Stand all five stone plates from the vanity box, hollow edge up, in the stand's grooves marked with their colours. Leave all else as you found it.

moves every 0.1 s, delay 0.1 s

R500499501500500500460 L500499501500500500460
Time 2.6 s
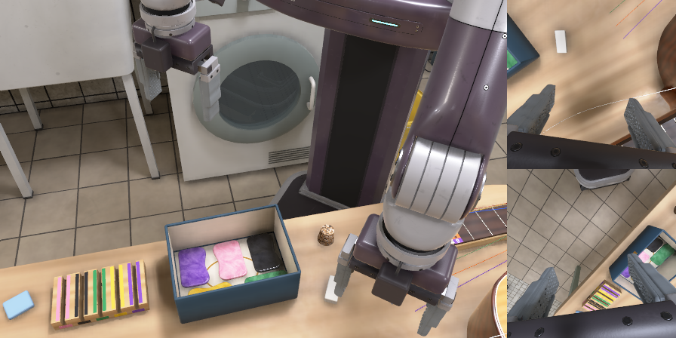C547 R471608386500600501588500453094e487497427 L539631317500600501588500453094e558523361

R499500499499499499460 L496499503500498500460
R497502495497498499465 L489500507500495500460
R494505488494497497500 L478501513500490500485
R490507480490495495500 L466503519500484500500
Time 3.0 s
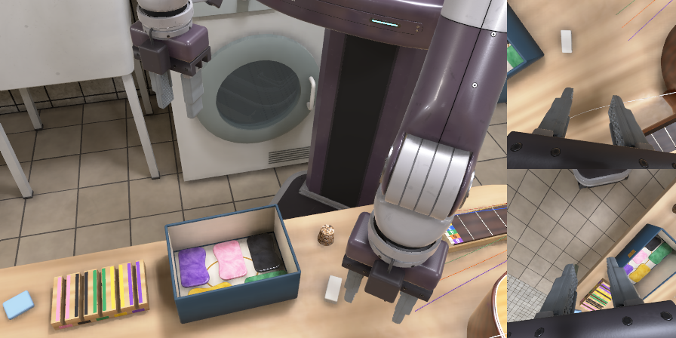C547 R471609384501600498589498455042e486497426 L536631318500600501590500457039e557524362

R485509472486493494500 L455504524500479500500
R482511467484492493500 L450504527500477501500
R481511464482491493500 L448503528499476501500
R481511462480491494500 L448504528500475501500
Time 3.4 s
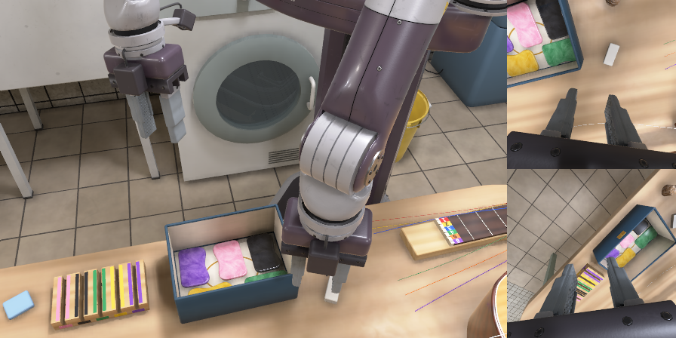C547 R465614372512597480592481466042e480503423 L517633328501600500599499486039e547525367

R482510465481492495500 L450504527500476501500
R484508470483493496500 L454503525500478501500
R488505477486495497500 L462502521500482501500
R493503484490497498500 L474501515500488501500
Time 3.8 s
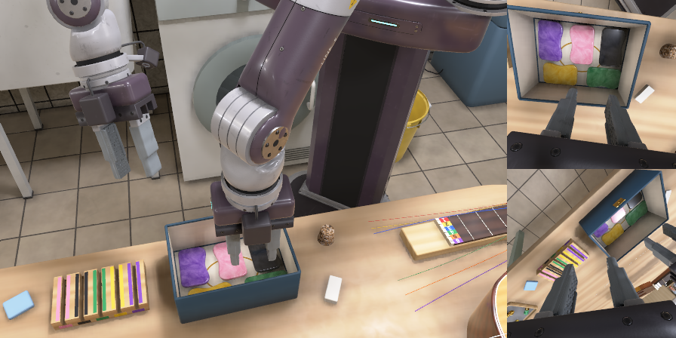C547 R458618358523589460593468483042e471514420 L497635338501600500598499520039e535530374

R497501491494498499500 L486500509500493501500
hold
hold
hold
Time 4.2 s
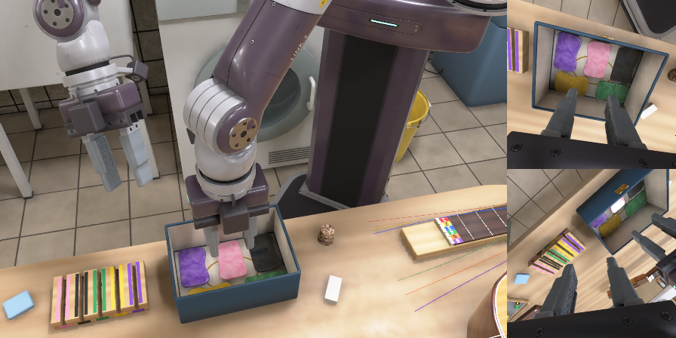C547 R456619355526585454593465487042e468518420 L491636341501600500596499528039e531533376

hold
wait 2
R502498501 L502499501
R503498501
hold
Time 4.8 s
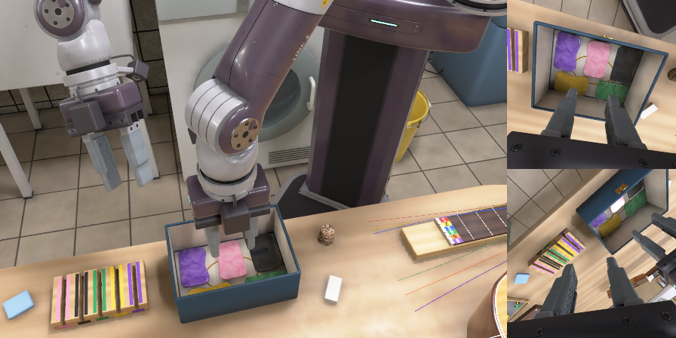C547 R456619355525585454593465487042e468518420 L491636341500600500596500528039e531532376

hold
L501499500
L501500501
L501505503
L500513506
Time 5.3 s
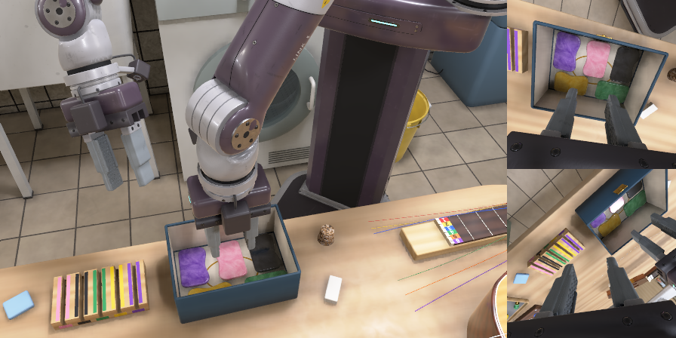C547 R457619355525585454593465487042e468518420 L492636341500600500596500528039e531532376

L499525510
L498533512
L497536512
L498533510499500501508
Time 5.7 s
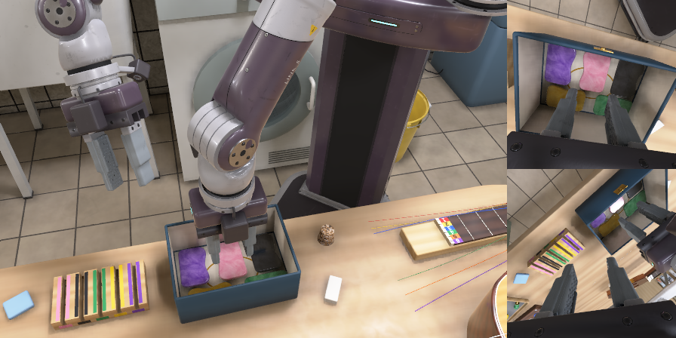C547 R457619355525585454593465487042e468518420 L491647345501600500596499528039e529539377

L500524507
L501514504
L501505501500500501500
hold
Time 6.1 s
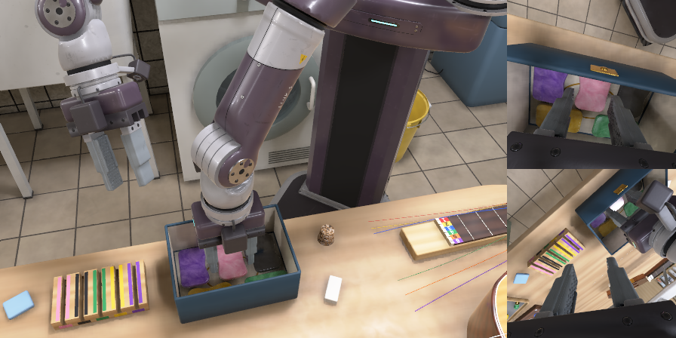C547 R457619355525585454593465487042e468518420 L490656348500600500596500528047e527546377

L500499500
hold
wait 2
L501502501
L502506501
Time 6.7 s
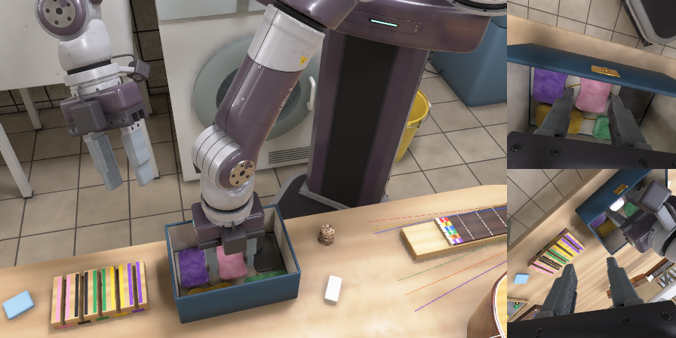C547 R457619355525585454593465487042e468518420 L490657348500600500596500528047e527547377

L501508500
L501508500
hold
hold
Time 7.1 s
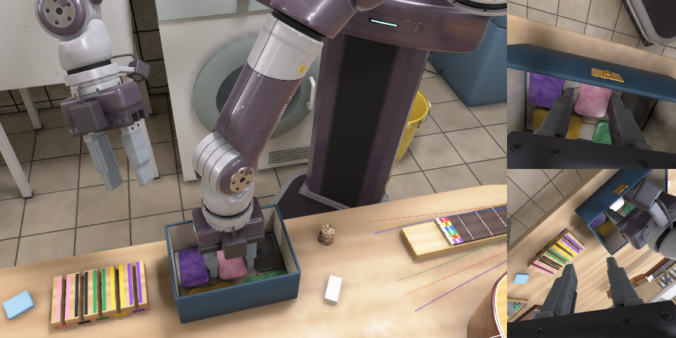C547 R457619355525585454593465487042e468518420 L490660348500600500596500528047e526550377

hold
L501500501
L501499501500500500492
L501498501
hold
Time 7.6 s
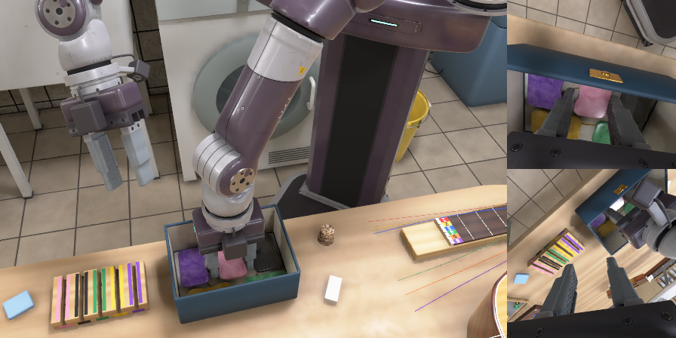C547 R457619355525585454593465487042e468518420 L490660348500600500596500528044e526550377

hold
L501499500500500500494
hold
hold
hold
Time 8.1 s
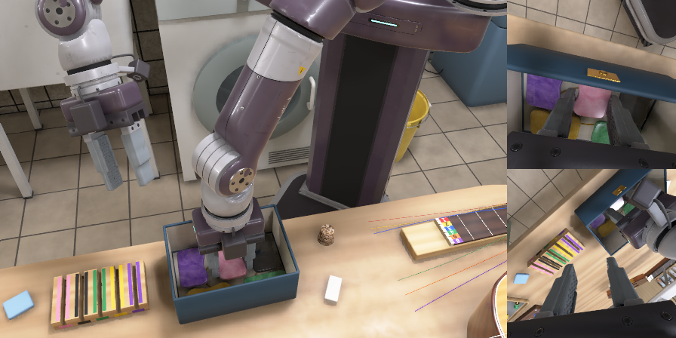C547 R457619355525585454593465487042e468518420 L490660347500600500596500528043e526550377

R502499501500500499500 L501492501
R505498502499501497500 L501483500
R508497504498502495500 L502468498
R511496505497502494500 L502456497500500501500
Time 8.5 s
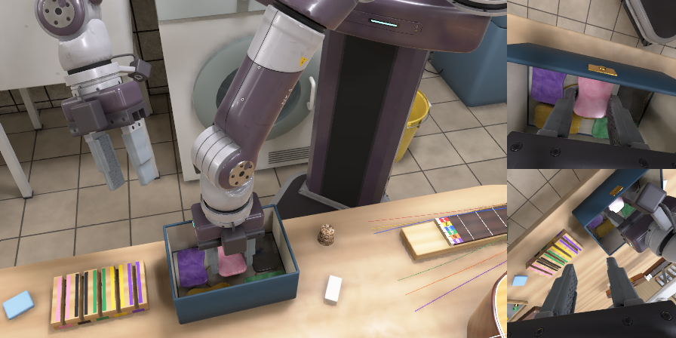C547 R457619355527585454592463487042e468518420 L490657347500600500596500528043e527547377

R513496505496502493500 L500452497501503504500
R515496506495502492500 L497458497501506508500
R515495506495502491500 L492471498502510515500
R515495506495502491500 L488482500502514522500
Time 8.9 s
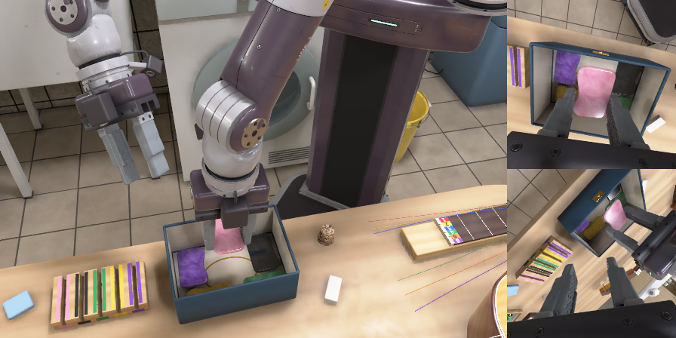C547 R463617357535578448587452486042e468518422 L489638346491600500597509522043e531532378

R516496505496502491500 L486486499501516526500
R516497505496501491500 L486487498499515527500
R513499503497501493500 L485487498498515528500
R511502500498501495500 L485487499497515528500
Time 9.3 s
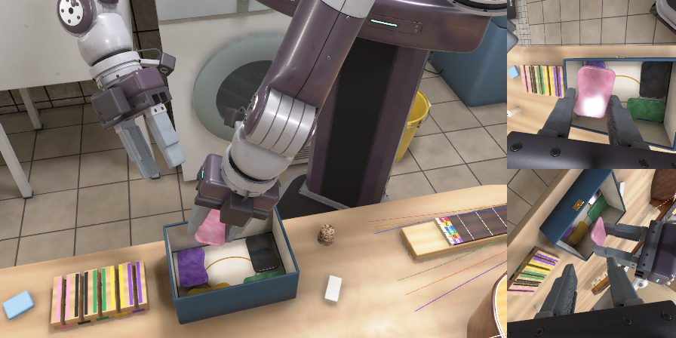C547 R469616359543570443580441487042e468519424 L483633346458590506591542502043e538527375

R509504497 L486486499495514528500
R507505496499500499500 L487486498494512527500
R505504496 L490488498494509522500
R503502497 L494492499496505516500
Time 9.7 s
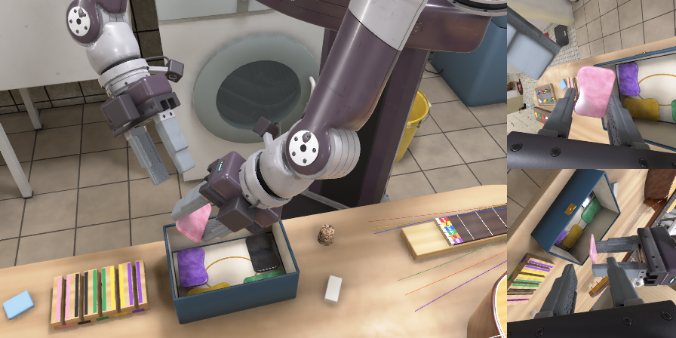C547 R472618358545568441577438488042e468521423 L477627345429570511568572482043e545533374

R502501499 L497495501498502509500
hold
hold
hold
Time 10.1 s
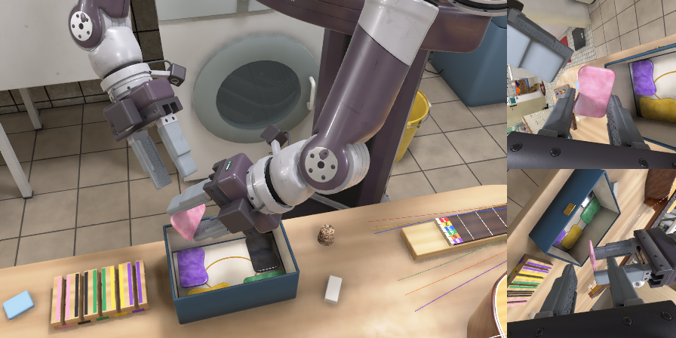C547 R472619357545567441577438488042e469522422 L475626345422562512559578478043e547536373

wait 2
R503502498500500500475
R506505495
R509510491
R511512489 L501499500
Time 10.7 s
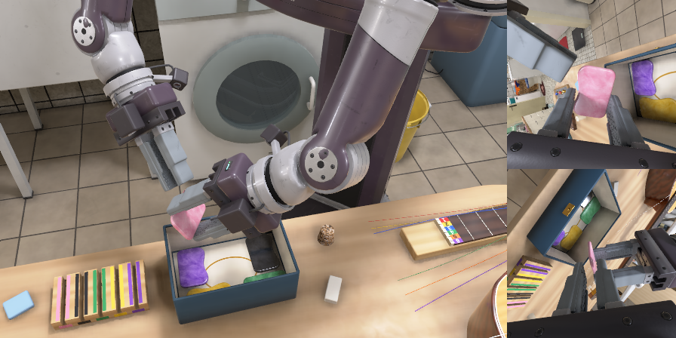C547 R474620355545567441577438488017e469523421 L475626345422562512559578478043e547536373

R510511490
R507508493
R504503497
hold
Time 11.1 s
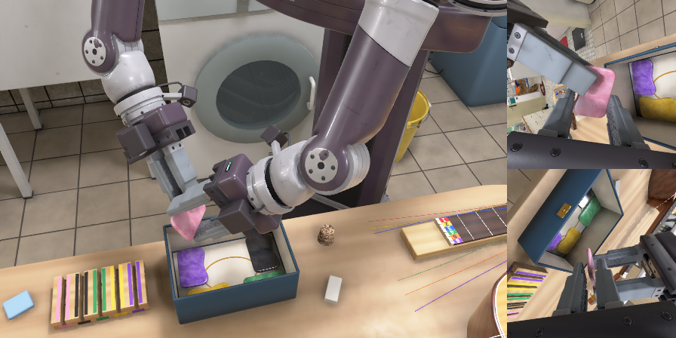C547 R477625352545568441577438488017e470527418 L475626345422562512559578479043e547536373

R501499501
R500499501500499500483
hold
hold
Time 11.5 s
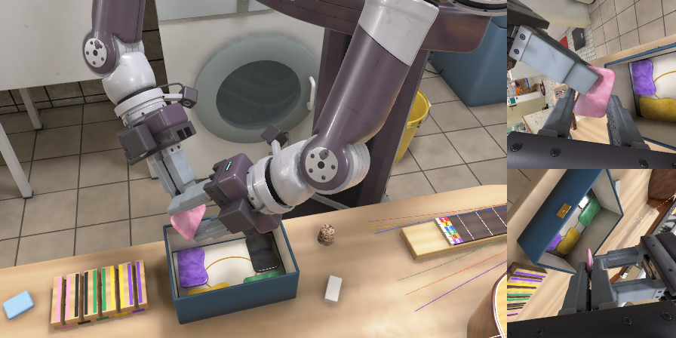C547 R477625351545567442577438488004e471528418 L475626345422562512559578479044e547536373

R501499501 L501499501500501500500
hold
hold
hold
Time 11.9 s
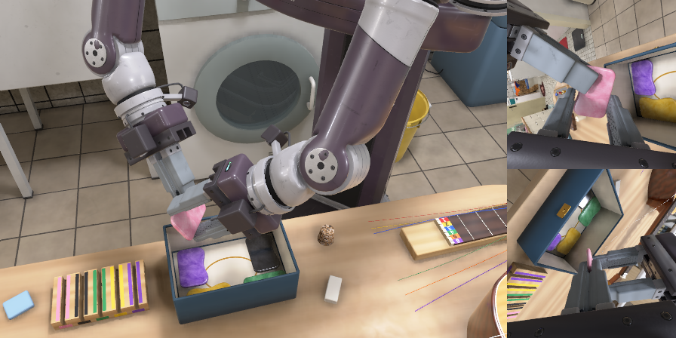C547 R477625351545567441577438488004e471528418 L475626345423562512559578478043e547536373

L501499501500500500512
hold
hold
hold
L503498500
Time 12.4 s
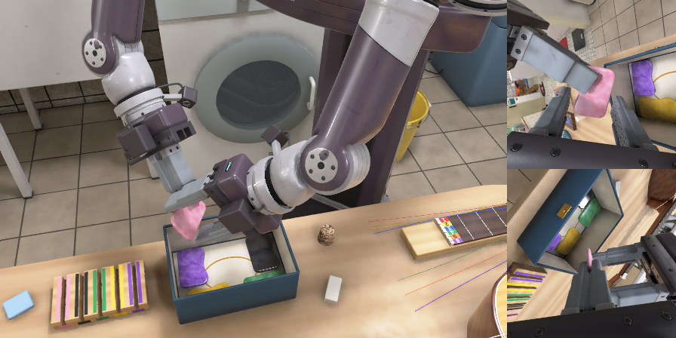C547 R477625351545568442577438488004e470528418 L476626345423562512559578478055e548536373

L507495500499501500500
R499500500500500501500 L512493500494505498460
R495501499500499503500 L516494501487511496460
R488502497499498505500 L518498504479519494471
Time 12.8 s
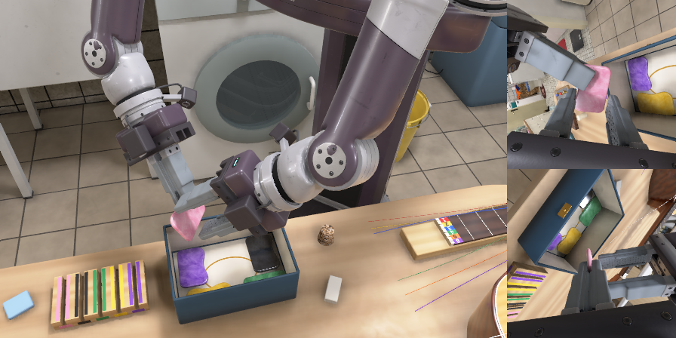C547 R477625351545568442578438488004e470528417 L479624344424564512559576471026e549534373

R481504494499497509500 L516504505472526492500
R475507492500495511500 L514508506469531490500
R470508490501494513500 L513509507469534489500
R468508490501493514500 L514509507470537489500
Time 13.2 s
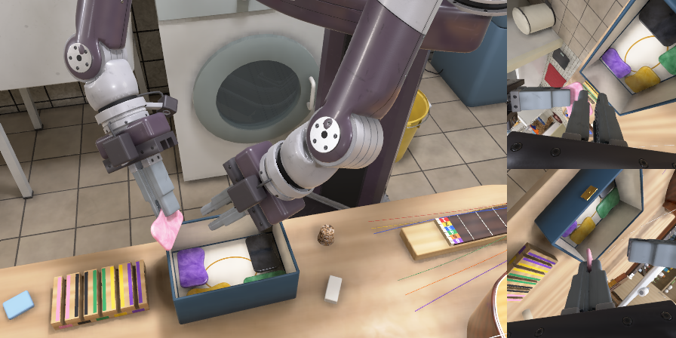C547 R468628348540573444586449494004e468530416 L485626346437577511546549426012e550530376

R468508490501493515500 L514509507471538489500
R468508490501493514500 L515509507473540488500
R468508490501493514500 L515509507476541488500
R468508489502492514500 L514508507479542487500
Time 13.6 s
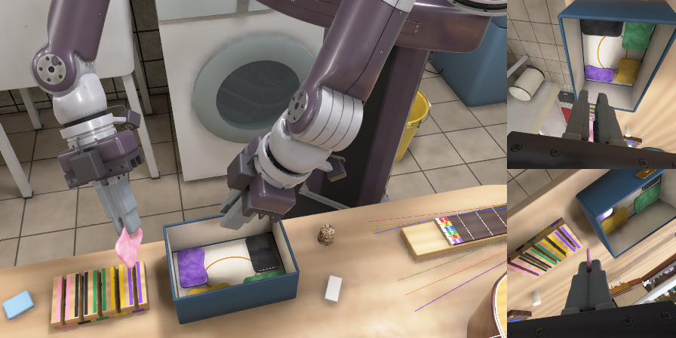C547 R456631344532580449593464502004e464534413 L490630349453588508507513401012e548527379

R468508489502492514500 L514508507481543487500
R468508490502492514500 L515508506483544487500
R468507490502492513500 L516508507485544486500
R470507490503492513500 L515508507488544486500
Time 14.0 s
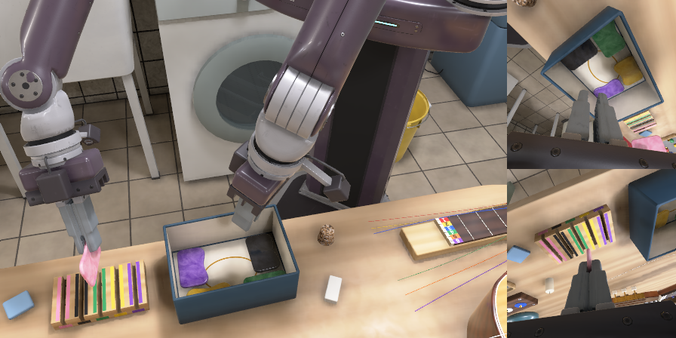C547 R440636339520587455598485514004e461541410 L497634351477597505441490420012e544526382

R473506491503493512500 L514507506491543486500
R478505493502494510500 L512506505493537487500
R485503495501496507500 L509504504496526490500
R492501498501498504500 L506501503498515494500
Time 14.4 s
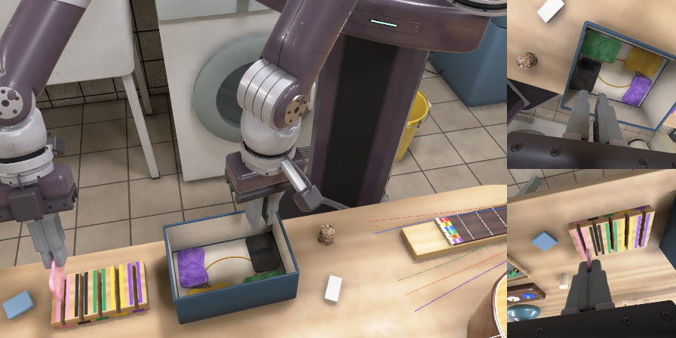C547 R430639335512591460597498524004e458550407 L502637353497600501406497465012e540527384

L503500502499506498500
hold
hold
L501499500500500500500
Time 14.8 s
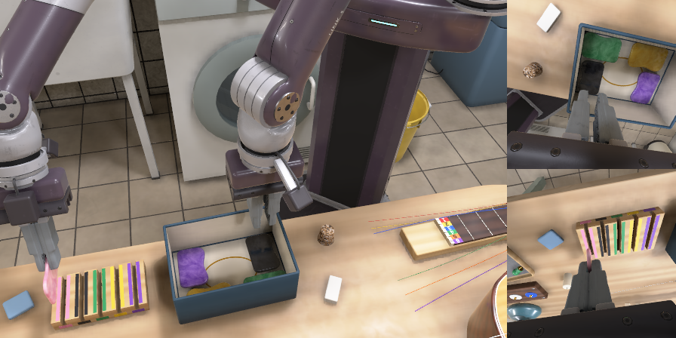C547 R428639334510591461597500525004e458553407 L502637354500600500404500473012e539528385

R501501501 L501503500
R501505500 L501511500
R501512500500499500500 L501522500
R502519500 L501535500
R502521500 L501541500
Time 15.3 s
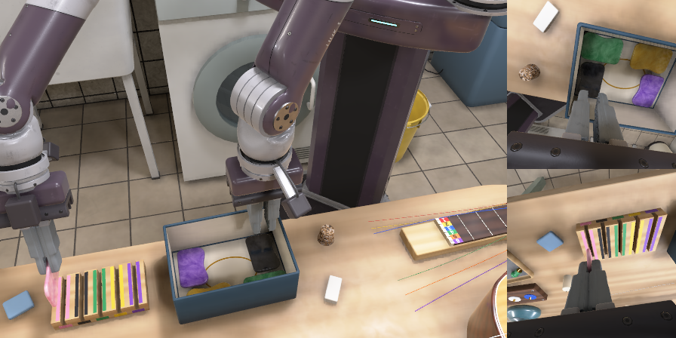C547 R428642334510591461597500525004e458556407 L503642354500600500404500474012e537532384

R501518500 L501538501
R501514501 L501528501
R501510501 L501516501
R502507501 L500507500
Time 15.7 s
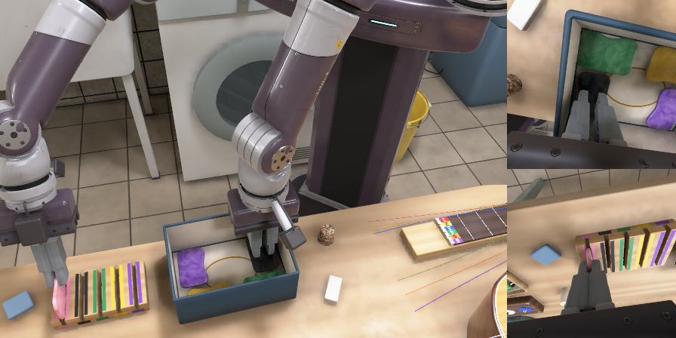C547 R428650334510591461597500526004e458564407 L502657354501600500404501474012e535544381

R502504501 L497502499
R501503501 L492502498
L488501497
L487501497
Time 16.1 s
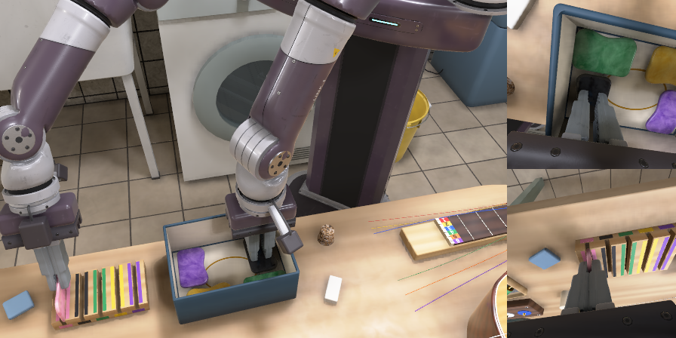C547 R428651334510591460597500525004e458567407 L501659353500600500404500474012e534546381

L490501498
L494499499
L497495500
L499493503500500501540
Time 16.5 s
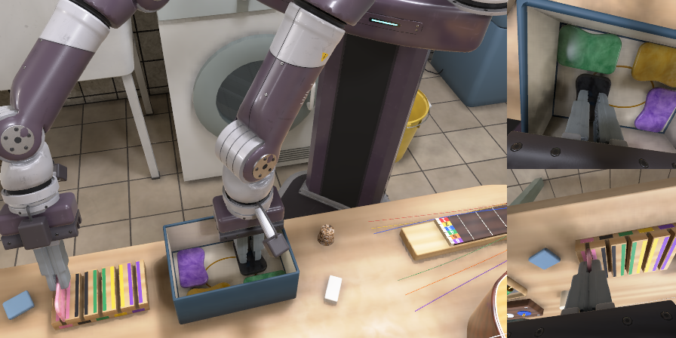C547 R428651334510591461597500526004e458567407 L497659352500600500404501474012e532548381

R502503501 L501493509500500501540
L502497510500500500540
L501498505500500500510
L500499501
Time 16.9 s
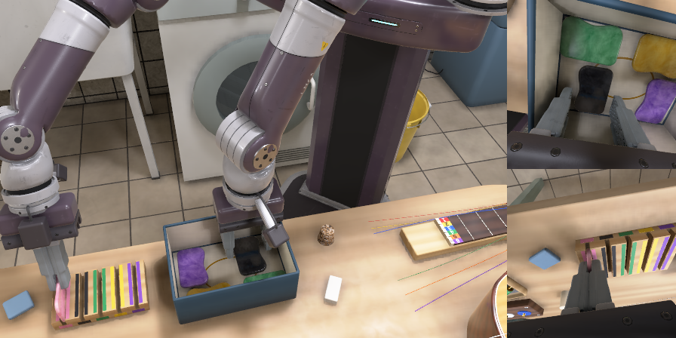C547 R428651334510591461597500525004e458567407 L497657355500600500404500474052e532545383

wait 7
L500499500
hold
hold
hold
R502503501500500500510 L501504501
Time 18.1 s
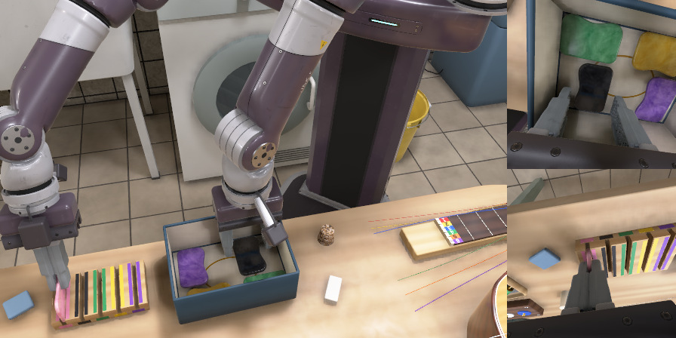C547 R428651334510591461597500525004e458567407 L497656355500600500404500474055e532545383

R502501501500500500509 L501507501
R501492502 L501508500
R500479503 L501505500
R501473505 L502502501
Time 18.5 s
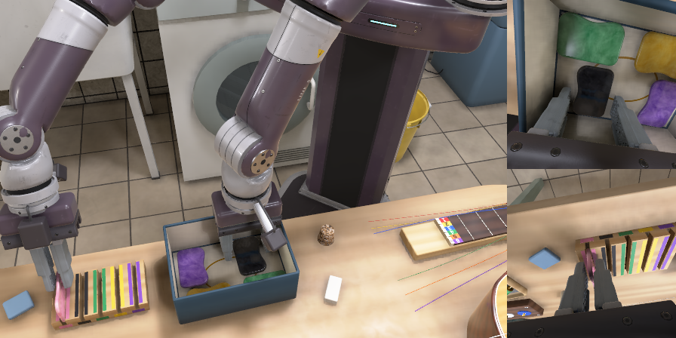C547 R428650334510591461597500525013e458565407 L496659355500600500404500474055e532547382

R501475506
R501484504
hold
hold
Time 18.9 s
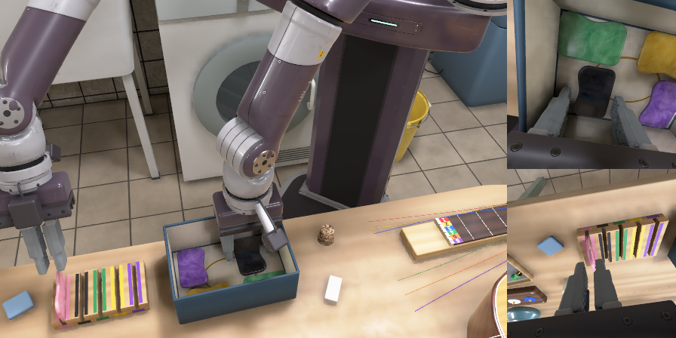C547 R428642336510591460597500525013e458555407 L497660355500600500404500474055e532548382

R501499501 L501500500500500500484
hold
hold
L501500501
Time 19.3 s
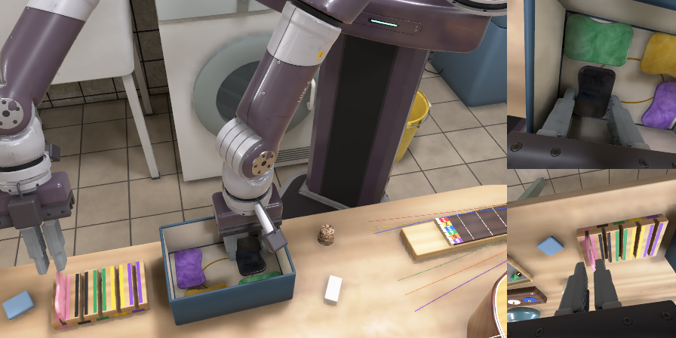C547 R428642336510591461597500526013e458555407 L497660355500600500404500474044e532548382

hold
L501500501499500500494
hold
L501500501500500500500
hold
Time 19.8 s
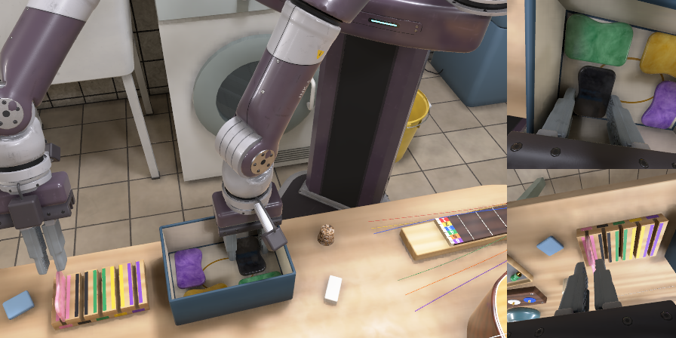C547 R428642336510591461597500526013e458555407 L497660355500600499404500474044e531548383

hold
R504497502499501499529 L501495500
R508495503498503497500 L501489500
R513492506497505495500 L501476499
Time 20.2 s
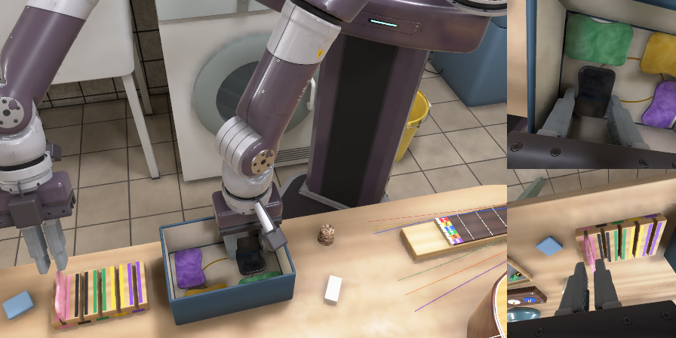C547 R429642336511591460597499524028e458554407 L497659355500600500404500474044e532547382

R518489508495506494500 L501465499500499500500
R523486510494508492500 L501458497501495502500
R527484511494509490500 L499457496502489504500
R528483512494509489500 L495465494504479507500
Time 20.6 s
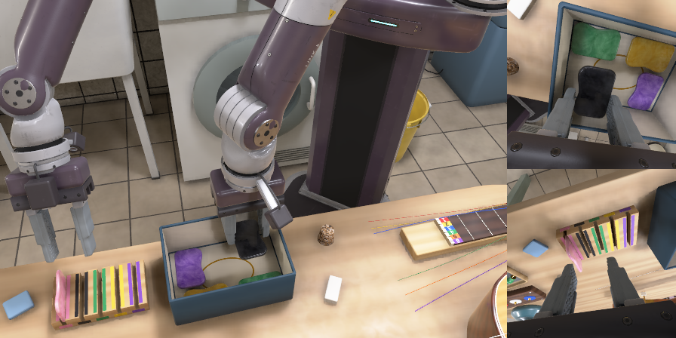C547 R435638338514587453598492516042e459545410 L496647354499600500404499471044e534537384

R529483512494509488500 L490475492506470510500
R528484512494509487500 L487484490508462513500
R529484512494509487500 L486488489510458515500
R529483512494508487500 L486490489513457515500
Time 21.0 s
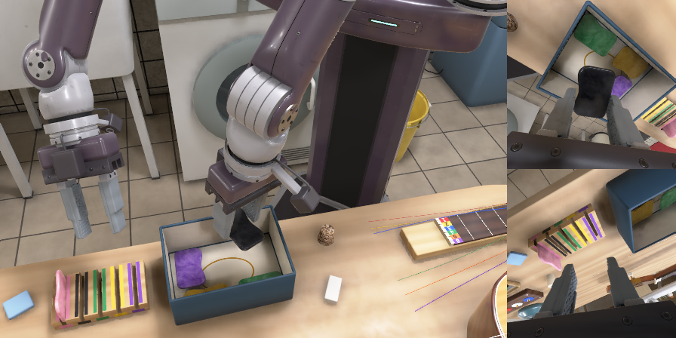C547 R447631344522579442597475502042e463536415 L492635350482598504430490429044e538530382

R529483512494507487500 L486491489516458515500
R529483511494507486500 L486490489519458515500
R529483511495507486500 L486490489521459514500
R529483512495507486500 L486490489523460514500
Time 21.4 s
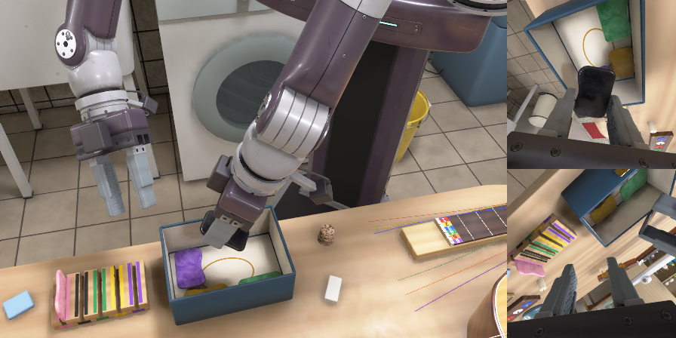C547 R459624349528569433590458494042e467530421 L486632346458591508485502401044e543530378

R528484511495507486500 L486490489525461513500
R525487508495506487500 L486489489528463513500
R522490504496504489500e504496501 L486489490530465513500e504509493
R518495500497502492500 L487490490529469512500
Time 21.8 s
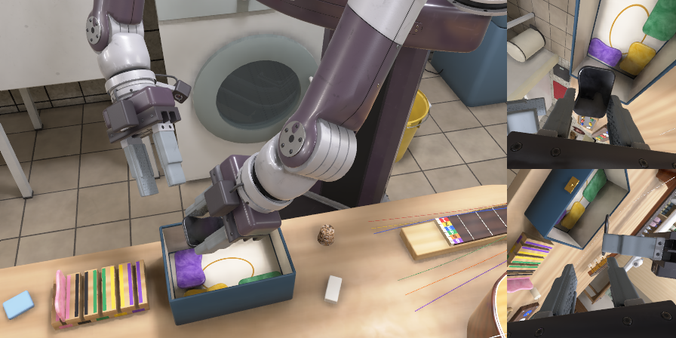C547 R469619353532559426580441488042e471526426 L479628341438578511535540415044e546533374

R514499497498501495500 L489491491526474510500
R509502496 L493494494520482508500
R505502496 L496495496513489505500
L498497499506494503500
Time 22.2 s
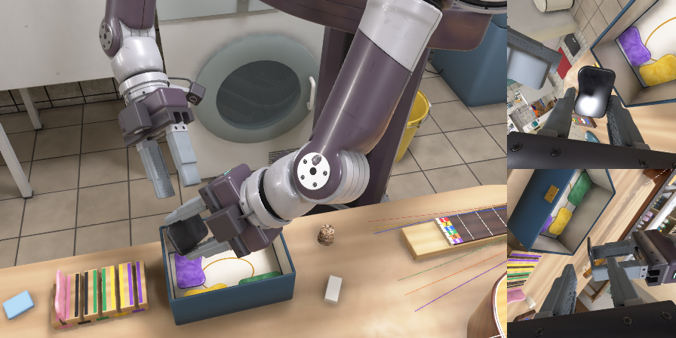C547 R474619351535556425576437488042e473526425 L475625338425565512551568448044e547537371

L500498500502498501500
hold
L501499501
hold
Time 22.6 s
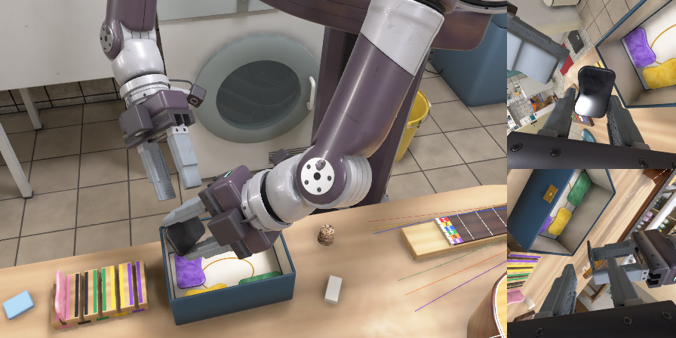C547 R474619351535556425576436488042e473527424 L475625337424564512552571452044e548538370

hold
hold
L501499502
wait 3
R502502497500500500475
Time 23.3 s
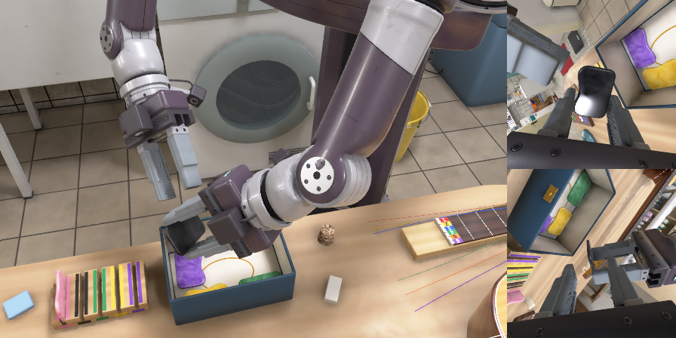C547 R474619351535556425576436488042e473527424 L475625338424564512552571452044e548538370

R505506493
R508511487501500500500
R509513484
R507511486
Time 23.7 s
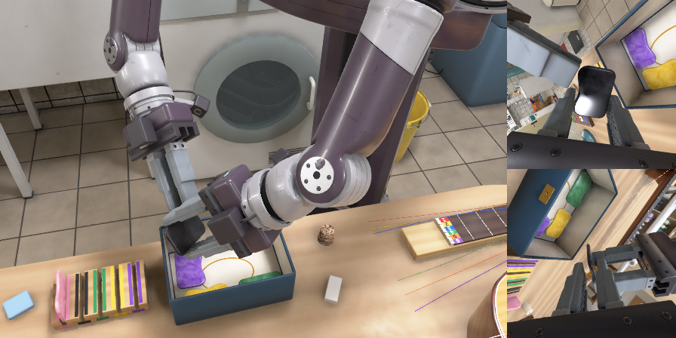C547 R476623347535556425576436488017e474530422 L475625338424564512552571452044e548538370

R505507491
R504503496
hold
hold
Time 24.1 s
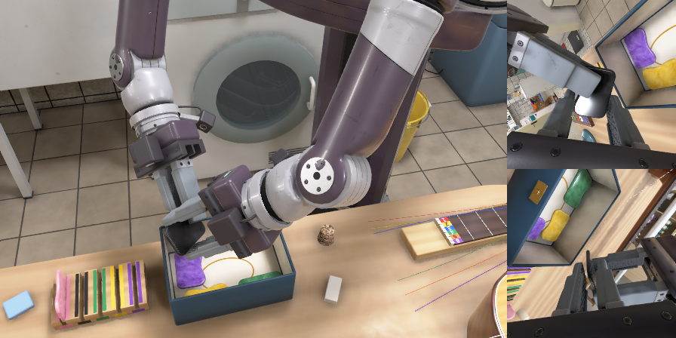C547 R478626343535556425576437488017e475534418 L475625338424564512552571452044e548538370

R500499501500500500483
hold
hold
hold
hold
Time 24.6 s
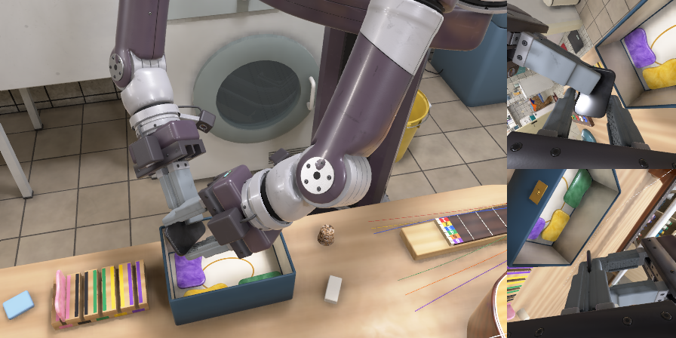C547 R478626343535557425576437488004e475534418 L475625338424564512552571452043e548538370

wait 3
R500499501
hold
hold
L501499501500500500512
hold
R500498501
hold
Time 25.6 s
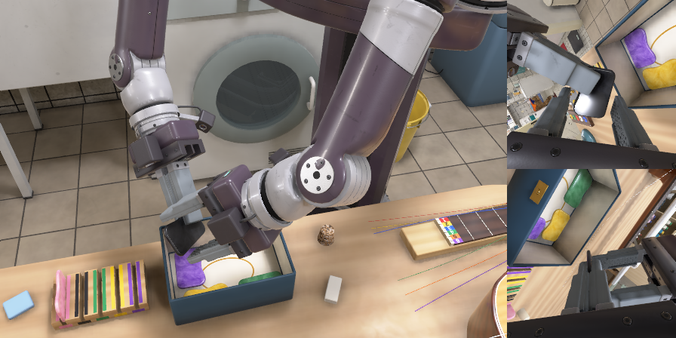C547 R478626343535557425576437488004e475534418 L475625338424564512552571452056e548538370

L502498500
L504496500
L508494501498502500460
L511494502494505499460
R499500501500499501500 L512495503489509497460
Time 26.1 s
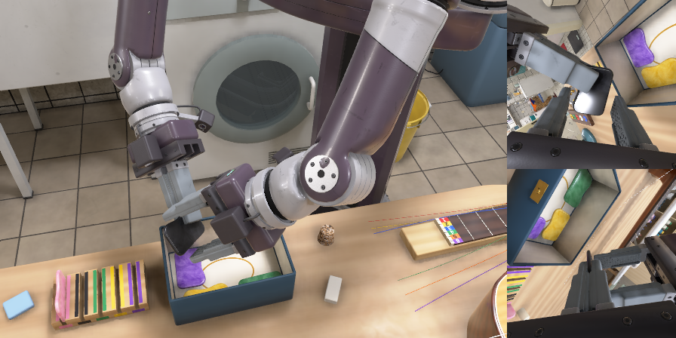C547 R478625343535557425576436488004e475533418 L476624337424564512551570451047e549537370

R493501499501499504500 L513499505484514495482
R485503498502497508500 L512503507479519494500
R478506497505494512500 L508505507475523493500
R472508496506492515500 L505507508474526493500
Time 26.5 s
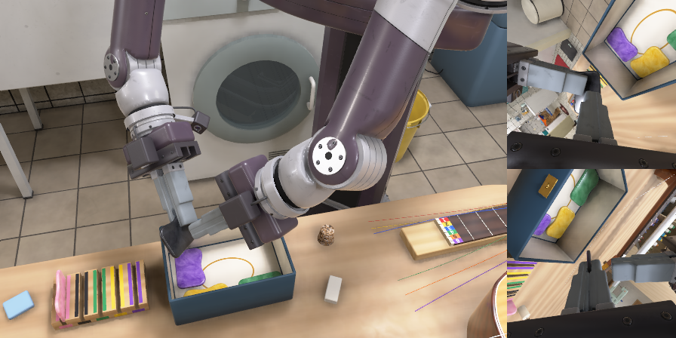C547 R475627343534560427580441489004e474534418 L481623339430570511543555429000e550533372

R469508495507492516500 L503508508474528492500
R468508495507492516500 L502508507475528491500
R469508496508491516500 L501508507476529491500
R469508496508490516500 L499508507478530491500
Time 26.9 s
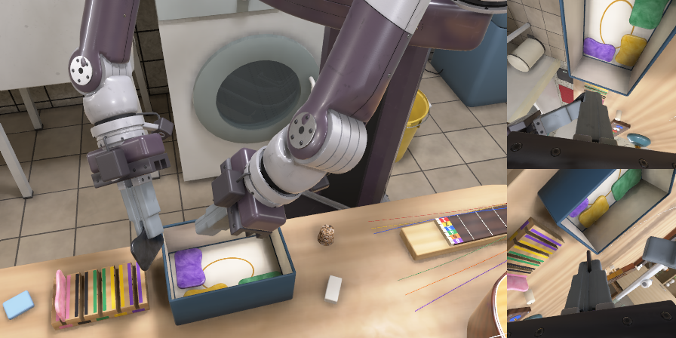C547 R463630341528572437591460495004e469535415 L482627342442581508514520403000e548531376

R470508496508490516500 L498507506480530491500
R469508495508489515500 L496507506480531491500
R469508495509489514500 L494507506481532491500
R470508496509489514500 L492507506483533490500
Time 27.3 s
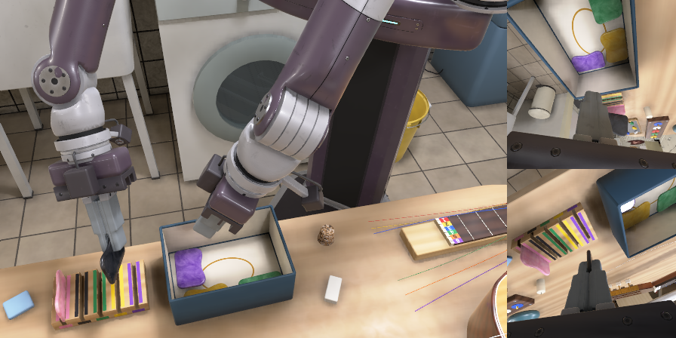C547 R449634338520584450598481507004e465538410 L481630344456590505470491405000e543531379

R471508496509489513500 L491507505485533489500
R475506497508490511500 L489507504486533489500
R482504498506493508500 L488507504487534490500
R491501499503496505500 L488506504489532490500
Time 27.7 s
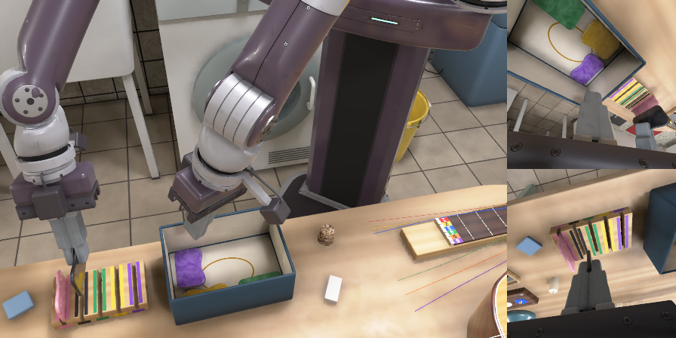C547 R437638336511592464598496521004e462545406 L477634346472596502427480434000e535535381

R498500501501498502500 L489505503491527491500
R501499501 L491503502493521493500
L494502502495514496500
L497501501497508498500
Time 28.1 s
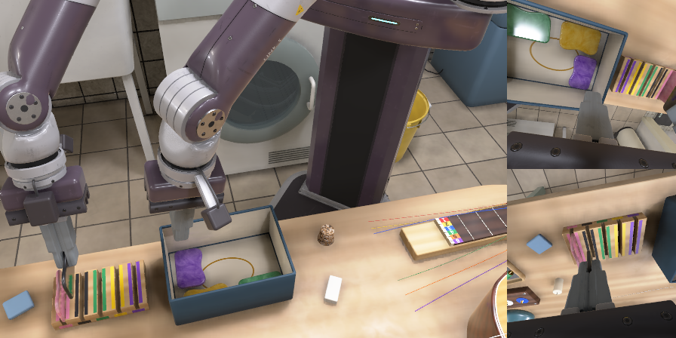C547 R434639336509594467597500525004e461548405 L472636346485599498406485471000e529542383

hold
hold
L502499501500500500500
hold
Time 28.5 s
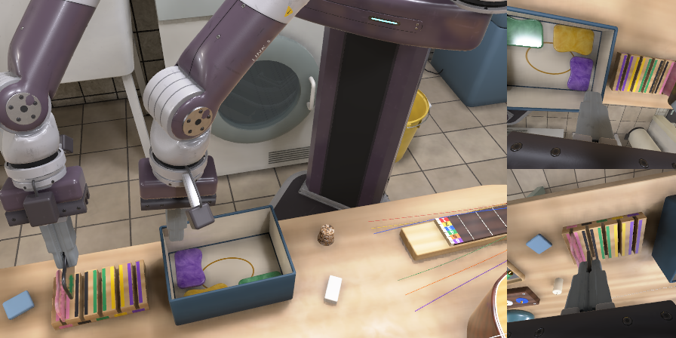C547 R434639336509594467597500525004e461548405 L471637347487599497403486478000e527543383

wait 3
R502498501
hold
L502498500
hold
hold
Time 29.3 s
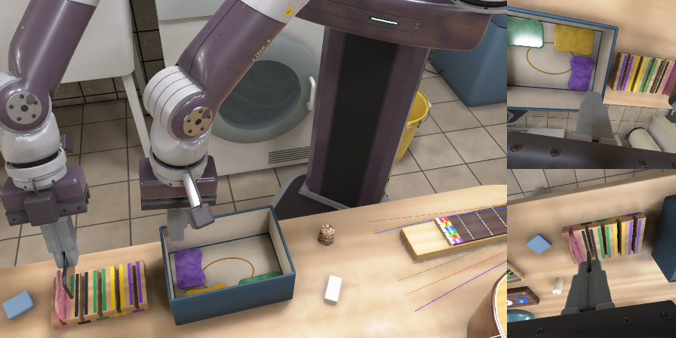C547 R434639336509594467597500525004e461548405 L471636347487599497403486478000e527543383

R502503501 L501507500
R502509501 L501516500
R502517500 L502531500500501500500
R501520500500500501500 L502539499
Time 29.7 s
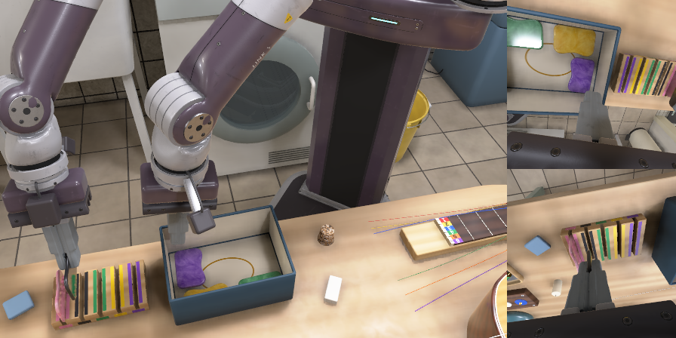C547 R435640336509594467597500525004e461549405 L471639346487599497403487478000e527546383

R501520501 L502541498500501501500
R501517501 L502535499
R502513501 L502522500
R502509501 L502510500499500501500
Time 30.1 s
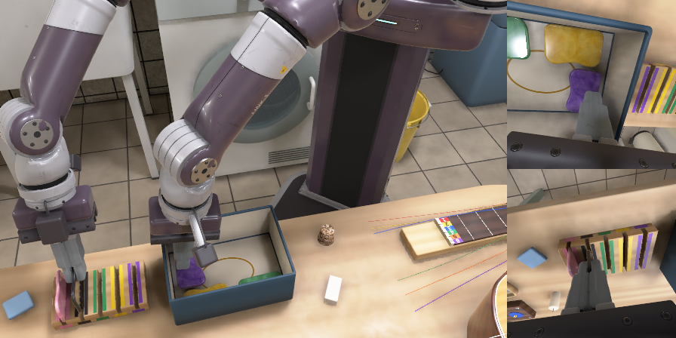C547 R434649336509594467597500525004e461557404 L472656346487599498403487480000e526559381

R501505501 L506503501
R501503501 L511501502
L514500503
L514500503
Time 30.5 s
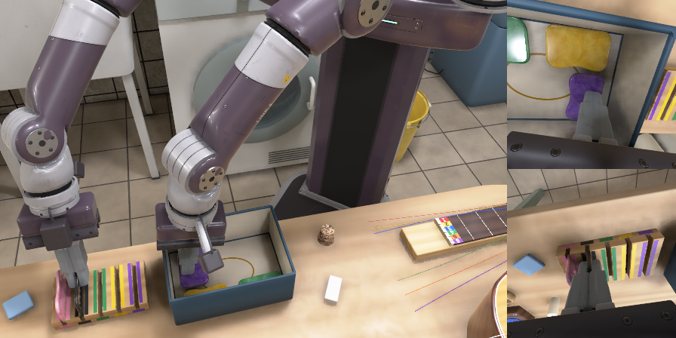C547 R435652336508594467597500525004e461560404 L473658346486599497403486480000e527560381

L510496502
L505493502500500498540
L503493506502500492540
L506497511503500487540
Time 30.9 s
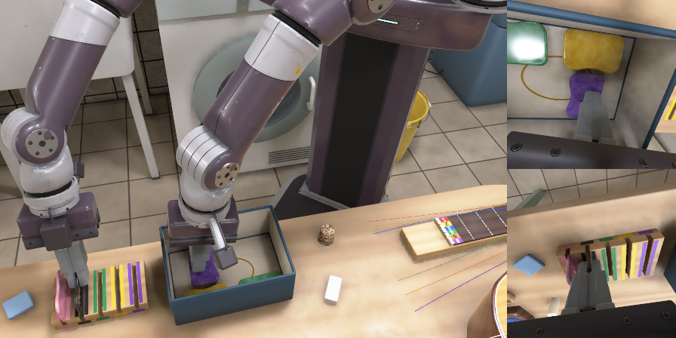C547 R435652336508594467597500525004e461560404 L477657347487599497403486480009e528556381

L505498509502500489516
hold
hold
hold
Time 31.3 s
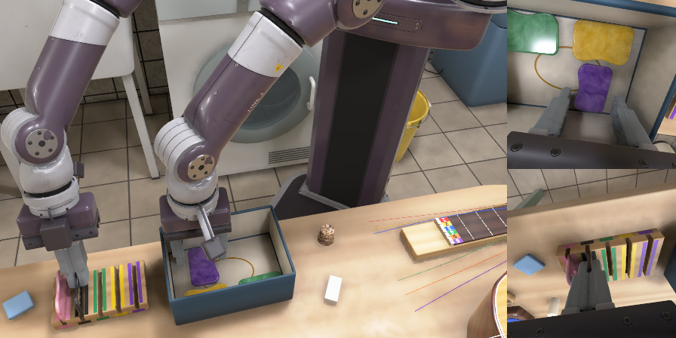C547 R434652336508594467597500525004e461560404 L478656350500600500402500479055e525558382

hold
hold
R502501501500500500510 L502503501
R501499501500500500509 L503507501
R501490502 L503508501
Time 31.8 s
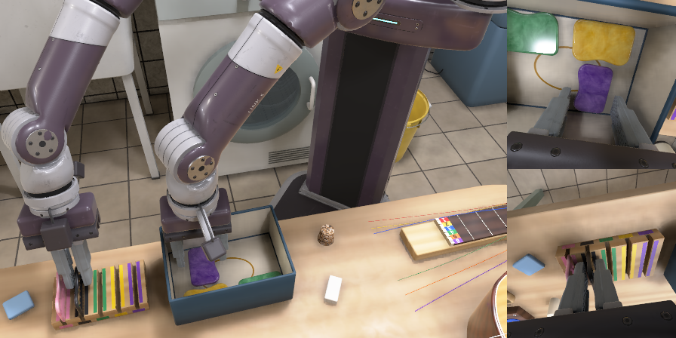C547 R435653336509594467597500525014e461560404 L479658350500600500402500480055e525559382

R501479503 L502505501
R501474504 L501502501
R501475504
R501484503
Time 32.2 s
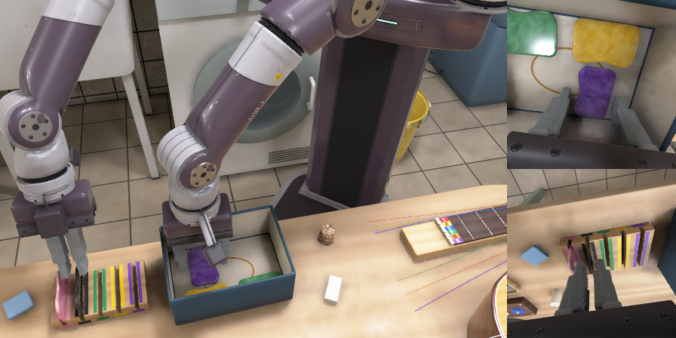C547 R434646337508594467597500525013e461553405 L479660350500600500402500480055e525561382

hold
R501499501
L501499500500500500484
hold
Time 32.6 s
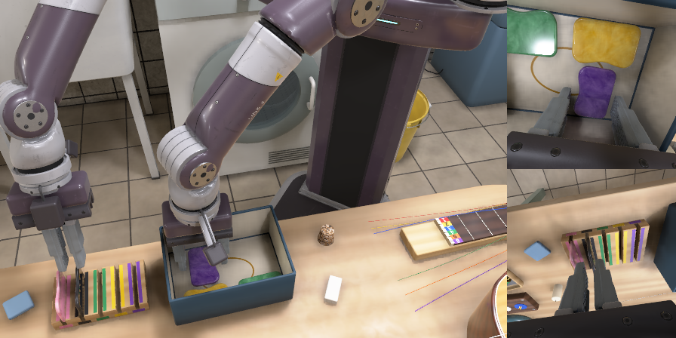C547 R434643337508594467597500525013e461550405 L479660350500600500402500480055e525561382

hold
hold
hold
L501499501500500501494
hold
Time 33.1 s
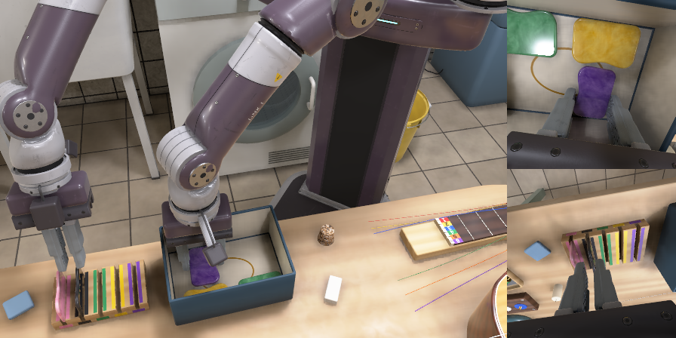C547 R434643337509594467597500525013e461550405 L479660350500600500402500480044e525561382

L502499501500500500500
hold
R502498501500500500529 L501498501
R504496502499501499500 L501494500
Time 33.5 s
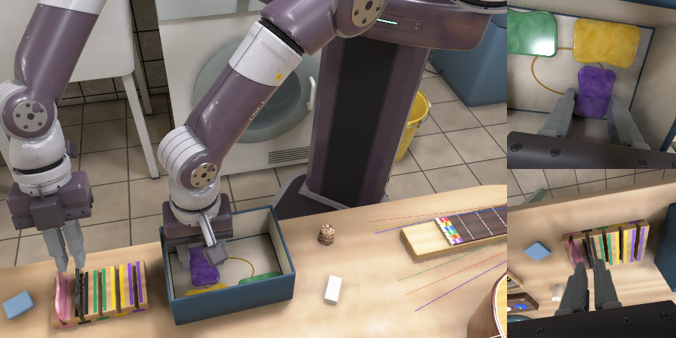C547 R434643337509594467597500525013e461550405 L479660350500600500402500480044e525561382

R506493503499503498500 L501486500
R511489506498505496500 L502473499
R515484509496506494500 L502461498500499501500
R519480512495508492500 L502455497501494502500
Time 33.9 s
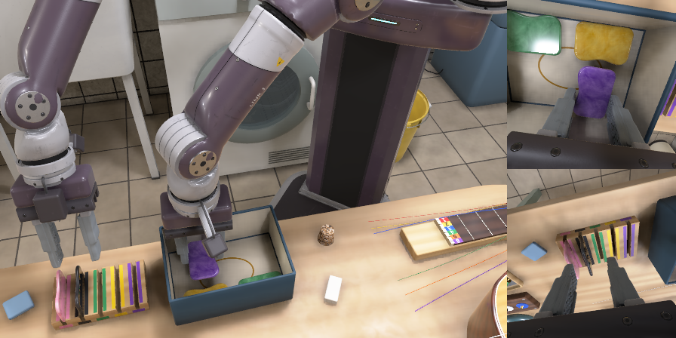C547 R437640339511593464598497520042e462546406 L479653349499600500402499480044e525556382

R522478513495509490500 L502457497503488503500
R524478514495510489500 L502467497505477506500
R525479514494510488500 L501477497507467510500
R525480514494510488500 L501486498510460511500
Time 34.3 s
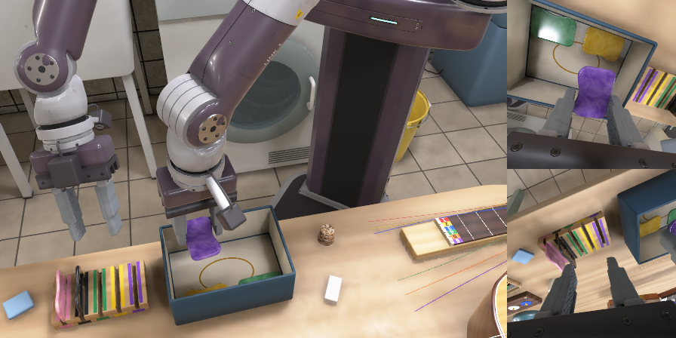C547 R446631344517588455598484507042e463534411 L479637348492600503410494456044e529542382

R525481515495510487500 L500490498512457512500
R526481515495510486500 L500491499515455512500
R527482516495510486500 L501491499517456511500
R528484516495509486500 L501490498519457510500
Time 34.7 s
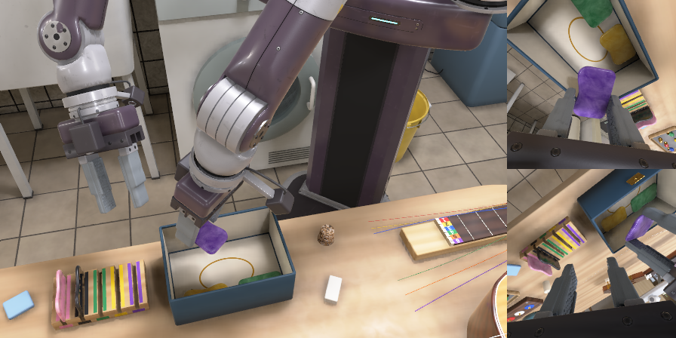C547 R456624350525580445594467494042e466525418 L479634348471595509455495411044e535535379

R528485516495509485500 L500491498521459509500
R528487516495509484500 L500491498524460509500
R528489516496509483500 L500490498526461509500
R526492513496507484500 L501490498528462508500
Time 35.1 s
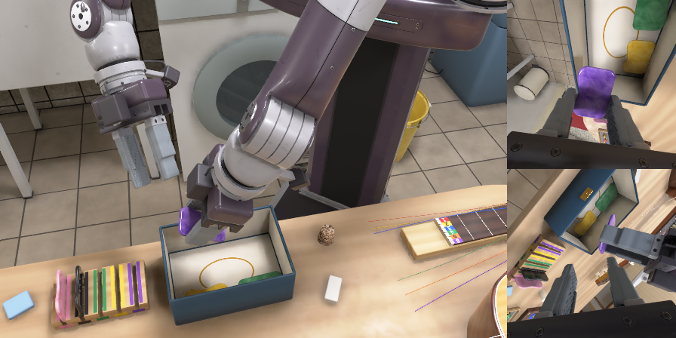C547 R467618357532570436584447485042e470520424 L478630347452587515512523403043e540533376

R523495509497506487500 L501490499529464507500
R519499503497504490500 L500490499529466507500
R514503499498503494500 L500491499527471506500
R509504497499501497500 L501494499521479505500
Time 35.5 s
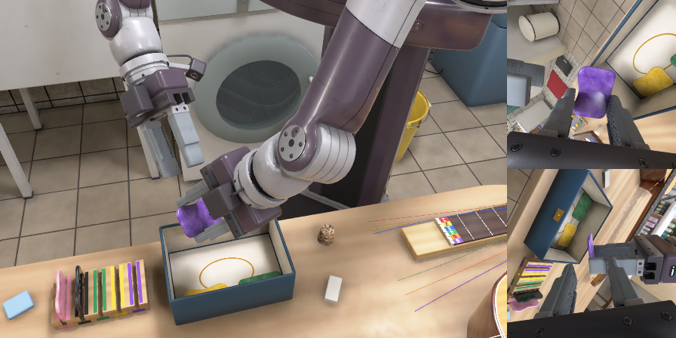C547 R475617360538562431573434480042e472520427 L478627346437576518548556432043e545533373

R505502497 L501496499514487503500
R503501499 L501497500507494502500
hold
L501499502500500500500
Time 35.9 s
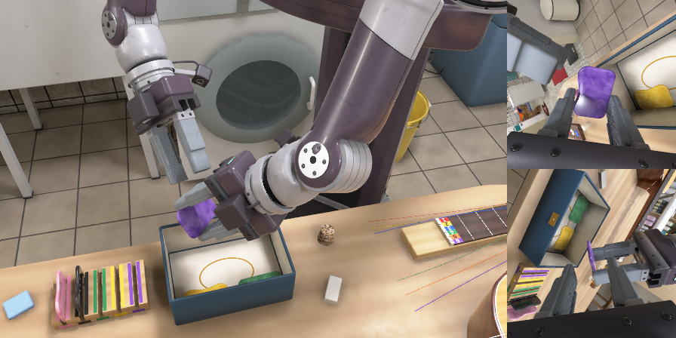C547 R477618358539561431571432480042e472522425 L478625345429568520557571459043e547534371

hold
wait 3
R500499500
hold
hold
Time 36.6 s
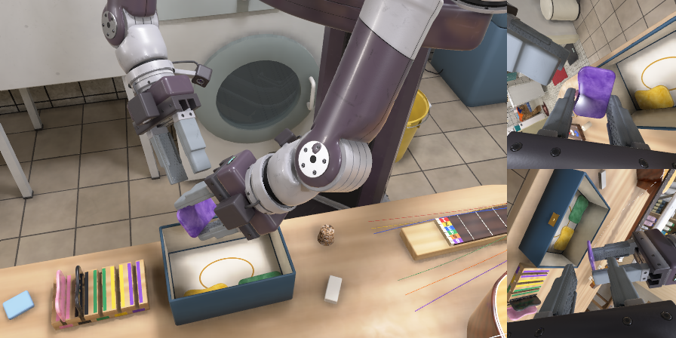C547 R477618358539561431571432480042e472522425 L478625345429568520557571459043e547534371

hold
R503503498500500500475
R506506494
R509511489 L501499500
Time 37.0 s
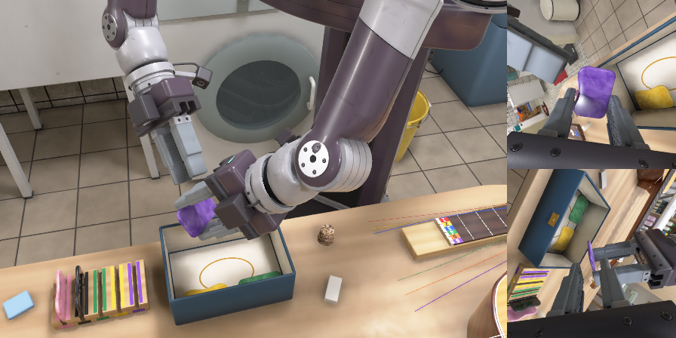C547 R477619357539561431571432480017e472522425 L478625345429568520557571459043e547534371

R510514486
R509512487
R506507491
R503502496
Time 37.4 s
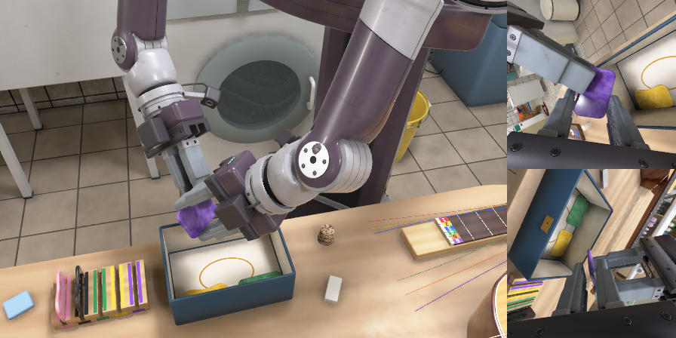C547 R481625352539561431571432480017e474528421 L478625345429568520557571459043e547534371

hold
hold
R501500501500500500483
hold
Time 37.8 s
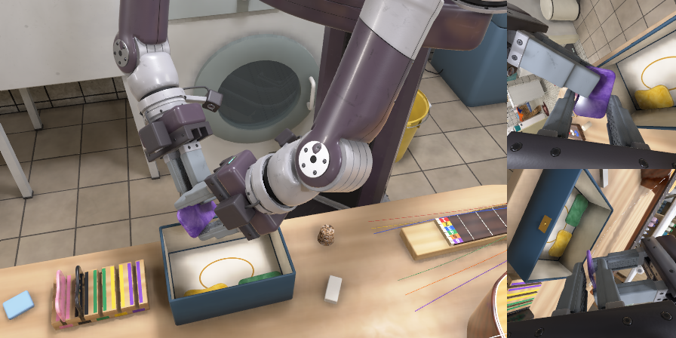C547 R481625351539561431571432480017e474528420 L478625345429568520557571459043e547534371

hold
hold
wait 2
L500499501500500500513
hold
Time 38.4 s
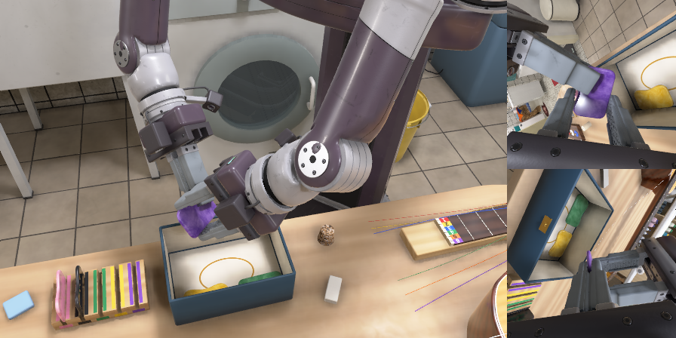C547 R481625351539561431571432480004e475529420 L478625345430568520557571459043e547534371

hold
L501499501
L503498500
L506496500500499500500
R499499500501499502500 L510495498501497497472
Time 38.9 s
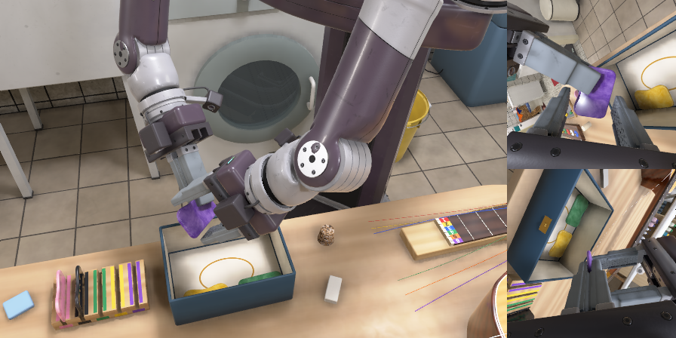C547 R481625351539561431571432480004e474529420 L478625345430568520557571459056e547534371

R495500499501498505500 L514496496502495493500
R489502496502495510500 L519500495504491486500
R481504493504492516500 L523506494505487480500
R475507491506487522500 L523512493505483475500
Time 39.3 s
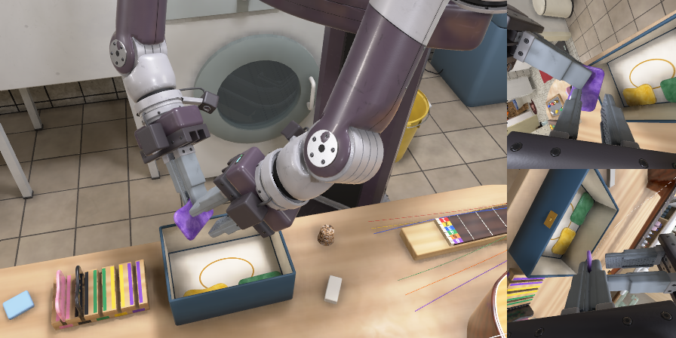C547 R479626350537564433576437482004e474528419 L484624344436574517567566466028e549529372

R470511490508484525500 L523516494505480472500
R468513489509483526500 L523517494503478472500
R467515489509481527500 L524517494501476472500
R468516490509481525500 L523516494499477474500
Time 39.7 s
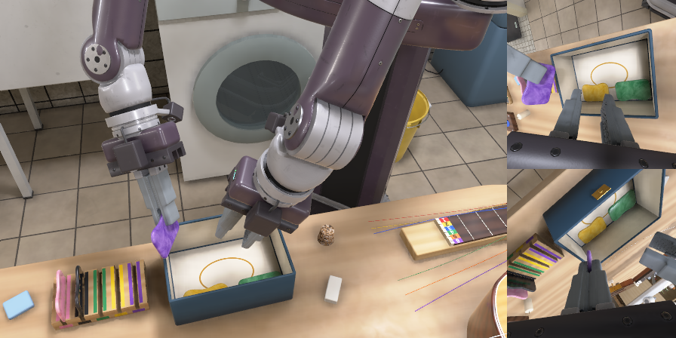C547 R468630346527581448594467496004e472529414 L493630341463592510592538492028e544525372

R472516491510483521500 L521513494497480477500
R478514493508486516500 L517510496497484482500
R485510495506490511500 L511506497497488487500
R492505498503494507500 L507503499498493492500
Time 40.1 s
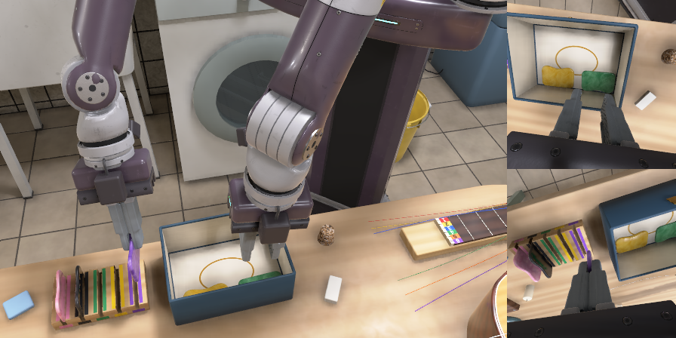C547 R456637342512592464598495519004e470533406 L502636339493600502598507519028e538527373

hold
hold
R501499502
L500499500
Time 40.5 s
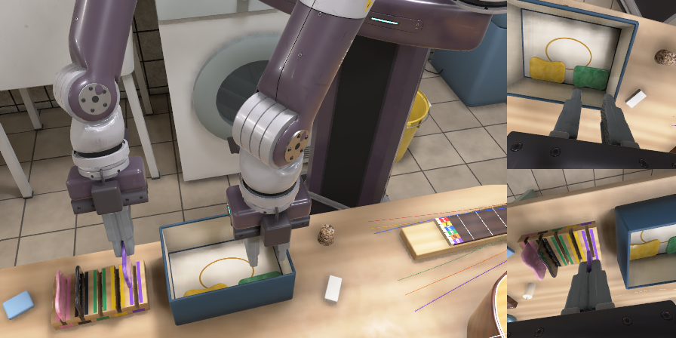C547 R453639341508594467597500524004e471535404 L503637338500600500597500525028e537529373

R500502501 L500503500
R501506501 L500510500500499500500
R501512501501499500500 L500523500
R501519501 L500536500500498500500
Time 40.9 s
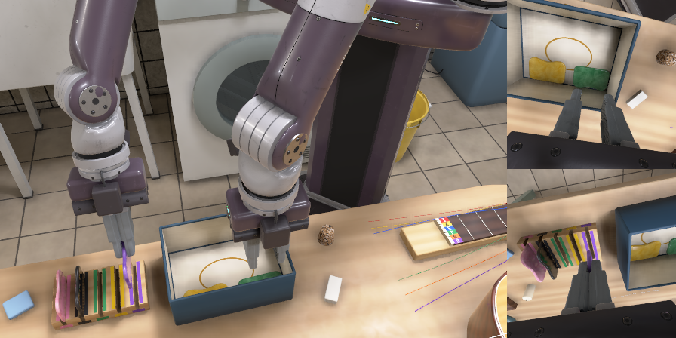C547 R453640341508594467597500524004e470536404 L503639338500600500597500525028e537530373

R501521501 L500541501
R501519501 L500538501499498500500
R501514501 L501528501
R501511501 L501516501
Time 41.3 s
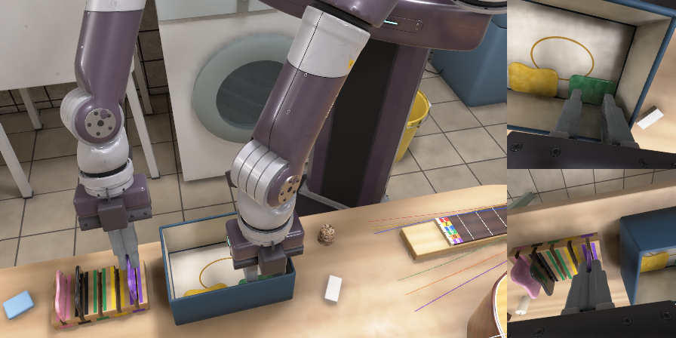C547 R453649341509594468597499525004e470543403 L503655338501600500596499528028e534544371

R501507501 L499506502
R501504501 L496502504
R501503501 L493502508
L491501511
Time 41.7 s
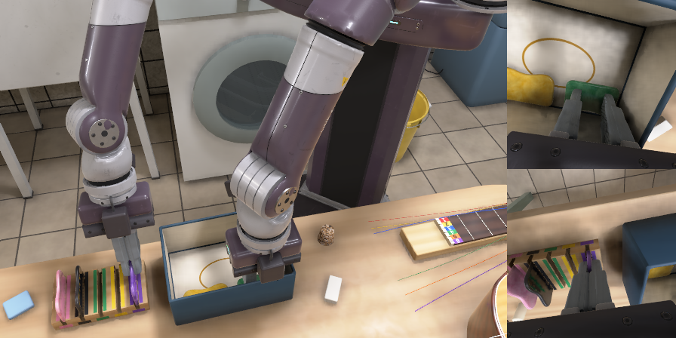C547 R453652341509594467597500525004e469547402 L502659339500600500596500528028e533547371

L489501513
L488501513
L488501513
L487501513
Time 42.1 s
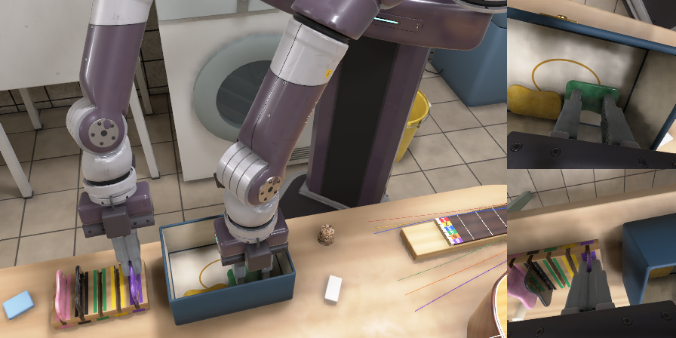C547 R453652341509594467597500525004e469547402 L498659343501600499596500528029e530548374

L489501512
L491501510
L495499507
L498495504
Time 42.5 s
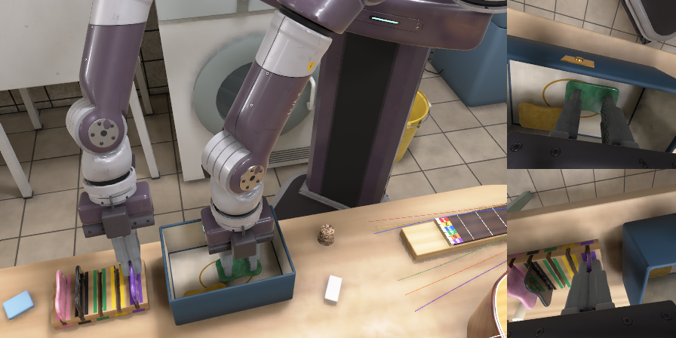C547 R453652341509594467597500525004e469547402 L493659347501600499596500528029e528548377

L500493502501500501540
L500493501500500501540
L501496500500500500534
hold
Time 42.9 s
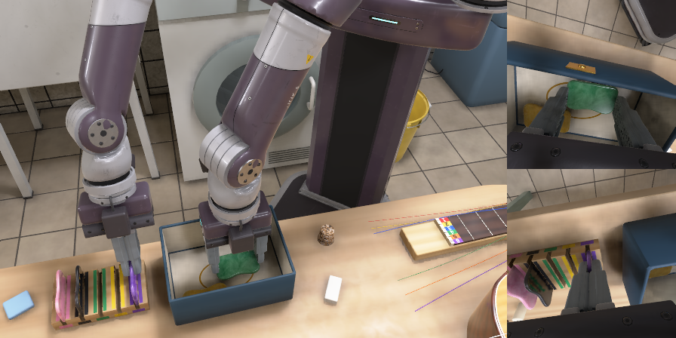C547 R453652341509594467597500525004e469547402 L493657348500600500596500528061e528546377

hold
hold
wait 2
R501502502501500501510 L501503501
R501501502501500501509 L500507502
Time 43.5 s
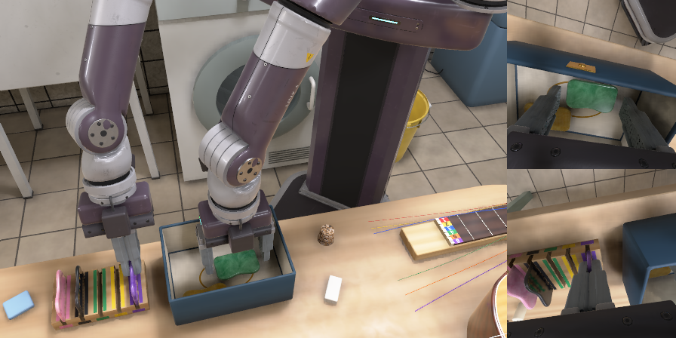C547 R453652341509594467597500525004e469547402 L493656348500600500596500528080e528546377

R501492502 L500508501
R500480503500500500500 L501505501
R500473504 L501502501
R500475504
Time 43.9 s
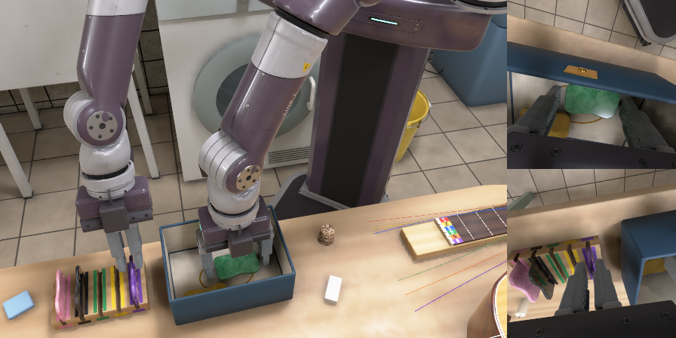C547 R453648342509594467597500525013e470543403 L492660348500600500596500528080e527548377

R501484503
R501494502
hold
L501499500500500500484
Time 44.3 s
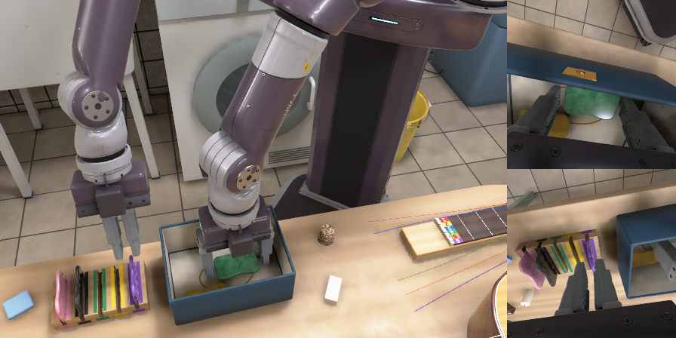C547 R453642342509594467597500525013e470538404 L492660349500600500596500528080e527549377

hold
hold
L501499501
L501499501500500501494
hold
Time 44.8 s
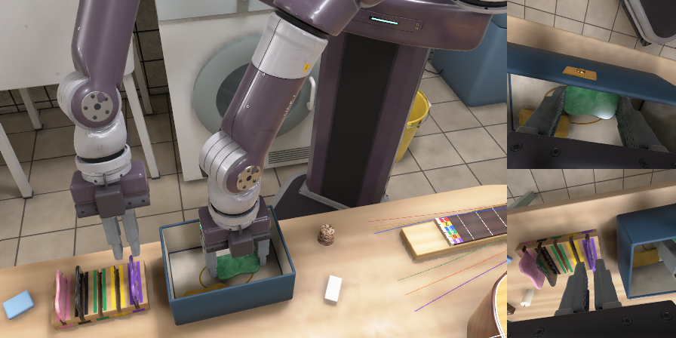C547 R453643342509594467597500525013e470538404 L492660348500600500596500528069e527549377

hold
R502496501500501499529 L501494501
R503493502499501498500 L501486501
R505487503499502497500 L501471501
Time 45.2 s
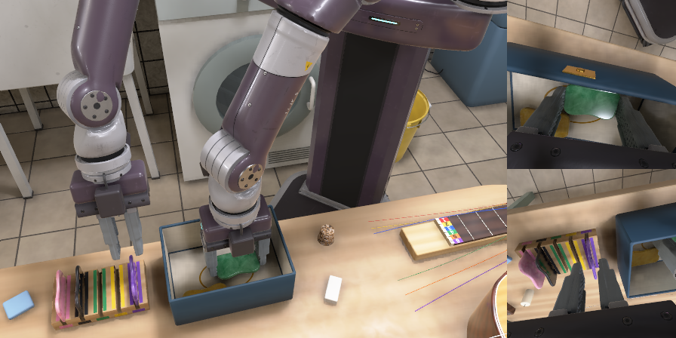C547 R453642342509594467597499525021e470537404 L492659349500600500596500528069e527548377

R508482504498503495500 L501460501500501500500
R510476505497504493500 L500455500500506502500
R512474506497504492500 L499458500499513505500
R513473506498504491500 L497470499497523511500
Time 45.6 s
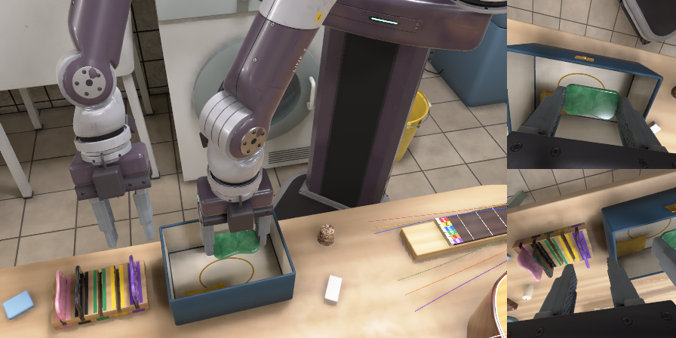C547 R456634344515592463598492520042e470532407 L492643348497600499597503522069e530535379

R515473506498504490500 L495482498495532515500
R516475507497505488500 L495490497493537517500
R516476507497505488500 L494492497491539518500
R516478508498505487500 L494492497487539518500
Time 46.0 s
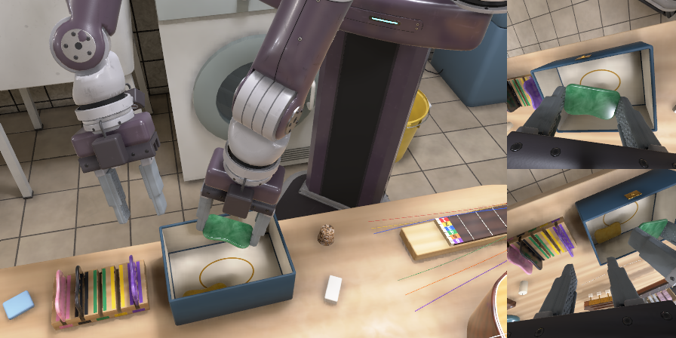C547 R462624347525588459597478514042e471523412 L490636348475597498594524476069e535526379

R518480509498506486500 L494492498484538519500
R519484510498506485500 L494492498481538519500
R520488510498506484500e495495505 L494492498478537520500e532527512
R519493508498505485500 L494491498475536520500
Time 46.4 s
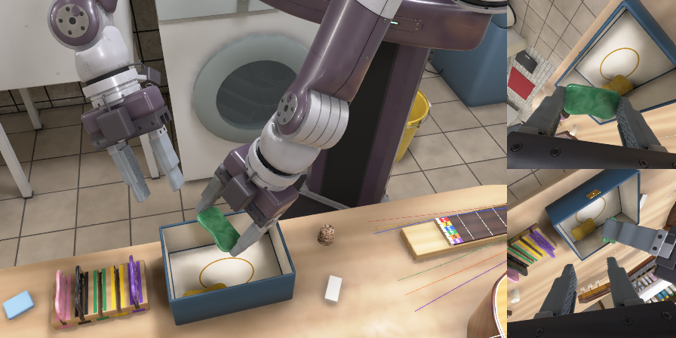C547 R469616350538580454592460506042e471518416 L487633346449586497558532425069e545529381

R518499505499504487500 L494491498473535521500
R515502501499503490500e498504498 L494490498471532520500e520527507
R512506499499502494500e498505495 L495491498471528519500e512520500
R508506498 L496492499475521516500e506513495
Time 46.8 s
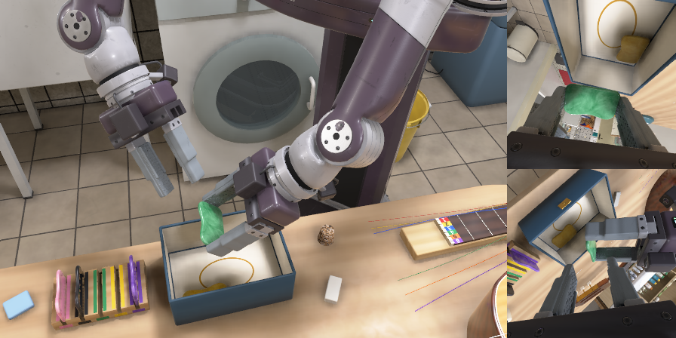C547 R476616351548572450584446502042e470519416 L484630345426567497510507401069e556541386

R505505498500500499500 L497494500482514511500e503508494
R503502499 L499497501490508506500e501504495
hold
hold
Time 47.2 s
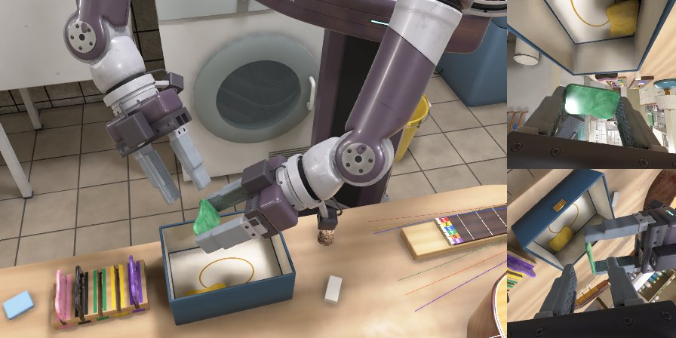C547 R477618350549571450583444501042e470520415 L483628345417556498492484402069e558544384

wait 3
L500499501
hold
L500499501
hold
hold
R503503498500500500475
R505508496
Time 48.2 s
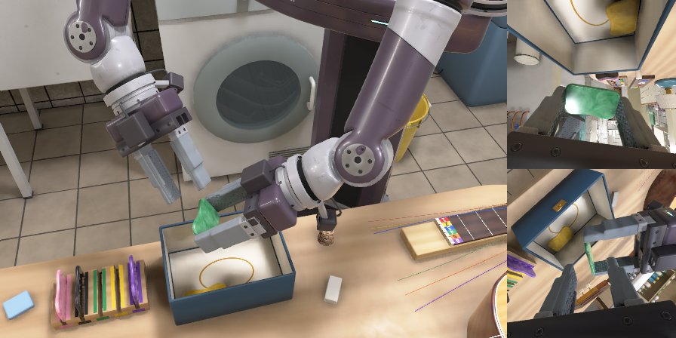C547 R477618351549571450583444501042e470520415 L482628345417556498491485402069e558544384

R509514492
R511517489
R510514491
R507509494499500500500
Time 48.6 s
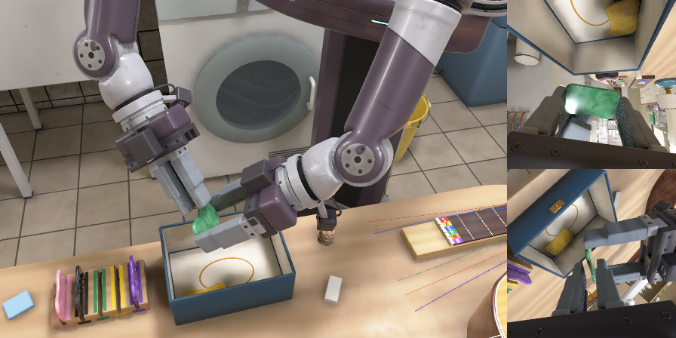C547 R481623347549571450583444501017e471525411 L482628345417556498491484402069e558544384

R504504497
hold
hold
R501499501500500500483
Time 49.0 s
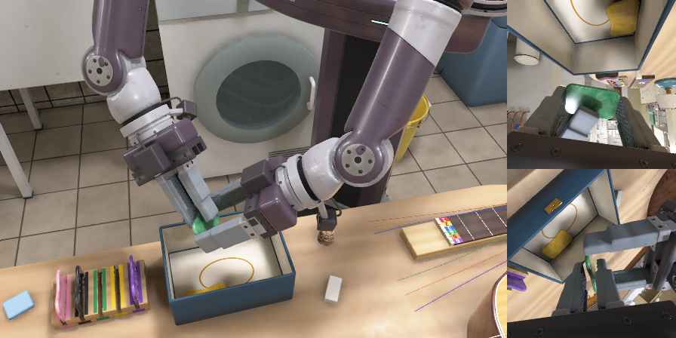C547 R482626345549571450583444502017e472528410 L482628345417556498491485402069e558544384

hold
hold
hold
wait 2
L500499501500500500512
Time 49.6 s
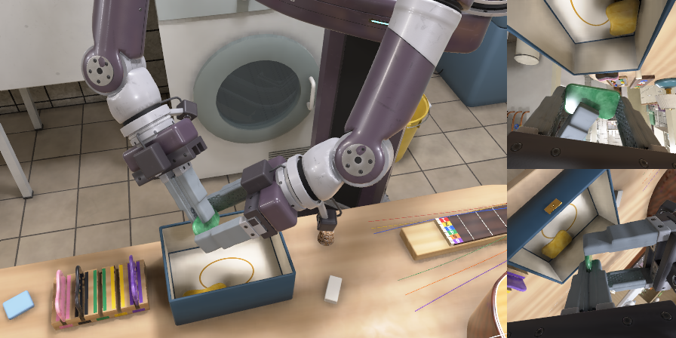C547 R482626345549571450583444502005e472528410 L482628345417556498491485402069e558544384

hold
hold
hold
L503498501
L506496501499500500500
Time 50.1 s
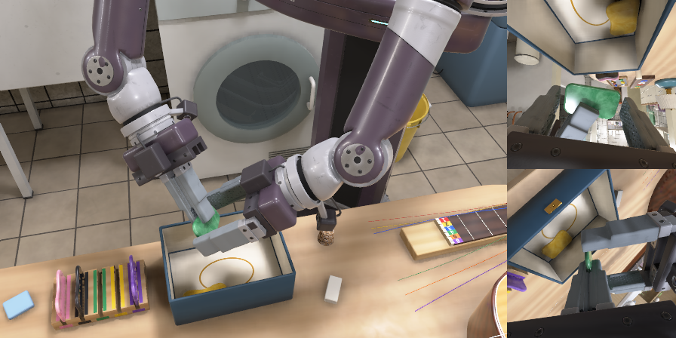C547 R482626345549571450583444502005e472528410 L482628345417556499491485402081e558544384

R497499500500500502500 L507496500496502497460
R491499498500499504500 L507496500492506492460
R482501496501497508500 L503500500487511487460
R471504493501495514500 L497504499482516481460
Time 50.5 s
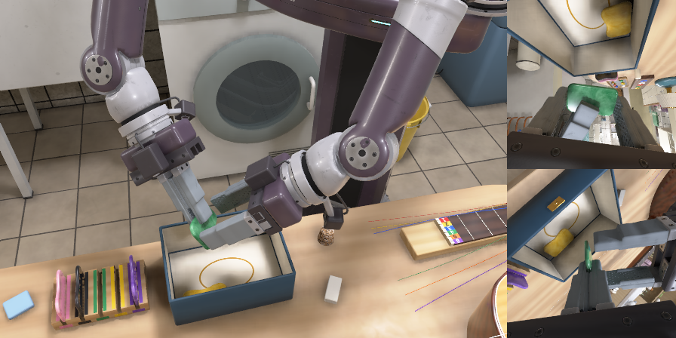C547 R481626345548572450584446502005e471528409 L485627345420560498487480403048e559542385

R462506490502494518500 L492510499479521476461
R456508489502493520500 L489511498478525474500
R454510489503492520500 L488511498480528474500
R455512489504492520500 L488511499482529473500
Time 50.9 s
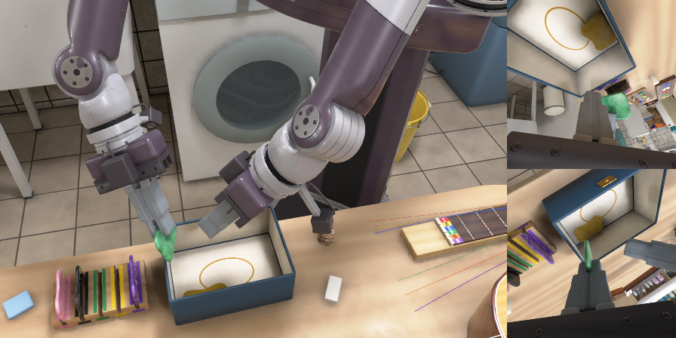C547 R466629341535583456594466510005e469530408 L482631344442581499451464420000e550536383

R458514489504492519500 L490510499485529474500
R460515490504492518500 L491509499488527476500
R467512492504493515500 L494506498491522481500
R477508495503495511500 L497504499494515486500
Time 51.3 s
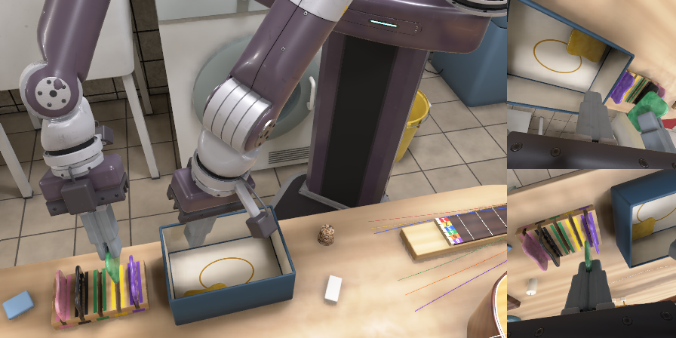C547 R448635336517592464597490521005e466539404 L477635343474596498414476456000e535537381

R488505498501498507500 L500502500497509492500
L501500501
hold
hold
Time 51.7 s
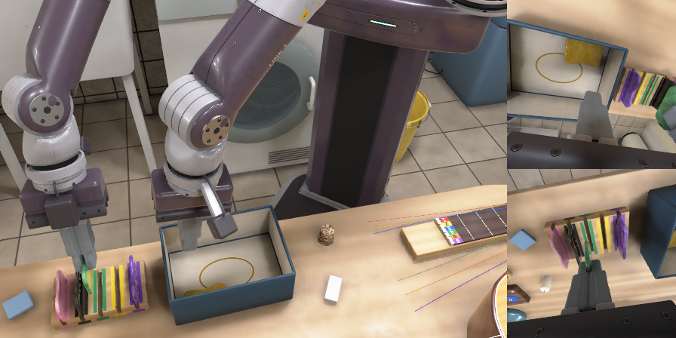C547 R441638334509594467597500525005e465543403 L476637343487599496405486471000e530542381

hold
hold
R501503500 L503507496
R502509500 L505517491
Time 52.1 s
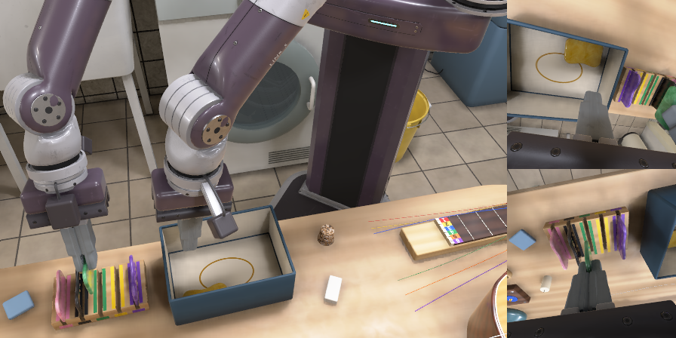C547 R441638334509594467597500525005e465543403 L476637343487599496405486471000e530542381

R502517500501499500500 L507530483
R501520500 L508538479
R501520500 L509540480
R501516500 L507534484
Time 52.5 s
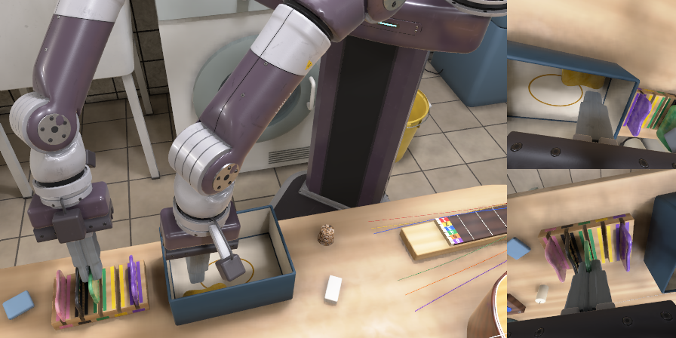C547 R442646334509594468597499526005e465550402 L479650335487599497405487471000e530553377

R502513501 L505523491
R502509502 L503512497
R501505501 L504504503
R501503501 L507501508
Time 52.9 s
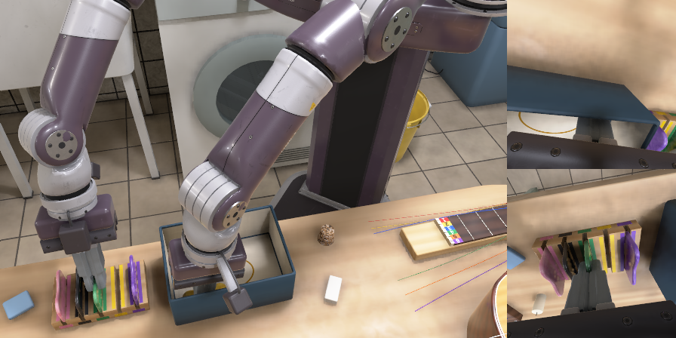C547 R442651334509594467597500525005e465555402 L480658332487599496405486471000e531564374

L509501512
L511501515
L511501514
L509500512
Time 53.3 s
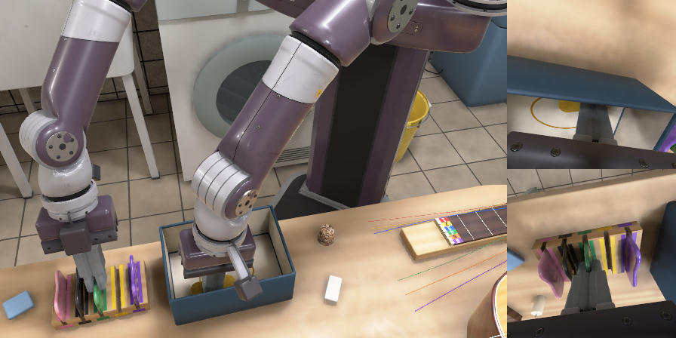C547 R442651334509594467597500526005e464556402 L483658336486599496406485471000e532559376

L506497508
L503494504500501498540
L504493501502501492540
L506495500504500487540
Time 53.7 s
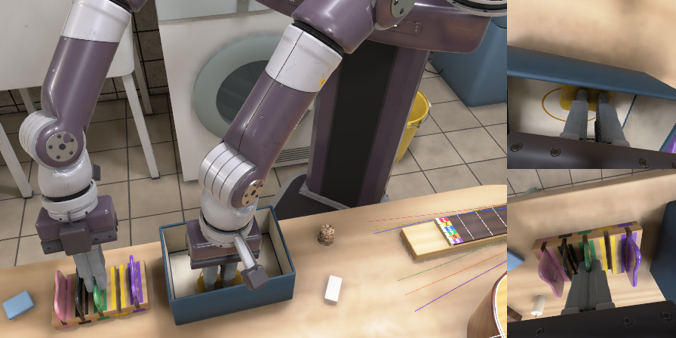C547 R442651334509594467597500526005e464556402 L485657339488599496405488471030e532555377

L506498500503499490539
L503499501501500496500
hold
L501499501500500500500
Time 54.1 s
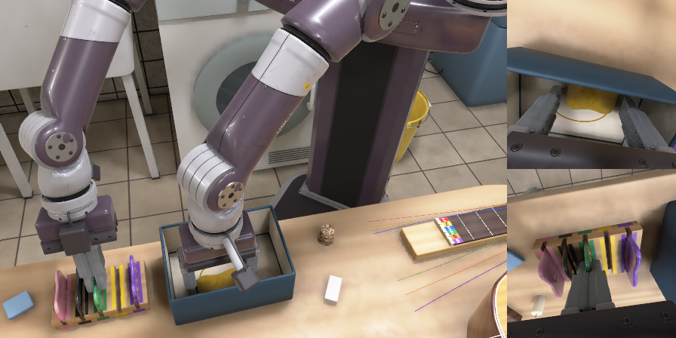C547 R442651334509594467597499526005e464556402 L487657339500600500404500471079e530559376

R501500501500500501510 L501500500
R501500501500500501509 L501503501
R501498501 L500505502500500499500
R501489502 L500506502e497507498
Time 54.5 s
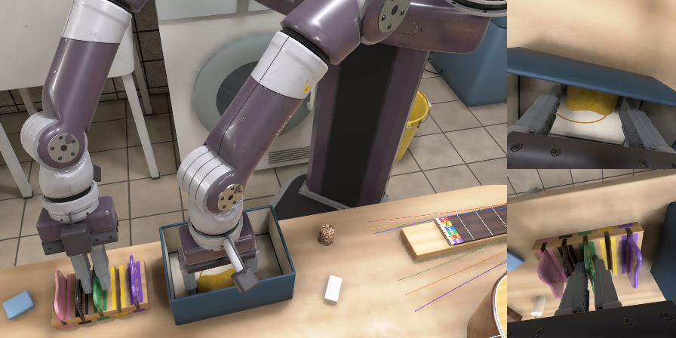C547 R442652334508594467597500526014e465556402 L487658339500600500404500471079e530559376

R500479503e500492500 L501506501500500500500e497504497
R500474504
R501476505
R501483502
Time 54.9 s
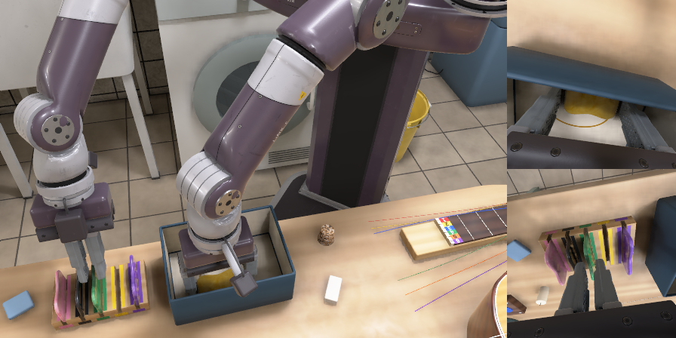C547 R441644335508594467597501525014e465551403 L487660339501600500404501471079e529561376

R501494501
hold
R501499501 L501499501500500500485
hold
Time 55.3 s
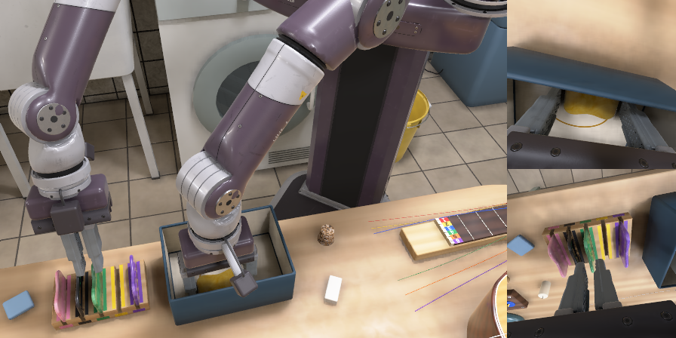C547 R441642335508594467597500525014e465547403 L487660339500600500404500471079e529561376

hold
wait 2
L501499500500500500494
hold
L501499501
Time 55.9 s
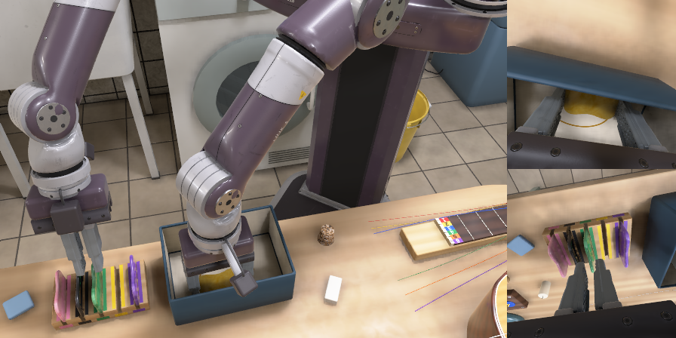C547 R441642335508594467597500526014e465547404 L487660339501600500404501471069e529561376

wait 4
L502499501
hold
hold
hold
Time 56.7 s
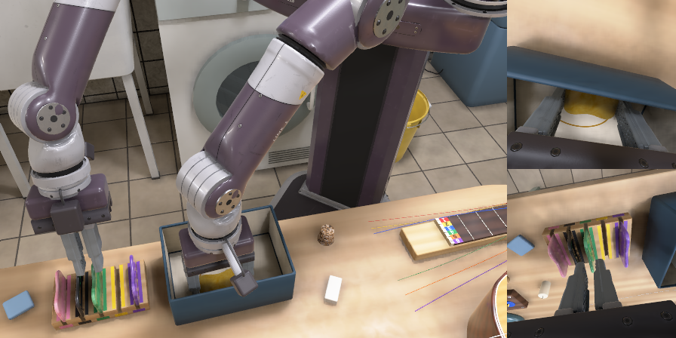C547 R441642335508594467597500526014e465547404 L487660339501600500404501471069e529561376

R505495503498502498529 L501493500
R511491505496505495500 L501485500
R518484509493509491500 L501471501
R525479512491512488500 L502460502500499501500
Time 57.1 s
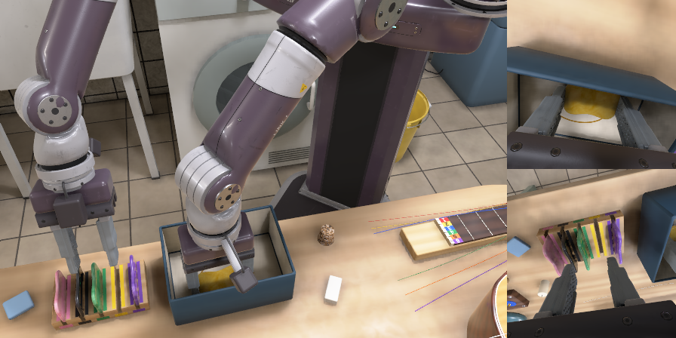C547 R444640336511592463598497521043e465544405 L487656339501600500404500471069e529558376

R529475515490514485500e503466513 L501454501501497503500e502479501
R530474516490514484500 L501455502503494507500
R530474516490514483500 L499464502505489514500
R532474516489513481500 L498473502507484520500
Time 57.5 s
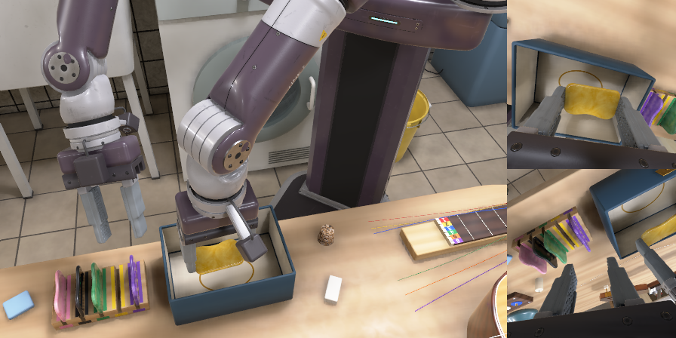C547 R456630342520583448597478503043e467530410 L486638339493600502407494465069e533545377

R531473515490512480500 L497480502510481522500
R531473515491512480500 L496481502511480524500
R530474515491511480500 L496482502513480525500
R529475513491510480500 L497481501515481525500
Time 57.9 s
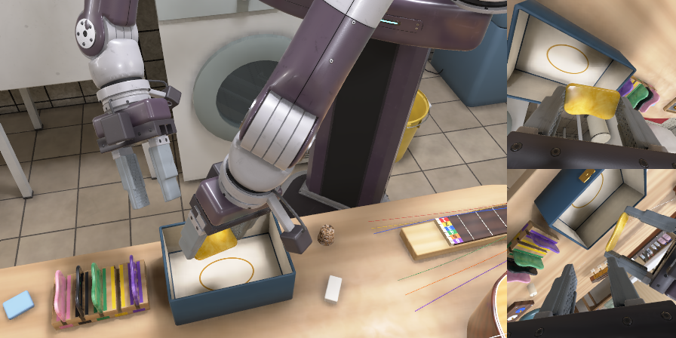C547 R468619349530568433587452490043e471523419 L484630340461592508425473439069e542535377

R526482507493507483500 L497481500516483523500
R521490501495505488500 L497482500516485522500
R514498496497502493500 L498487500513488517500
R508501495 L499491500509492512500
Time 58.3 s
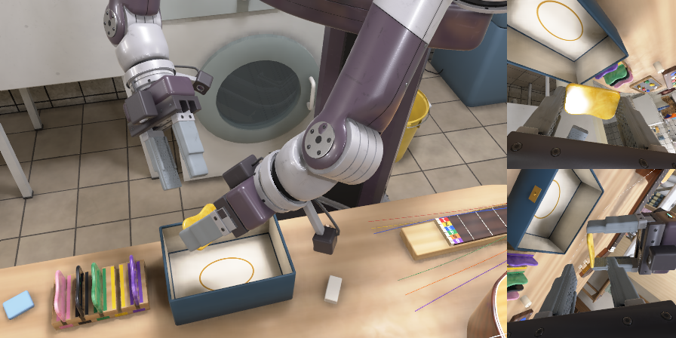C547 R477613351535555424574434486043e474520423 L483623340432572513452469418069e551535376

R504502497 L500495501
hold
R500499501
hold
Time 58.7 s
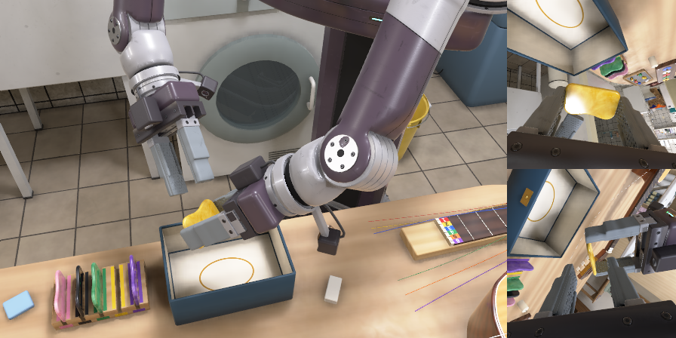C547 R479614349536554424573433487043e475522422 L483622340427567513458471414069e554536375

R501499500500500500475
R503502496
R505505492499501500500
R507509487
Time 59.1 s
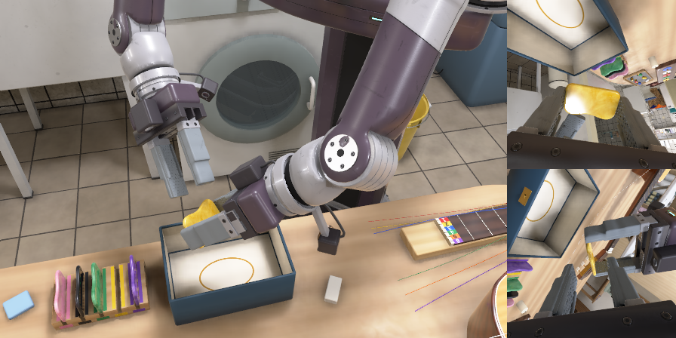C547 R479615348536554424573433487043e475522422 L483622340427567513458471414069e554536375

R509512483499501500500
R508510485
R506506490
R502502495
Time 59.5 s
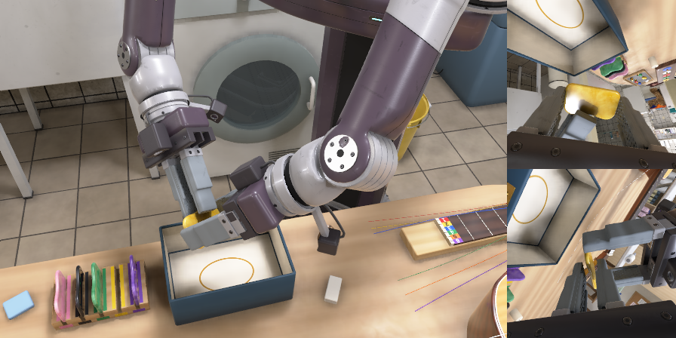C547 R482619342535553423573433487018e477528417 L483622340427567513458471414069e554536376

R501500499
hold
R501499501500500501483
hold
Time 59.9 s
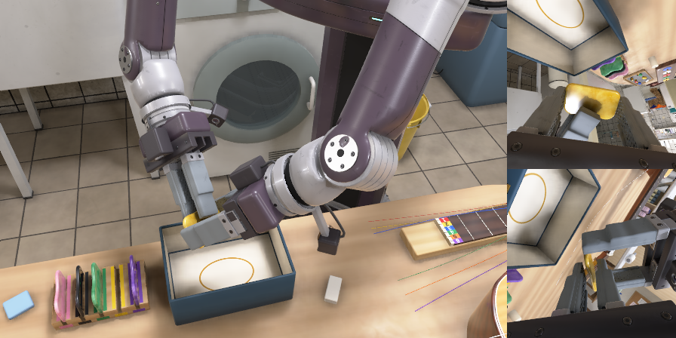C547 R482620341535553423573433487018e477529417 L483622340427567513458471414069e554536376

R501499501500500500500
hold
hold
hold
L500499501500500501512
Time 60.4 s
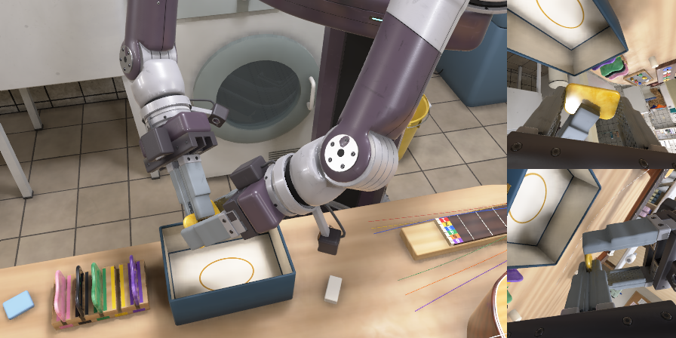C547 R482620341535554423573433487005e477529417 L483622340427567513458471414069e554536375

hold
L500499501500500500500
hold
R500499501 L503497500
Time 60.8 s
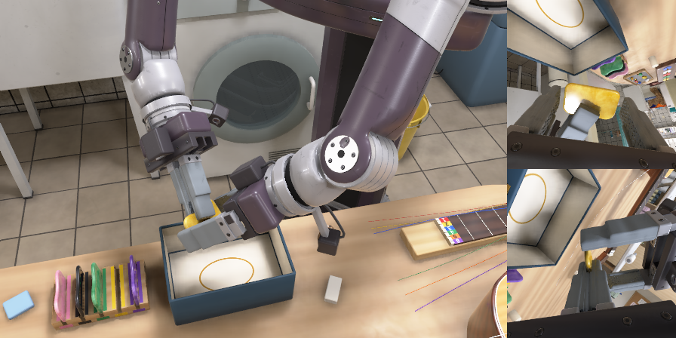C547 R483620341535554423573433487005e477529417 L483622340426566513458471414081e554537375

L508493500
R497501500501499503500 L517485498
R491504499502497507500 L526476496
R481509498506493514500 L528473495
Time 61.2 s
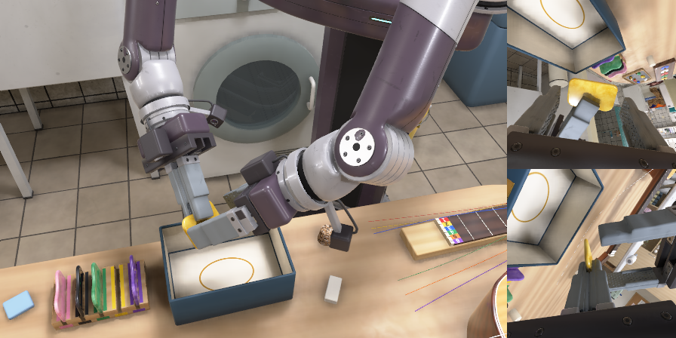C547 R481621341534555424575435487005e477529417 L487618339426566513458470414081e556534376

R469516496510488522500 L523478497
R459521495513484528500 L514486498
R454524494515481530500 L506494499
R453523494516480529500
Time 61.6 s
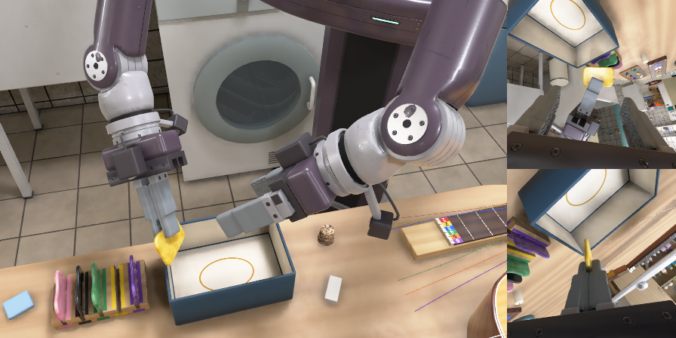C547 R468628339527575439593464497005e473530413 L495610338426566513458470414081e562527377

R454521494516479527500
R461517496514481522500
R473512498510487516500
R485506500506493510500
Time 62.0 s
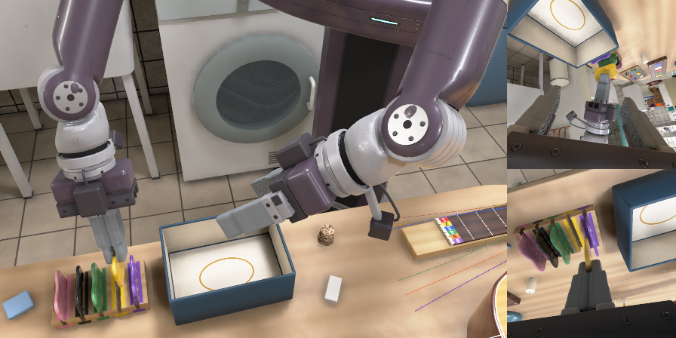C547 R450637336513592463598495521005e468536404 L495610338427567513458471414081e562526377

R495501501503497504500
hold
R501499501
hold
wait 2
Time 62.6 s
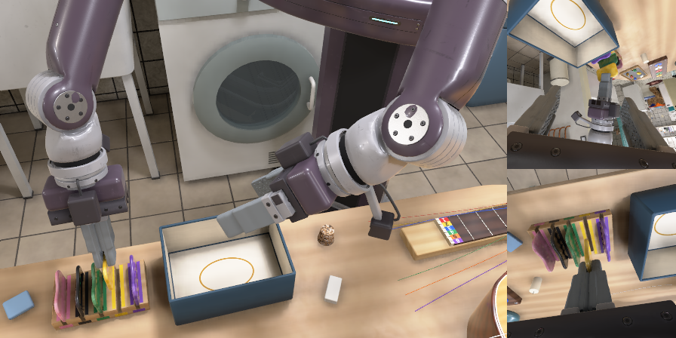C547 R448638336509594467597499525005e468539403 L495610338426566513458471414081e562526377

hold
L500499501
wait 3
R501503501500500501500
R501509501
R501517501
R501521501
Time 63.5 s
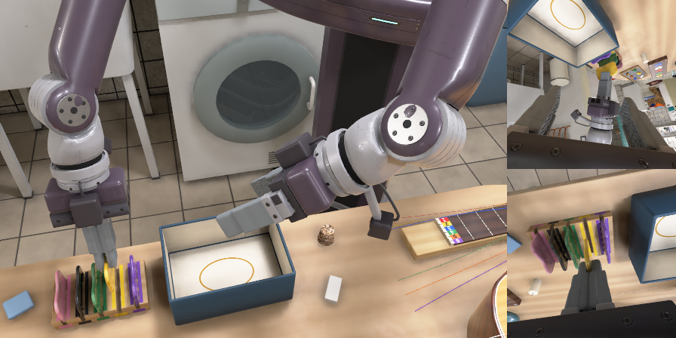C547 R448639336509594467597500525005e468541402 L495610338426566513458471414081e562526377

R501520501
R500516501
R500512501
R500509501
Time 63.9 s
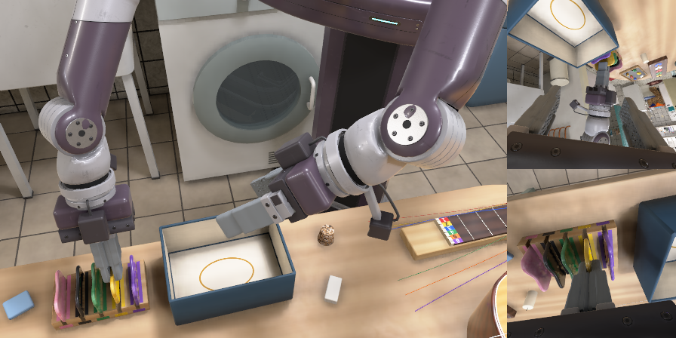C547 R448648336509594467597500525005e467548401 L495610338427566513458471414081e562526377

R501506501
R501504501
hold
hold
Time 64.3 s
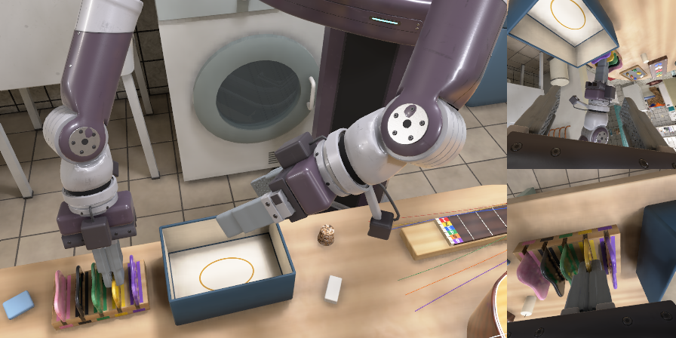C547 R448651336508594466597500525005e467551401 L495610338426566513458471414081e562526377

hold
R501502501501500500510
R501502501501500500509
hold
hold
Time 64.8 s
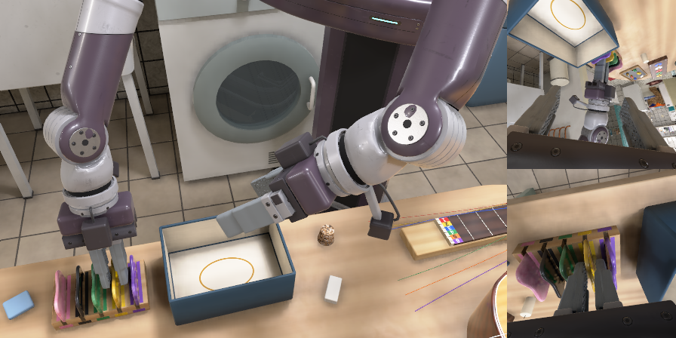C547 R448652336509594467597500525014e467551401 L495610338426566513458471414081e562526377

R500495502
R500490503
R500480504
R500469506
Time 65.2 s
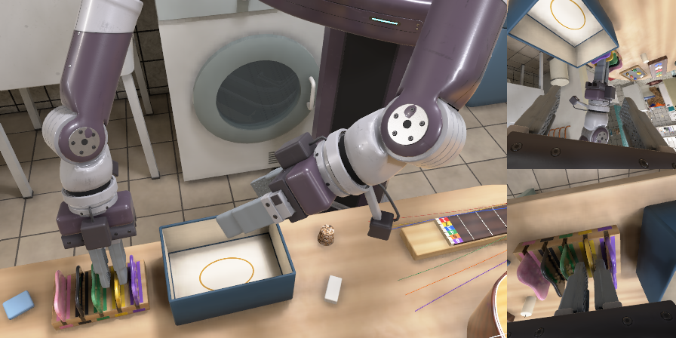C547 R448650336508594467597500525014e467550401 L495610338426566513458471414081e562526377

R498460509500500501529
R498456513
R498459513500499500500
R498469511
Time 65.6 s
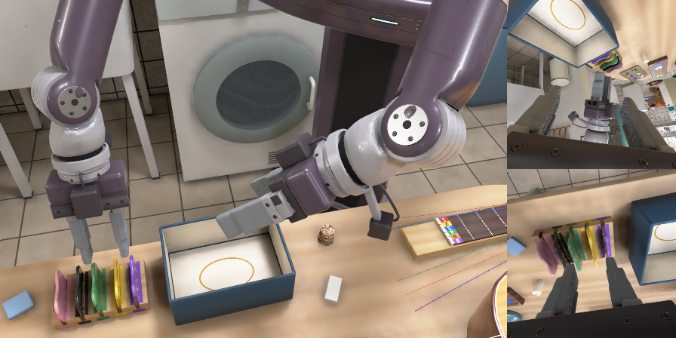C547 R447636339507594467597501525043e468535404 L495610338426566513458471414081e562526377

R499482507
hold
hold
hold
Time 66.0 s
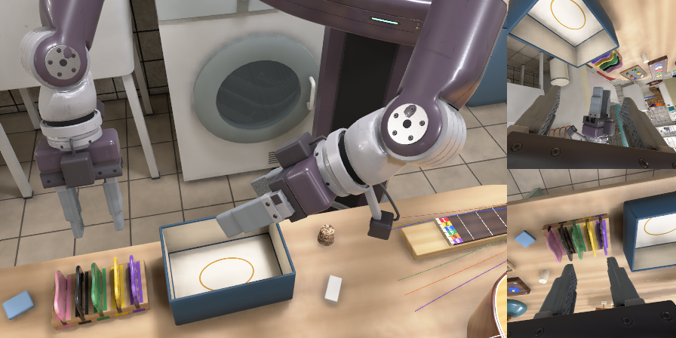C547 R447627342508594467597501525043e468528407 L495610338426566513458471414081e562526377

hold
hold
hold
hold
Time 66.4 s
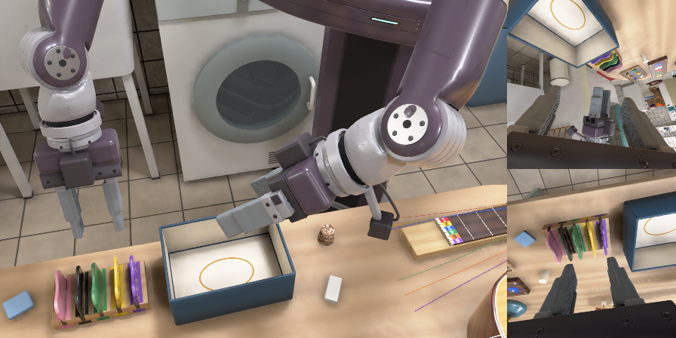C547 R447627342508594467597501526043e468528407 L495610338426566513458471414081e562526377

hold
hold
hold
hold
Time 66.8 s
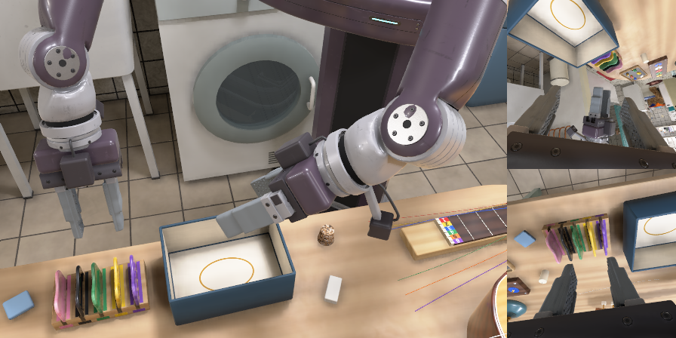C547 R447627342508594467597501526043e468528407 L495610338426566513458471414081e562526377

done
